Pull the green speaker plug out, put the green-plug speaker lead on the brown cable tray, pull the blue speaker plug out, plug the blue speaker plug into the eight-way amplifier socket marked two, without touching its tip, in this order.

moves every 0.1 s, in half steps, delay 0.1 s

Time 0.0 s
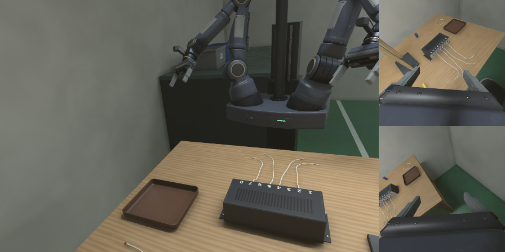C521 R477554533455565439439528574110e565468577 L612545423434567464473524593110e665470512

hold
B504503500
B513512500
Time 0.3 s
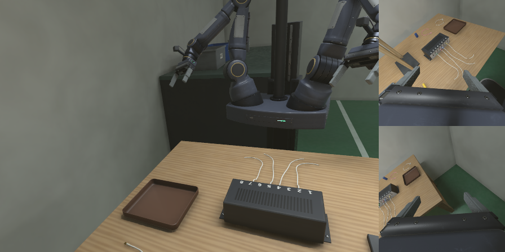C521 R477554533455565439439528574110e565468577 L612545423434567464473524593110e665470512

B525522500
B534530500
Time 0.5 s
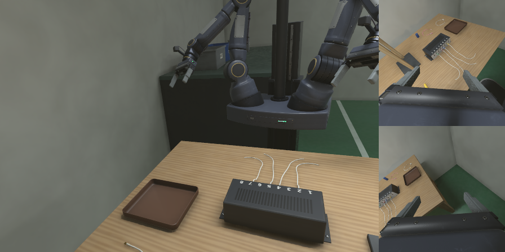C521 R478554530455564438439528574110e565468574 L612544419434566464473524593110e666470509

L501504491 B536532500
B532529500
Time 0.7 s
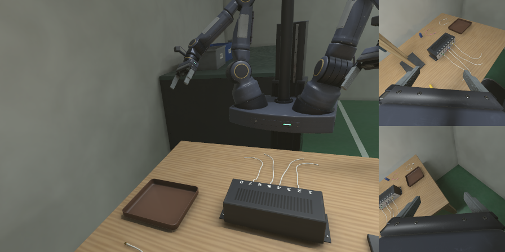C521 R480554518455565439439528574110e567468564 L614545408434567464473524593110e667470499

B524522500
B512511500
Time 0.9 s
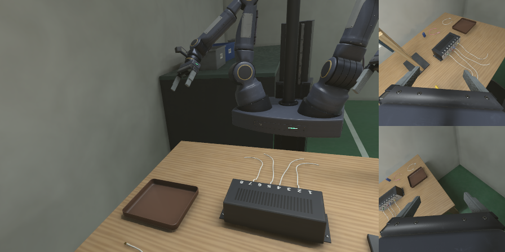C521 R481554508455565439439527574110e568468554 L616545398434567465473523594110e669470489

hold
hold
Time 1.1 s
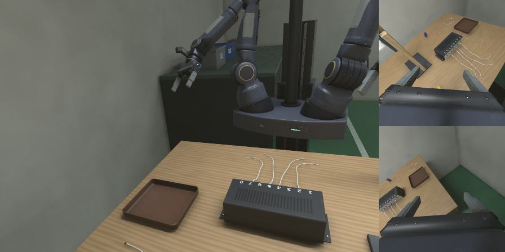C521 R482554506455565439439527574110e569468550 L617545396434567465473523594110e670470485

hold
hold
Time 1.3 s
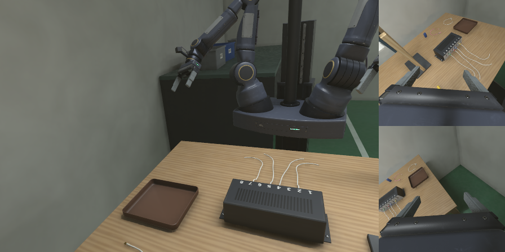C521 R482554507455565439439528574110e569468550 L616545397434567464473524593110e670470486

hold
hold
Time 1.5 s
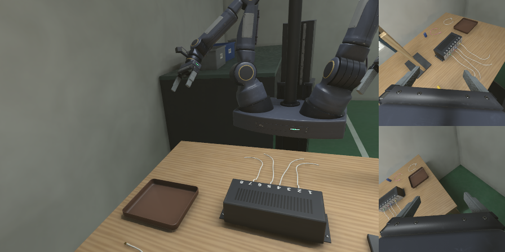C521 R482554507455565439439528574110e569468550 L616545397434567464473524593110e670470485

hold
R504502491502498501460
R511504475504496505460
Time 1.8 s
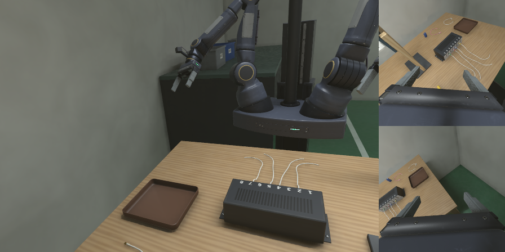C521 R482554507455565439439528574110e569468550 L616545397434567464473524593110e670470485

R520506453506494509460
R530510432508492513500
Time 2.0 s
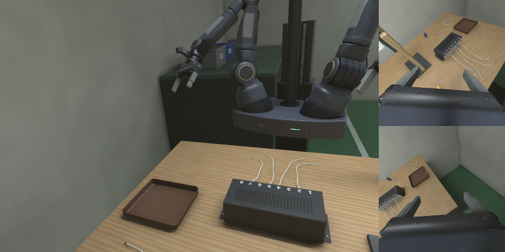C521 R482554505455565439438527574110e570468551 L616545397434567464473524593110e670470485

R538512421509490514460
R541514416511488513460
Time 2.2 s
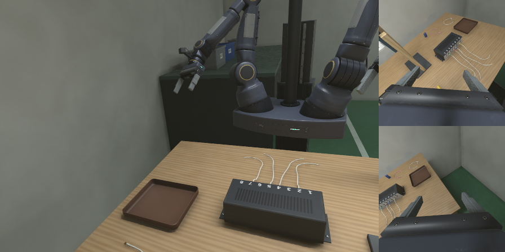C521 R485555499454565439435522573099e570469553 L616545397434567464473524593110e670470485

R536514430507490510460
R528512448505494506460
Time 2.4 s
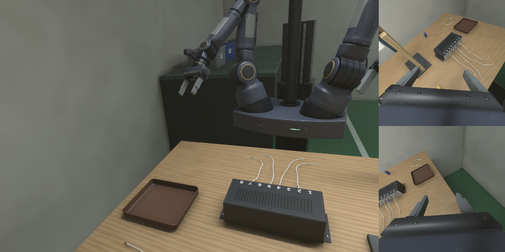C521 R489557490453565440431516571070e567469556 L617545397434567464473524593110e670470485

R524508461505494504466
R524508461505494504500e431510526
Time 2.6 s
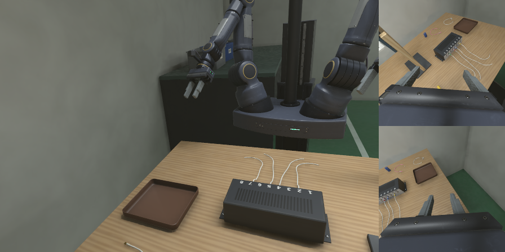C521 R493558482453565440428511569034e562470560 L616545397434567464473524593110e670470485

R530514445505492506500e403508514
R542520426509490509500
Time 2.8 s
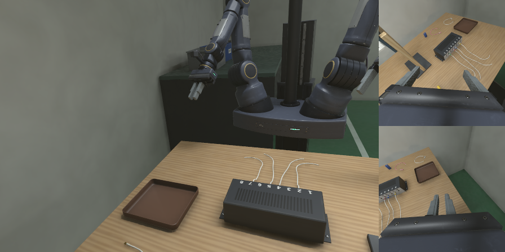C521 R496559478453565441427508568014e555470562 L617545397434567464473524593110e670470485

R550520415509490509500
R554522413510490507500
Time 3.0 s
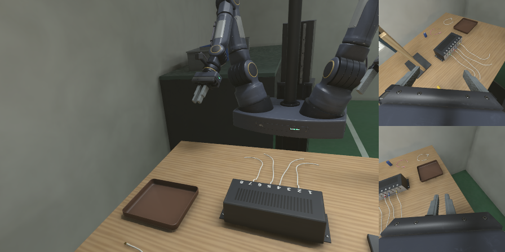C521 R498561472453566441425505566014e544470559 L616545397434567464473524593110e670470485

R554526416508490506500
R556528417509488504500
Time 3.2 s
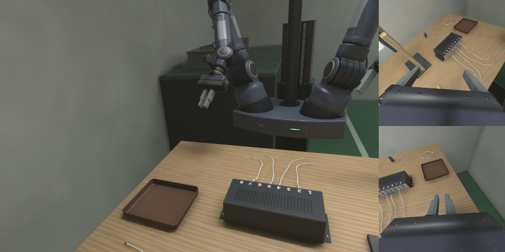C521 R505564460453567442422499562014e534470549 L616545397434567464473524593110e670470485

R557528418508488503500
R558530421509490501500
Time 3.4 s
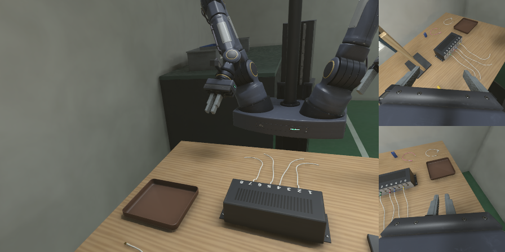C521 R511567451455568442419496559014e525471537 L616545397434567464473524593110e670470485

R559532422510490500500
R559532422508490499500
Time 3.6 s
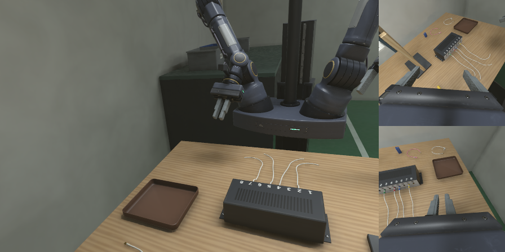C521 R518571442456570443417493556014e521473524 L616545397434567464473524593110e670470485

R561532423507490498500
R562532429507492498500
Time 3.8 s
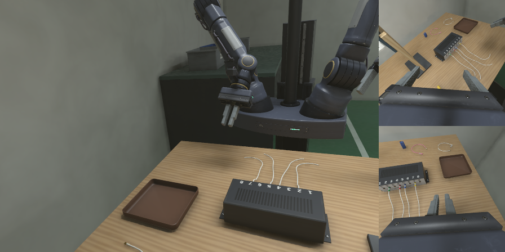C521 R524575433459572444415492552014e519476512 L616545397434567464473524593110e670470485

R565534428508492496500
R565538428509492494500
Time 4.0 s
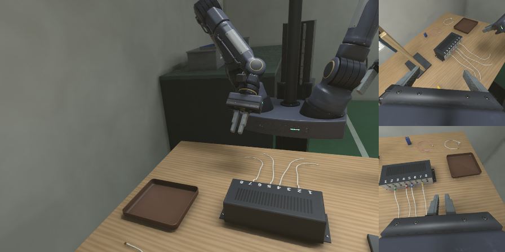C521 R531578425461574445414491549014e519480501 L616545397434567464473524593110e670470485

R565538431508492493500
R567538432507492490500
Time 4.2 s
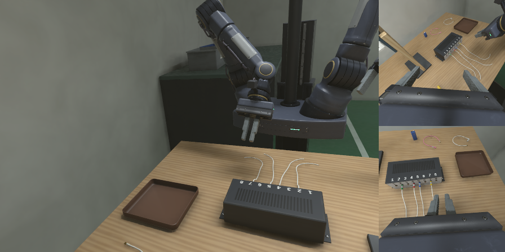C521 R538583417464577447412491547014e521484491 L616545397434567464473524593110e670470485

R568538434507492490500
R567540435507492490500
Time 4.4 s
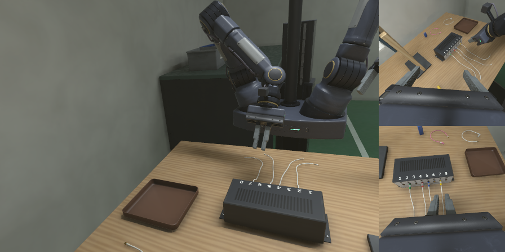C521 R543586411467579448411492545014e523489482 L616545397434567464473524593110e670470485

R565538438507492488500
R562538442507494488500
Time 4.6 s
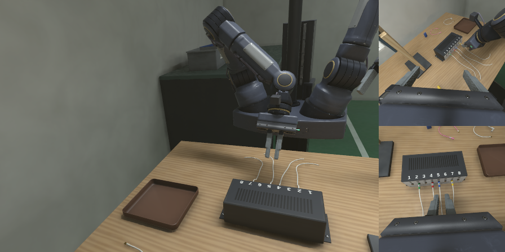C521 R552592402472582450409494541014e526495475 L617545397434567464473524593110e670470486

R553532452505496489500
R539522467503496492500
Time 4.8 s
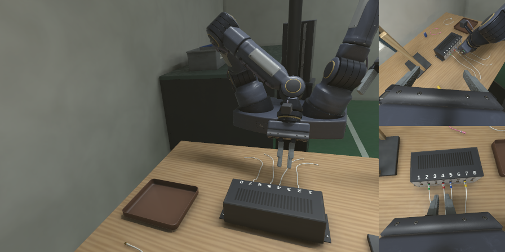C521 R558595397476584452408496539014e529500469 L617545397434567464473524593110e670470486

R524512481
R511504491501498498500
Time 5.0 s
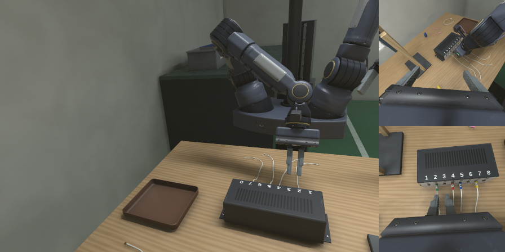C521 R564599391480586453407499538014e530504465 L617545397434567464473524593110e670470486

R503500500501500498500
R500500500
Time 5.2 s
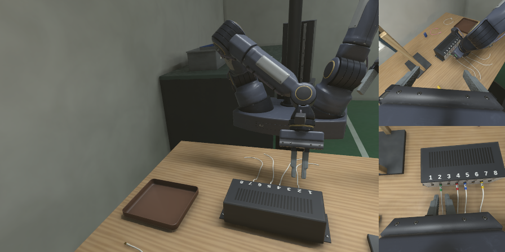C521 R565600390481587454407499537014e531505464 L617545397434567464473524593110e670470486

hold
R499498502
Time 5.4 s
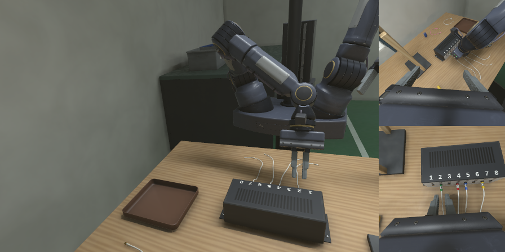C521 R566600389481587454407500537014e531506464 L617545397434567464473524593110e670470486

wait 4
R499496504
hold
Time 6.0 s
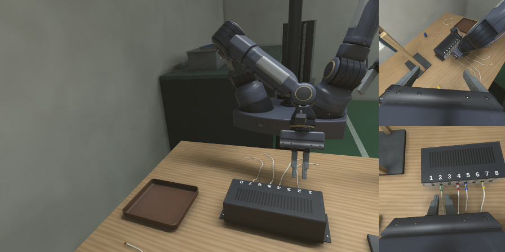C521 R566600389481587454407500537014e531506464 L617545397434567465473524593110e670470486

hold
hold
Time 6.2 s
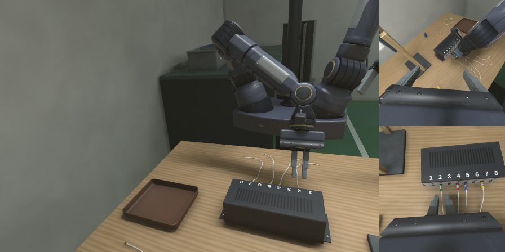C521 R565600390481587454407500537014e531506464 L617545397434567465473524593110e670470486

R497504498
R493510490
R490518480498502499500
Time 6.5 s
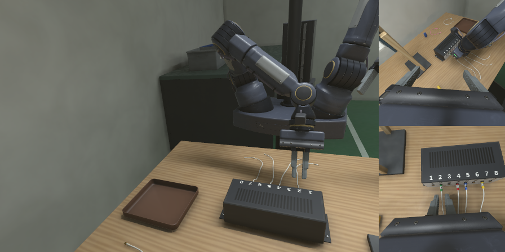C521 R565600389481587454407500537014e531506464 L617545397434567465473524593110e670470486

R491524476
R493524480
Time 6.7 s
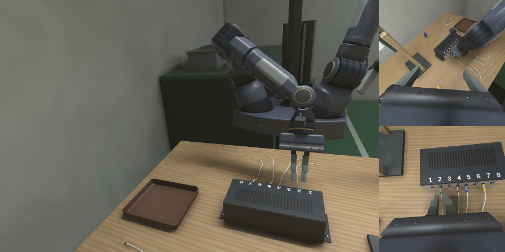C521 R565601388481587454407500537014e531508462 L617545397434567465473524593110e670470486

R494518488
R496512495
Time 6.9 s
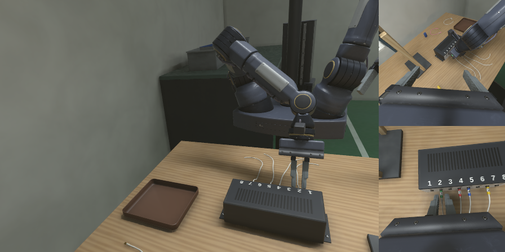C521 R563605384481587454408500538014e532511461 L617545397434567465473524593110e670470486

R498506499
hold
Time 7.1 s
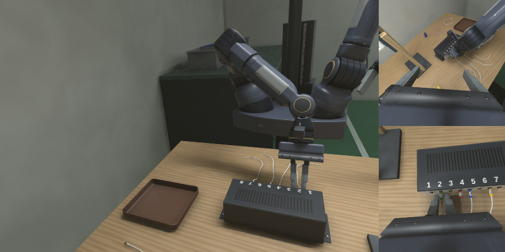C521 R563607383481587454408500538014e532512460 L617545397434567465473524593110e670470486

R499498502
R500498503499500502486
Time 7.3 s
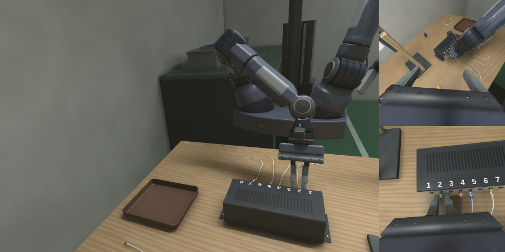C521 R563607383481587454408500538014e532512460 L617545397434567465473524593110e670470486

hold
hold
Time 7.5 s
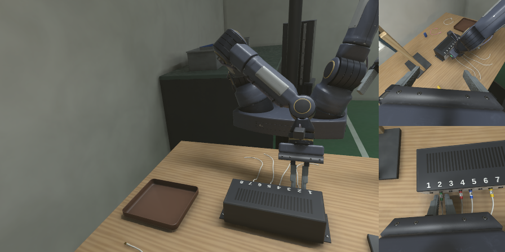C521 R563607383481586454408500538014e532512460 L617545397434567465473524593110e670470486

hold
hold
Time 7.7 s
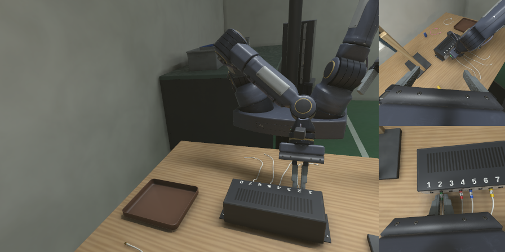C521 R563607383481586453408500538006e532512460 L617545397434567465473524593110e670470486

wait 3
R501498508
R504498515
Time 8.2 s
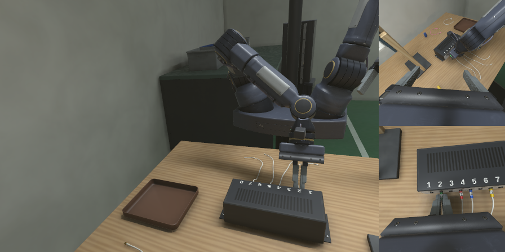C521 R563607383481586453408500538005e532512460 L617545397434567465473524593110e670470486

R508498523
R510498527501502498500
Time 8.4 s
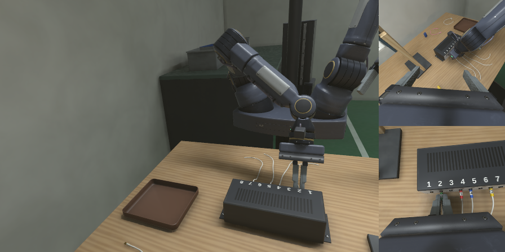C521 R563607383481586453407500538005e532511460 L617545396434567465473523593110e670470486

R506498522
R503500512500500500500
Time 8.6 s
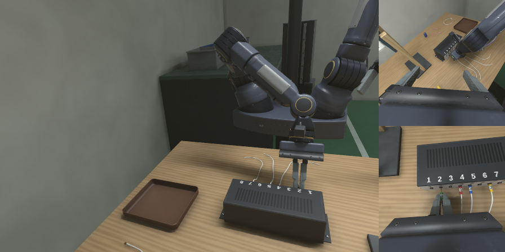C521 R564607387481586453408500538005e532510461 L617545397434567465473524593110e670470486

hold
hold
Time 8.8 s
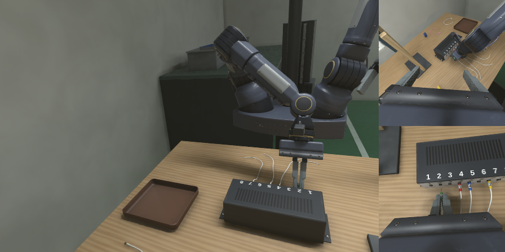C521 R565607388481586453408500539005e532510461 L617545397434567465473524593110e670470486

hold
R499484504
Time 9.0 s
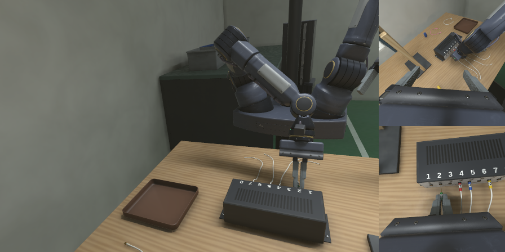C521 R565607388481586453408500538005e533510461 L617545397434567465473524593110e670470486

R501468506
R503442510
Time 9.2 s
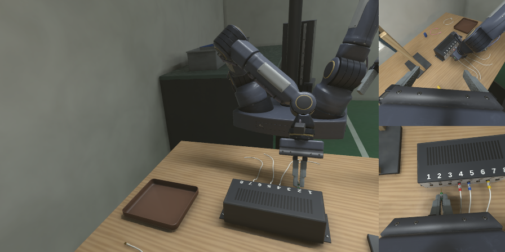C521 R565605388481586453408500538005e532509461 L617545397434567465473524593110e670470486

R505420514
R504402515
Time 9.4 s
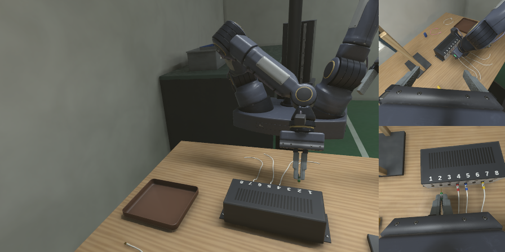C521 R565600389481586453408500539005e532506463 L617545397434567465473524593110e670470486

R504394515e486456539
R505392516
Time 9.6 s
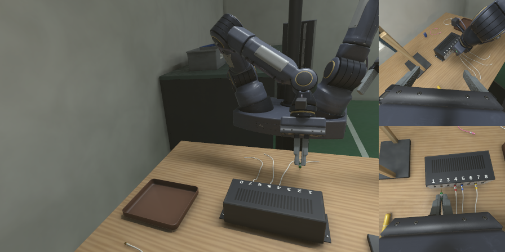C521 R566587391481586453408500538005e531500468 L617545397434567465473524593110e670470486

R505390514
R507394515
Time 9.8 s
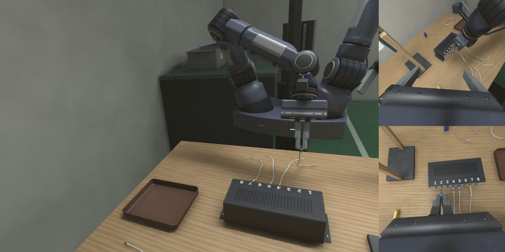C521 R567575392481586453408500538005e529496472 L617545397434567465473524593110e670470486

R504392515
R501392516
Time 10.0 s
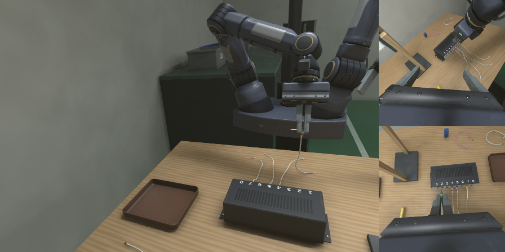C521 R567564393481586453408500538005e529491476 L617545397434567465473524593110e670470486

R497394515
R479396512
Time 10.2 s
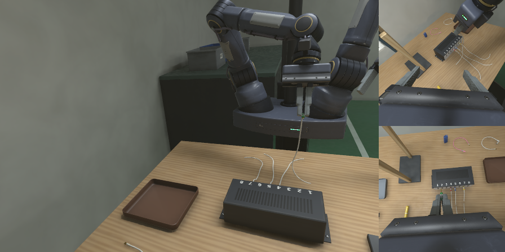C521 R567552395481586453408500538005e529488480 L617545397434567465473524593110e670470485

R454410506499502502500
R427430498496504502500
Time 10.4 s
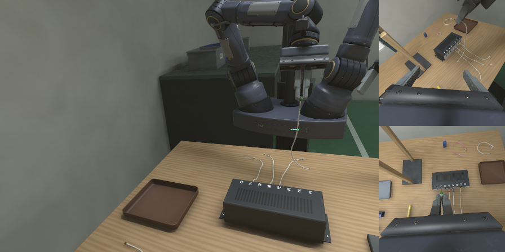C521 R564541396481586453408500539005e529485484 L617545397434567465473524593110e670470485

R408456494496506502500
R397476489496506502500
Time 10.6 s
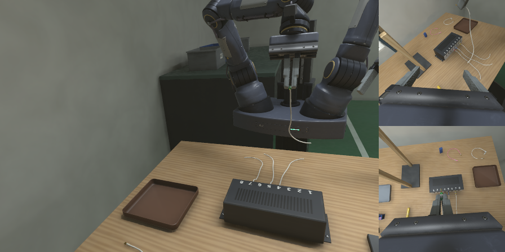C521 R556535395479585452408500540005e526483488 L617545397434567465473524593110e670470485

R392490488495506504500
R392498488495506504500
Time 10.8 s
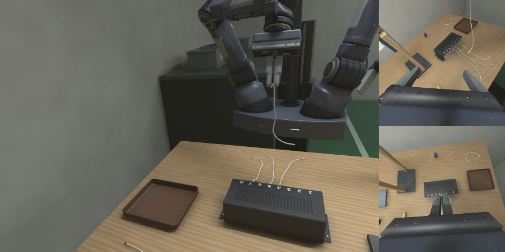C521 R544533394478585452409500542005e523483491 L616545397434567465473524593110e670470485

R391498487495506504500
R389498486496506502500
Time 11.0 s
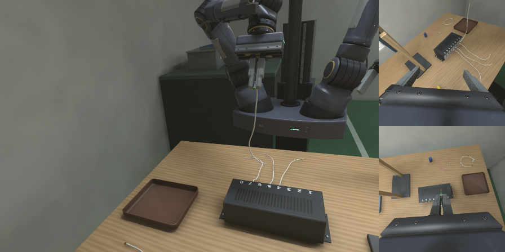C521 R532533392475584451410499544005e519484493 L617545397434567465473524593110e670470485

R392498485494506501500
R391498487493506502500
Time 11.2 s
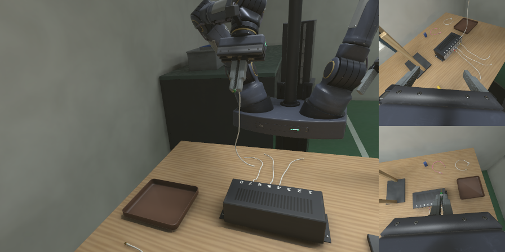C521 R524533391474583451411499546005e515485495 L616545397434567465473524593110e670470486

R395498488495504504500
R391498487495504504500
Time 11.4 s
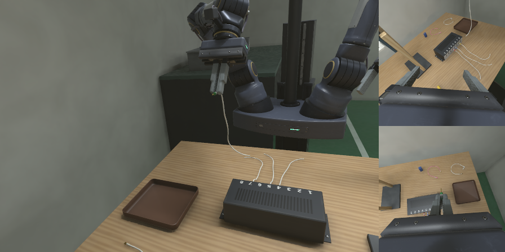C521 R509533389472581449412500548005e512487496 L616545397434567465473524593110e670470486

R391502487495506504500
R391508487496506502500
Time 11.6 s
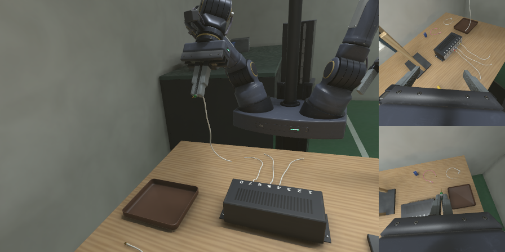C521 R497533387471580448413500549005e509489496 L616545397434567464473524593110e670470486

R393514486496504502500
R398520487495504504500
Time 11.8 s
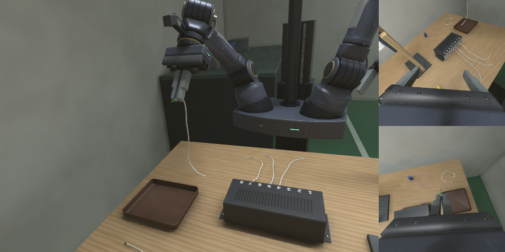C521 R485534385469580448414500551005e506492495 L616545397434567464473524593110e670470486

R399526488495506504500
R407530489496504502500
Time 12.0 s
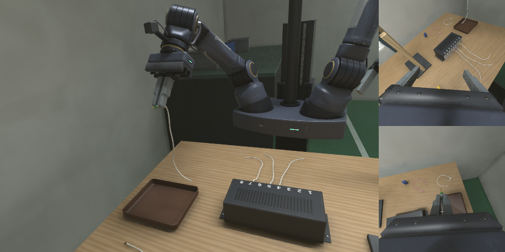C521 R474537384467578447415500552005e503496493 L616545397434567464473524593110e670470486

R415530490496504502500
R434526492
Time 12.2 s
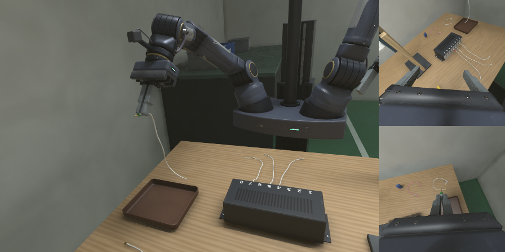C521 R464540383466578447415500553005e500501491 L616545397434567464473524593110e670470486

R454518496
R470512498499502502500
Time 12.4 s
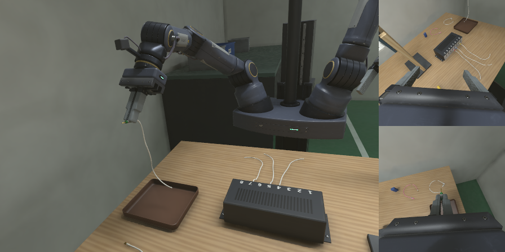C521 R457543381466577447416500554005e499505489 L616545397434567464473524593110e670470486

R478506499
R487504501
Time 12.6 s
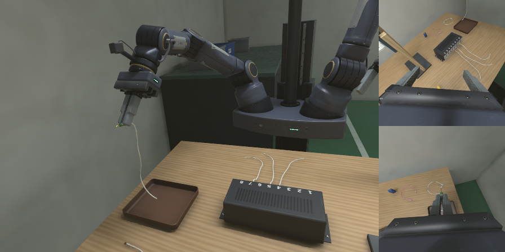C521 R455544381465577447416500555005e498507487 L616545397434567464473524593110e670470486

hold
hold
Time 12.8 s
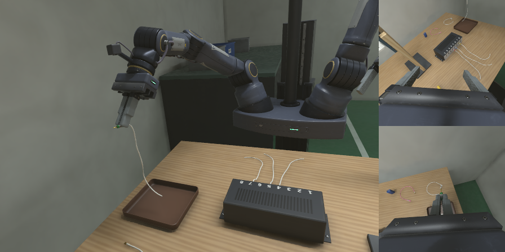C521 R453545381465577447416500555005e498508487 L616545397434567464473524593110e670470486

R502498501
hold
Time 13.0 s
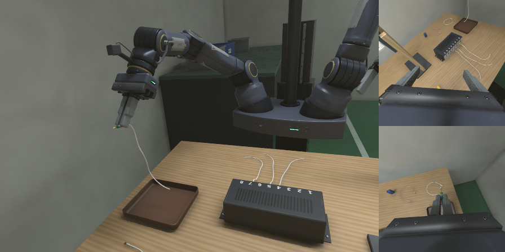C521 R453545381465577447416500555005e498508487 L616545397434567464473524593110e670470486

hold
R500498503
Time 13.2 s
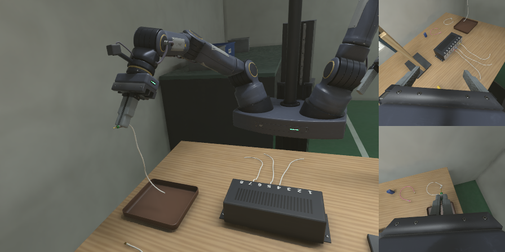C521 R453545381465577447416500555005e498508487 L616545397434567464473524593110e670470486

hold
hold
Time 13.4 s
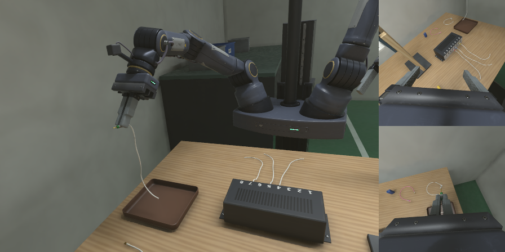C521 R453545381465577447416500555005e498508487 L616545397434567464473524593110e670470486

hold
hold
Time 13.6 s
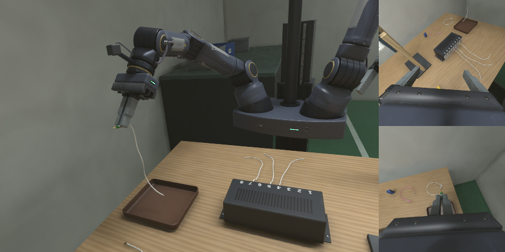C521 R453545381465577447416500555005e498508487 L616545397434567464473524593110e670470486

hold
hold
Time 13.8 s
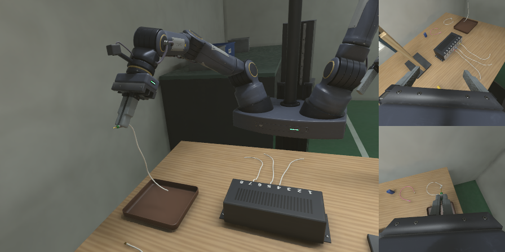C521 R453545381465577447416500555005e498508487 L616545397434567464473524593110e670470486

hold
hold
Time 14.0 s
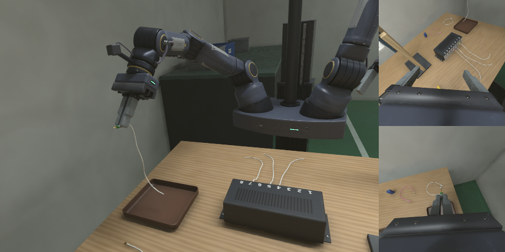C521 R453545381465577447416500555005e498508487 L616545397434567464473524593110e670470486

hold
hold
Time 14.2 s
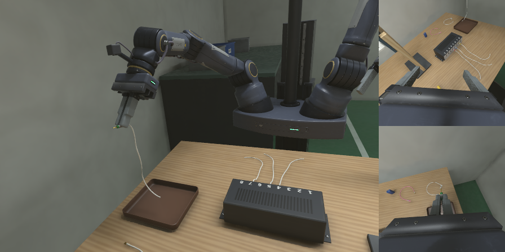C521 R453545381465577447416500555005e498508487 L616545397434567464473524593110e670470486

hold
hold
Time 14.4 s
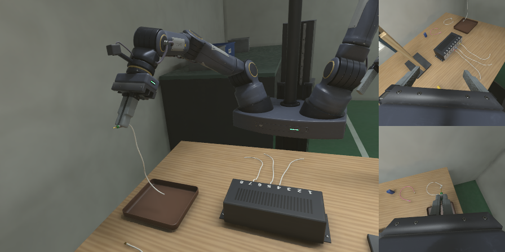C521 R453545381465577447416500555005e498508487 L616545397434567464473524593110e670470486

hold
hold
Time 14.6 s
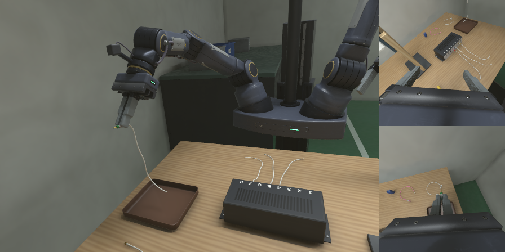C521 R453545381465577447416500555005e498508487 L616545397434567464473524593110e670470486

hold
hold
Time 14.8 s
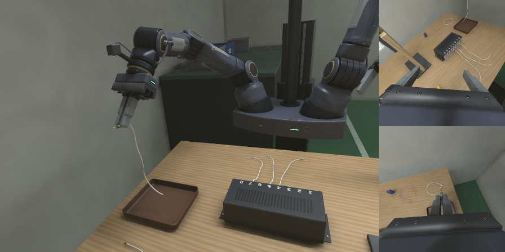C521 R453545381465577447416500555005e498508487 L616545397434567464473524593110e670470486

hold
hold
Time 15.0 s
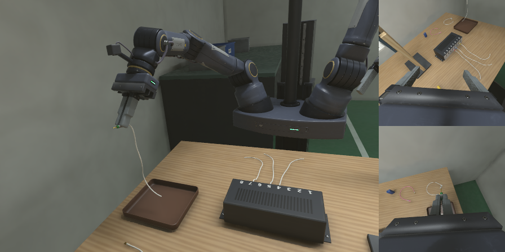C521 R453545381465577447416500555005e498508487 L616545397434567464473524593110e670470486

hold
hold
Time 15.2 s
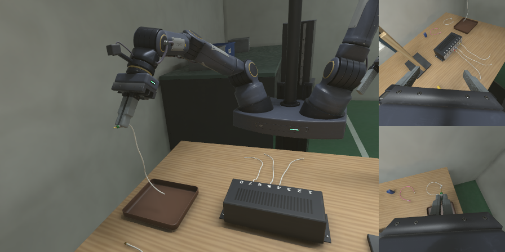C521 R453545381465577447416500555005e498508487 L616545397434567464473524593110e670470486

hold
R506510502
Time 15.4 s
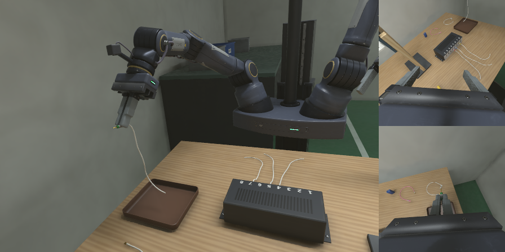C521 R453545381465577447416500555005e498508487 L616545397434567464473524593110e670470486

R512526501501500498500
R518548499
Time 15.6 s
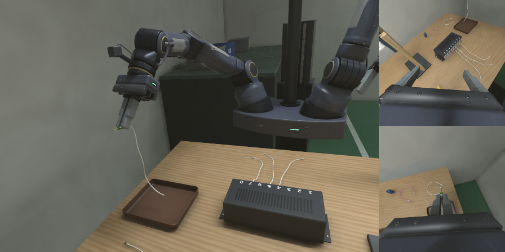C521 R454547381465577447416500555005e497508487 L616545397434567464473524593110e670470486

R527566497502500497500
R531576498504500498500
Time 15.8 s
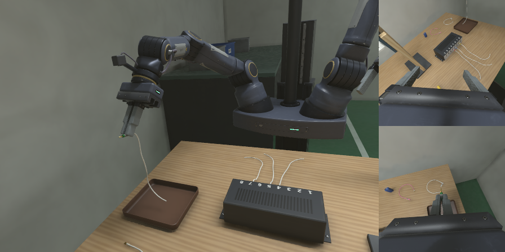C521 R456553380465578447416500555005e497509487 L616545397434567464473524593110e670470486

R531580498504500498500
R530584500504500498500
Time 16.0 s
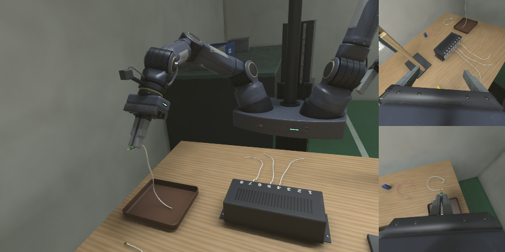C521 R459562380466579449416500555005e496510487 L616545397434567464473524593110e670470486

R530582500505500496500
R529582501
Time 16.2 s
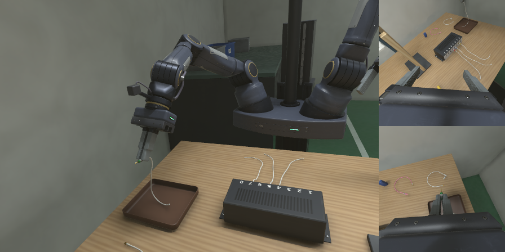C521 R461569380466580449416500555005e496512486 L616545397434567464473524593110e670470486

R529582501502500497500
R526584504504500498500
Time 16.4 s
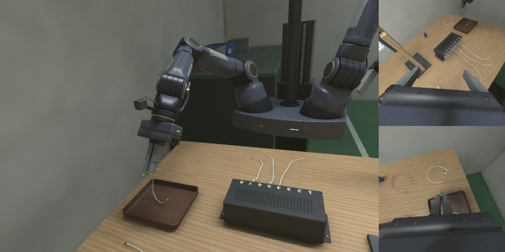C521 R464578379467581451416500555005e495515484 L616545397434567464473524593110e670470486

R526584504504500498500
R525584506504500498500
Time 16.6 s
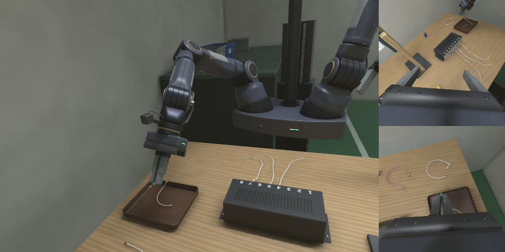C521 R468589380468582452416499555005e495517483 L616545397434567464473524593110e670470486

R521582508502500497500
R517568507502500497500
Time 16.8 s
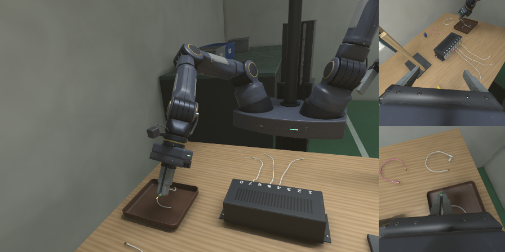C521 R471599380469583453416500555005e495521481 L616545397434567464473524593110e670470486

R510554507
R506542505
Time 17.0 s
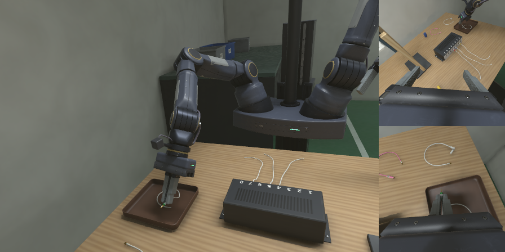C521 R472606381470584454417500555005e495524479 L616545397434567464473524593110e670470486

R502536504
R500524503
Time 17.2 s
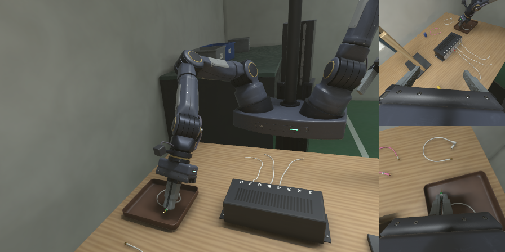C521 R472610381470584454416500555005e495526478 L616545397434567464473524593110e670470486

R499512502
R500502500
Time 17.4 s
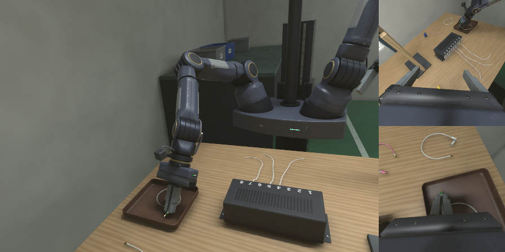C521 R472613381470584454417500555005e495528478 L616545397434567464473524593110e670470486

hold
hold
hold
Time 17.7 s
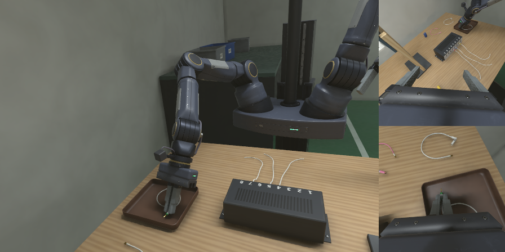C521 R472613381470584454417500555005e495528477 L616545397434567464473524593110e670470486

hold
hold
R502498501
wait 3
R502498501500500500510
R502498501500500500509
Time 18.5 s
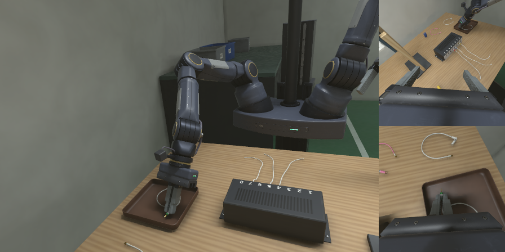C521 R473613381470584454417500555005e495528477 L616545397434567464473524593110e670470486

hold
hold
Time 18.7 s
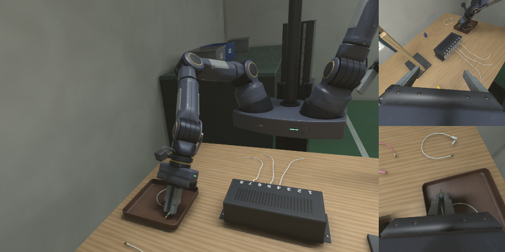C521 R473613381470584454417500555015e495528477 L616545397434567464473524593110e670470486

hold
hold
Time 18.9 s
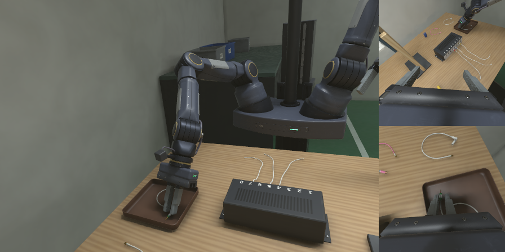C521 R473613381470584454417500555014e495528477 L616545397434567464473524593110e670470486

R500498503
hold
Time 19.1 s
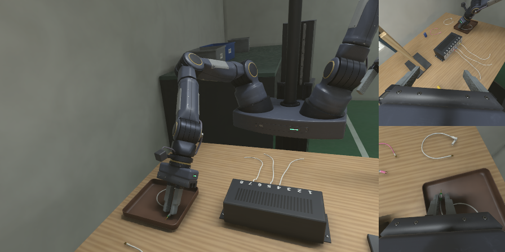C521 R473613381470584454416500555014e495528477 L616545397434567464473524593110e670470486

hold
hold
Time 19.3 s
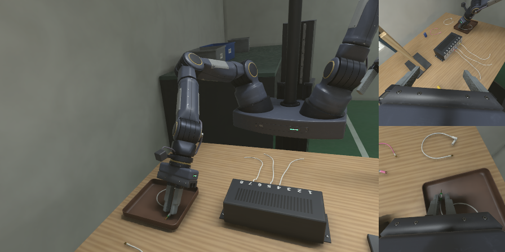C521 R473613381470584454416500555014e495528477 L616545397434567464473524593110e670470486

hold
hold
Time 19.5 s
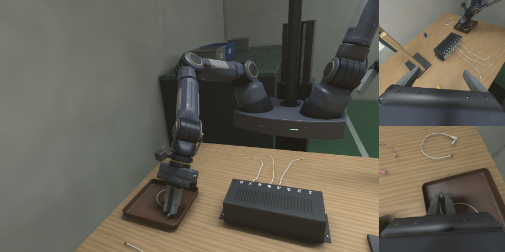C521 R473613381470584454416500555014e495528477 L616545397434567464473524593110e670470486

hold
R503486502
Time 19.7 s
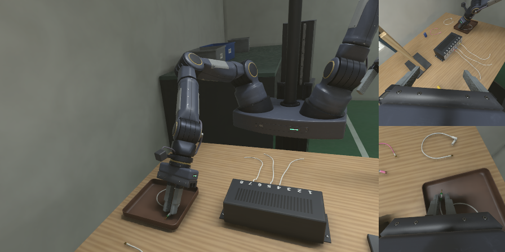C521 R473613381470584454417500555014e495528477 L616545397434567464473524593110e670470486

R508470503497498500500
R518442503495498504500
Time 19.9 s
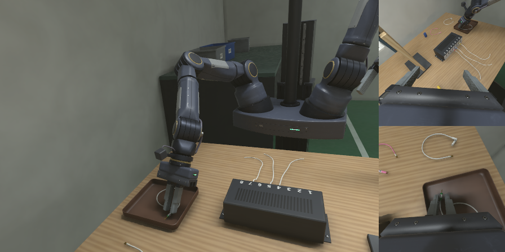C521 R473612381470584454416500555014e495527478 L616545397434567465473524593110e670470486

R528422506492496504500
R548416513491496506500
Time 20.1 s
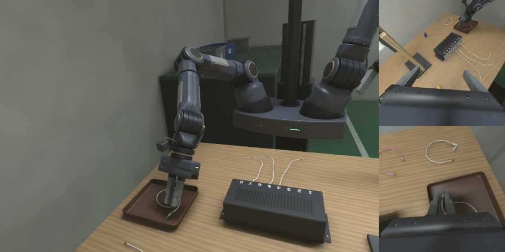C521 R475605381469582452416500554014e495523479 L616545397434567464473524593110e670470486

R564426517488496506500
R583448521487494508500
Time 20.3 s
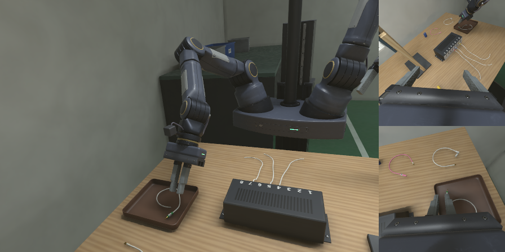C521 R481596383468579448415500552014e497515482 L616545397434567465473524593110e670470486

R596472525487494508500
R603486528487494508500e532458504
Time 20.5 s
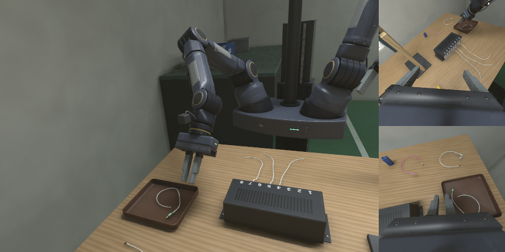C521 R491591385467576443414500550014e501507484 L616545397434567465473524593110e670470486

R602494530486494505500
R600496529486494505500
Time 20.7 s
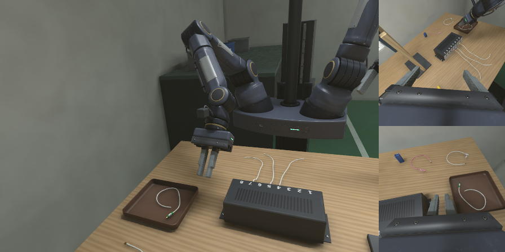C521 R502590388467572439412500548014e505502485 L617545397434567465473524593110e670470486

R600496529485494507500
R605496530485494507500
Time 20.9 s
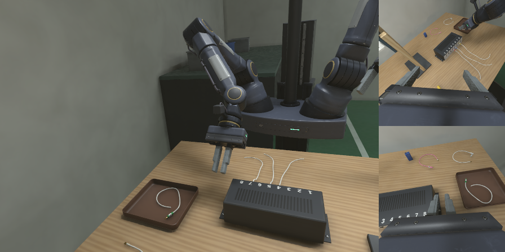C521 R513590391467568434411501546014e507500484 L616545397434567465473524593110e670470486

R606498528485494507500
R601506524487494508500
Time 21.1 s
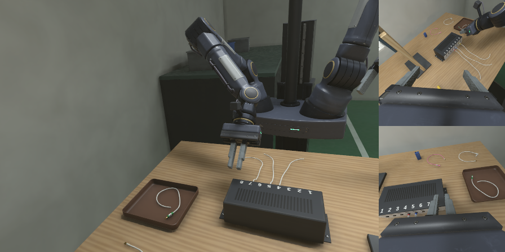C521 R524589394466563430410501544014e509500482 L616545397434567465473524593110e670470486

R596516518487494508500
R583526509485494507500
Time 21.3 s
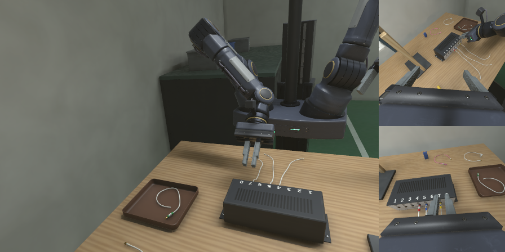C521 R535591396466558426409500542014e512501478 L616545397434567464473524593110e670470486

R562532500488496506500
R540528497492496504500
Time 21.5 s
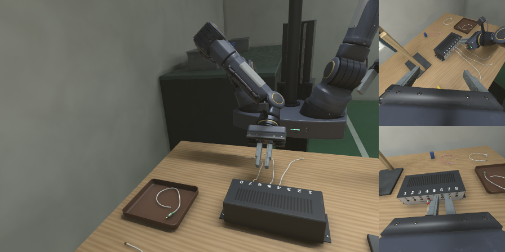C521 R543594397467554423408500540014e516505472 L617545397434567464473524593110e670470485

R524520498495498504500
R510512500496498502500
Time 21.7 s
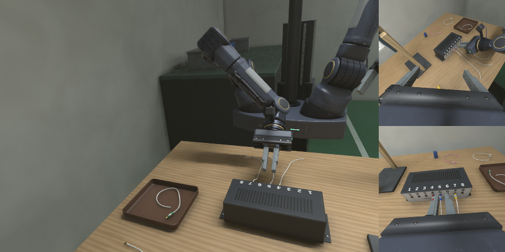C521 R547597396467551421408500539014e519509468 L617545397434567465473524593110e670470485

R504506501
R502504501
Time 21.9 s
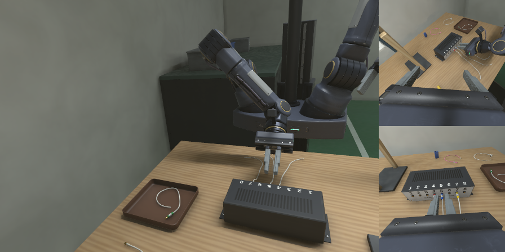C521 R548598396467550420408500538014e520511466 L617545397434567465473524593110e670470486

hold
hold
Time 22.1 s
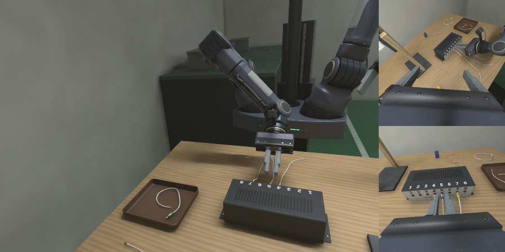C521 R548598396467550420408500538014e520511466 L617545397434567464473524593110e670470486

hold
R496504495
R494514488
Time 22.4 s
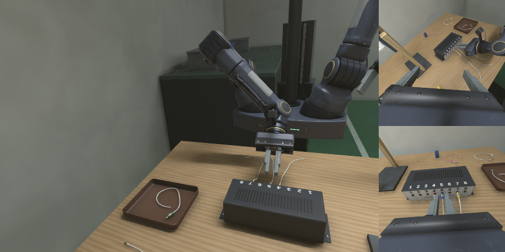C521 R548598395467550420407500538014e520512465 L617545397434567464473524593110e670470486

R490524483
R490528480
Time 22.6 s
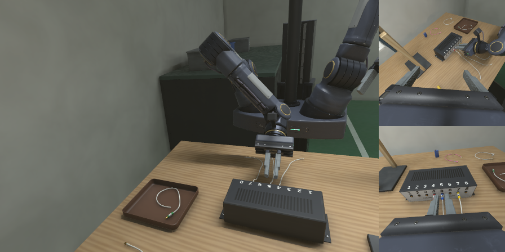C521 R547601393467550420408500538014e520513465 L617545397434567464473524593110e670470486

R493526482500502500500
R495522489
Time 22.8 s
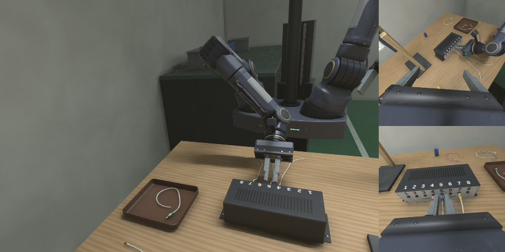C521 R546603392467550420408500538014e519516463 L617545397434567465473524593110e670470486

R496514495
R497506498
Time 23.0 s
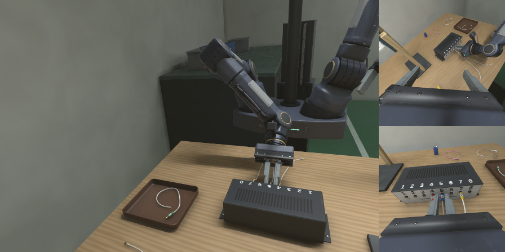C521 R546606390466550420408500539014e520518462 L617545397434567465473524593110e670470486

hold
R499500502
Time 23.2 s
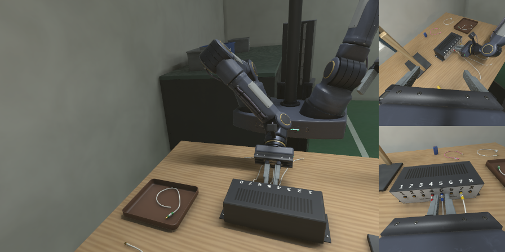C521 R546607389466550420408500539014e520519462 L617545397434567465473524593110e670470486

R500500503498500499486
hold
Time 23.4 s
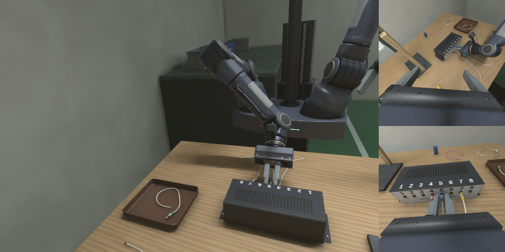C521 R546607389466550420408500539014e520519462 L617545397434567464473524593110e670470486

R500498503500500500500
hold
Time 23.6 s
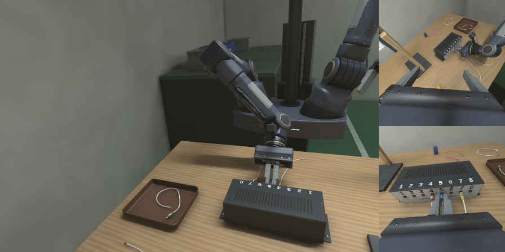C521 R546607390466550420408500539006e520520462 L617545397434567465473524593110e670470486

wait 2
R502498507
R507498515
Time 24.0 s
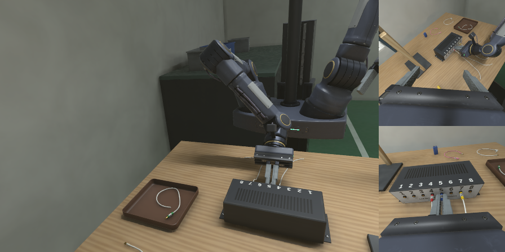C521 R546607390466550420408500539005e520519462 L616545397434567465473524593110e670470486

R508498523
R510498527
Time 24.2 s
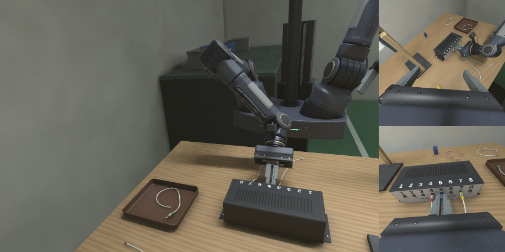C521 R546607390466550420408500539005e520519462 L616545396434567465473524593110e670470486

R507498520
R505498511
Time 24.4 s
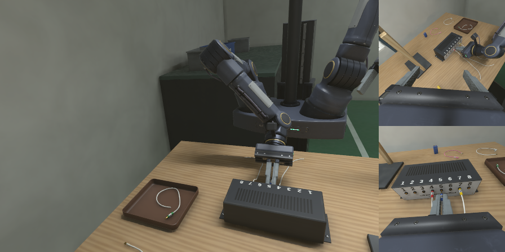C521 R547607393466550420408500539005e520519462 L617545397434567464473524593110e670470486

hold
hold
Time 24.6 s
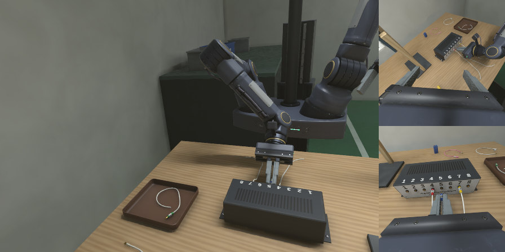C521 R548607394466550420408500539005e520519462 L617545397434567465473524593110e670470486

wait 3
R498500503
hold
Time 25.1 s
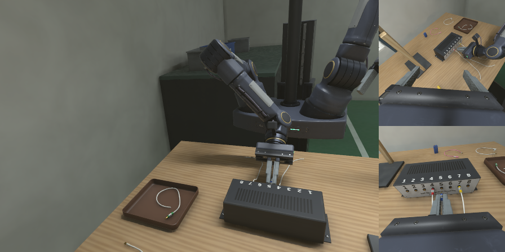C521 R548607394466550420408500539005e520519462 L617545397434567465473524593110e670470486

hold
hold
R499486504
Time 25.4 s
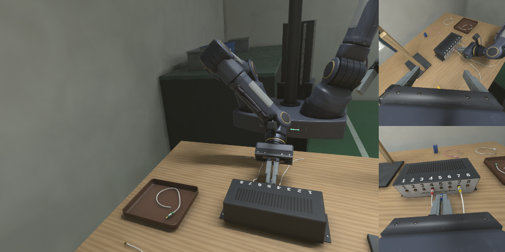C521 R547607394466550420408500539005e520519462 L617545397434567465473524593110e670470486

R505474504
R527466497
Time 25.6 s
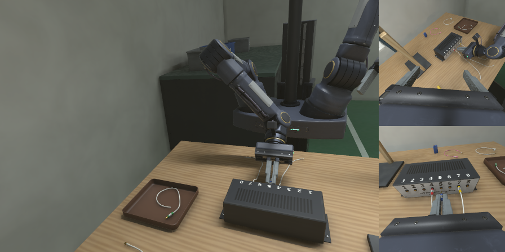C521 R547607394466550420408500539005e520518462 L617545397434567465473524593110e670470486

R551466488
R570478479
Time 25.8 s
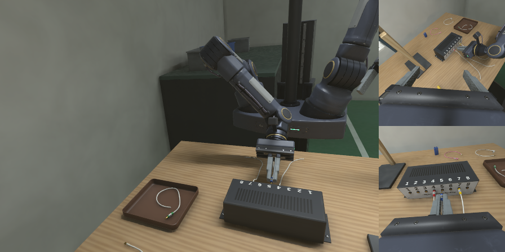C521 R550603394467550420408500539005e521516463 L616545397434567464473524593110e670470486

R577496477
R556516481
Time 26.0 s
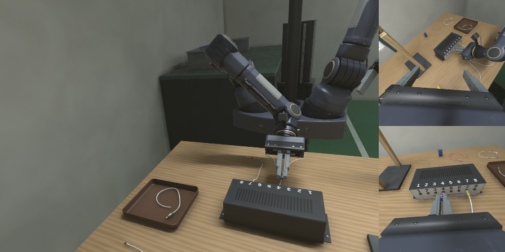C521 R557600392466550420408500539005e526515460 L617545397434567464473524593110e670470486

R528530488
R510532490
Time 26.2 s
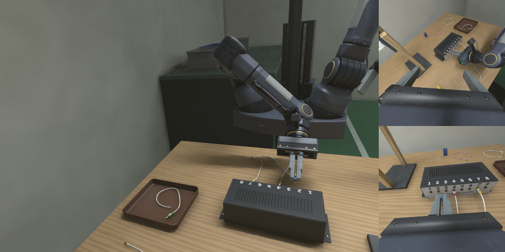C521 R564602389466550420408500539005e531518457 L617545397434567464473524593110e670470486

R499522492
R496510492
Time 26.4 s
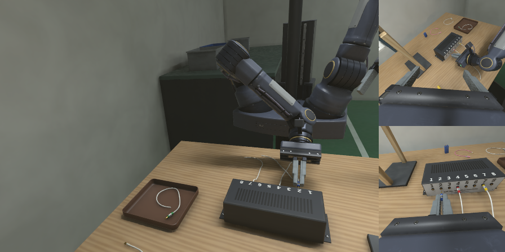C521 R565606388466550420408500539005e533522455 L617545397434567465473524593110e670470486

R494502491
hold
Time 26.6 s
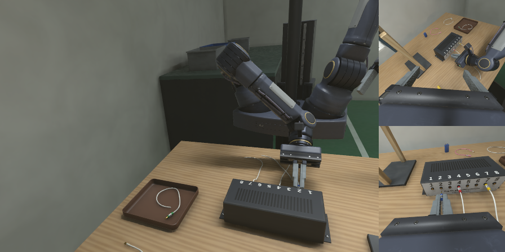C521 R565607387466550420408500539005e533523455 L617545397434567465473524593110e670470486

R497498498
hold
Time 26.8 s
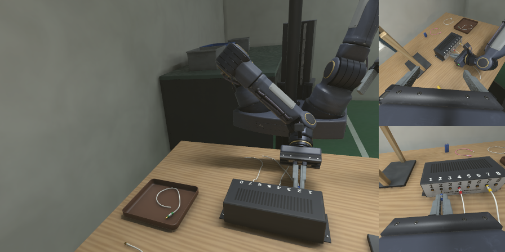C521 R564607386466550420408500539005e533523455 L617545397434567465473524593110e670470486

R499498502
hold
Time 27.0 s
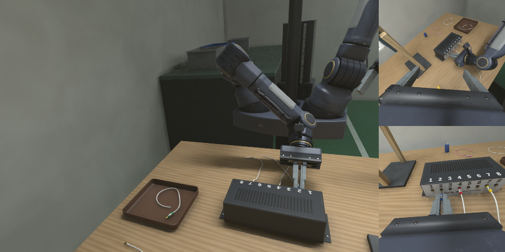C521 R564607385466550420408500539005e533523455 L617545397434567465473524593110e670470486

hold
R498498499
R498498496
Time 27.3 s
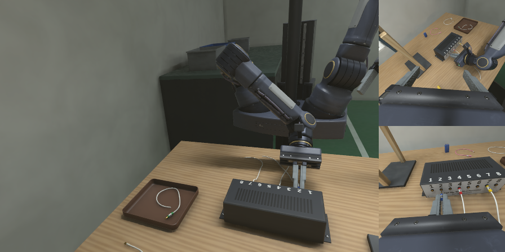C521 R564607386466550420408500539005e533523455 L617545397434567465473524593110e670470486

R496498495
R497498498
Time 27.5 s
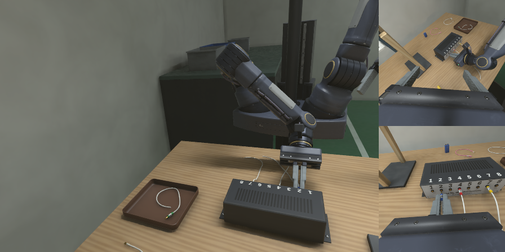C521 R564607385466550420408500539005e533523455 L617545397434567465473524593110e670470486

R497498498
hold
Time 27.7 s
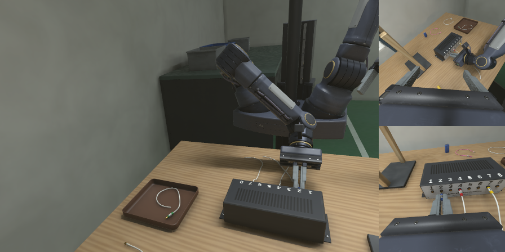C521 R564607384467550420408500539005e532523455 L617545397434567465473524593110e670470486

hold
hold
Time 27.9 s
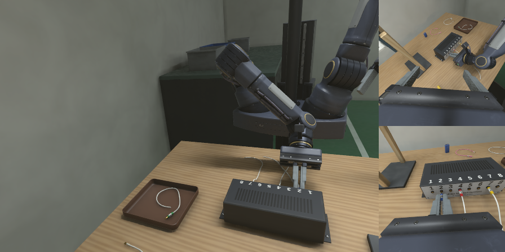C521 R564607384467550420408500539005e532523455 L617545397434567465473524593110e670470486

R495498496
R494498491
R494498488
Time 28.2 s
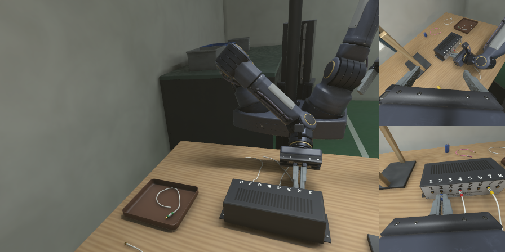C521 R564607384467550420408500539005e532523455 L617545397434567465473524593110e670470485

R492498487
hold
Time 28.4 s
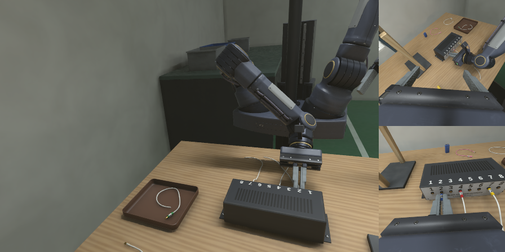C521 R563607383467550420408500539005e532523455 L617545397434567464473524593110e670470485

R493498490
hold
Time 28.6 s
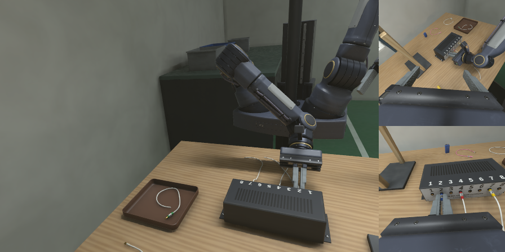C521 R563607382467551420408500539005e532523455 L617545397434567465473524593110e670470485

hold
R497498498
R499498502
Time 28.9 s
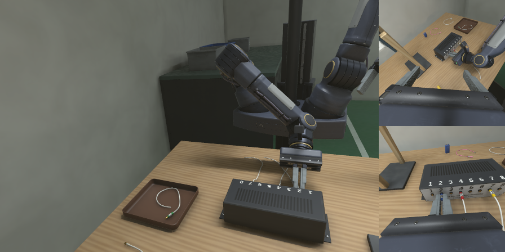C521 R563607382467551420408500539005e532524455 L617545397434567464473524593110e670470485

R499498504
hold
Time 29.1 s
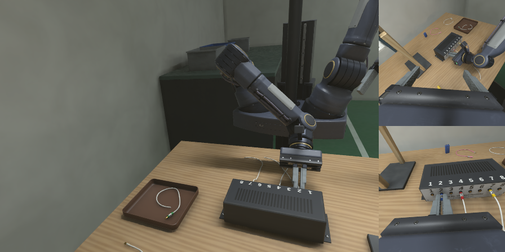C521 R563607382467550420408500539005e532524455 L617545396434567465473524593110e670470485

hold
R499498504500500500510
R499498504500500500509
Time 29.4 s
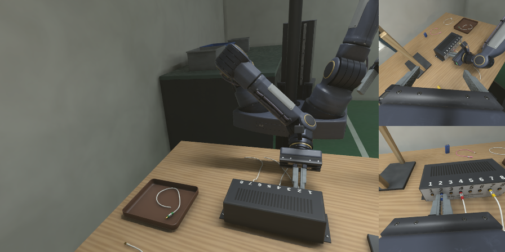C521 R563607382467550420408500539005e532524455 L617545397434567465473524593110e670470485

hold
hold
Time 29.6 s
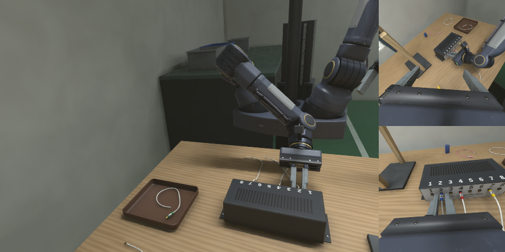C521 R563607383467550420408500539015e532523455 L617545397434567465473524593110e670470486

R500496503
R504490508
R507482515
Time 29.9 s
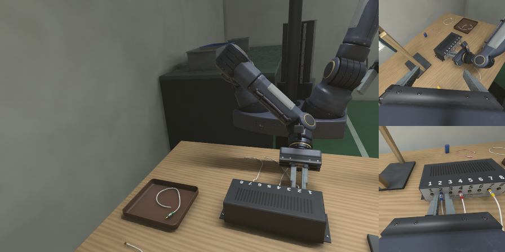C521 R563607383467550420408500539014e532523455 L617545397434567465473524593110e670470486

R506470522
R508462526500500500536
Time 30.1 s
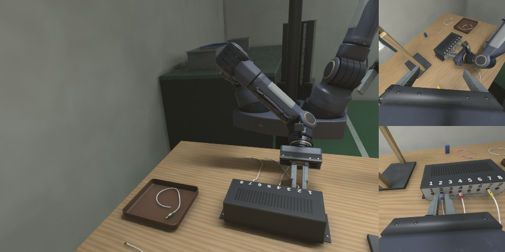C521 R564605384467550420408500539014e532522456 L617545397434567465473524593110e670470486

R512460531504500498500
R514456535510500497500
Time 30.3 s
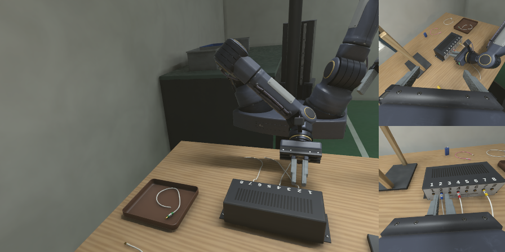C521 R564602386467550420408500539014e532519457 L617545397434567465473524593110e670470486

R513450539516500495500
R517446545521500491500
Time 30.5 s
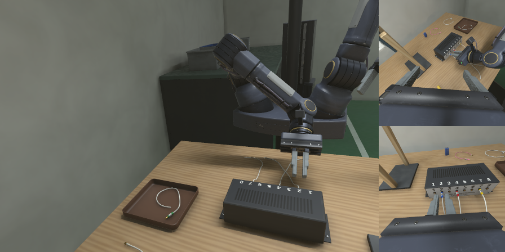C521 R566597390467553422408500538014e531514459 L617545397434567465473524593110e670470486

R514456538519500491500
R510466527515500493500
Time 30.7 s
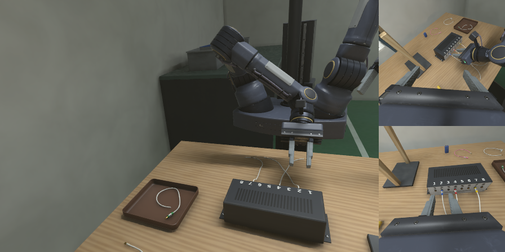C521 R568591395469560426408500538040e529508463 L617545397434567465473524593110e670470485

R505480516511500495500
R501490508
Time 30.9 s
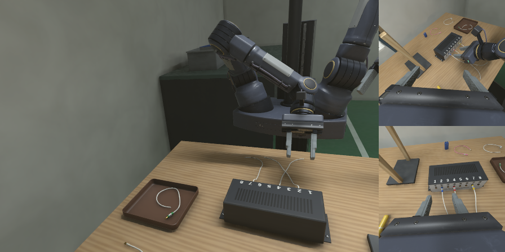C521 R569588398471565430408500538050e528504466 L617545397434567465473524593110e670470485

hold
R500498503
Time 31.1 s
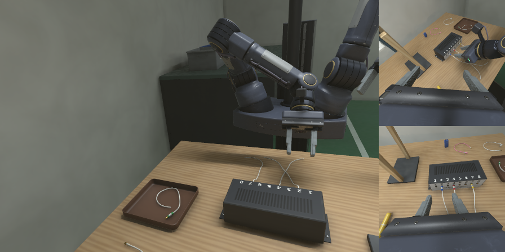C521 R569586398472567431408500538050e528503467 L617545397434567465473524593110e670470485

hold
hold
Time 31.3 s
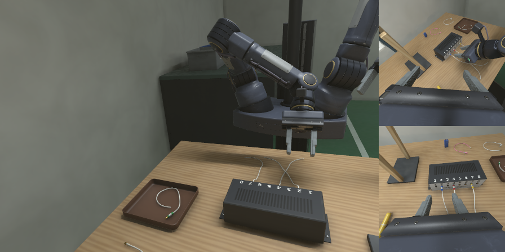C521 R569586398471567431408500538050e528503467 L617545397434567465473524593110e670470485

hold
hold
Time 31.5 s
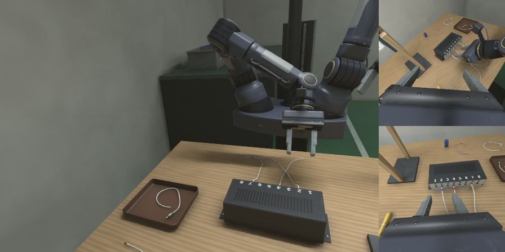C521 R570586398471567431408500538050e528503467 L617545397434567465473524593110e670470485

hold
hold
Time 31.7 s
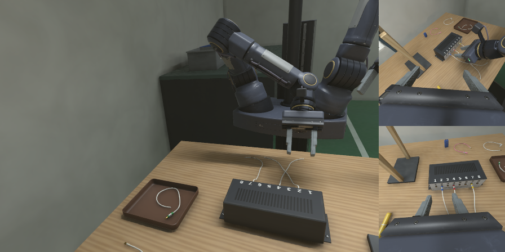C521 R570586398471567431408500538050e528503467 L617545397434567465473524593110e670470485

hold
hold
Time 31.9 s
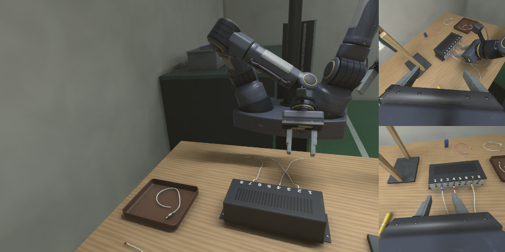C521 R570586398471567431408500538050e528503467 L617545397434567465473524593110e670470485

done
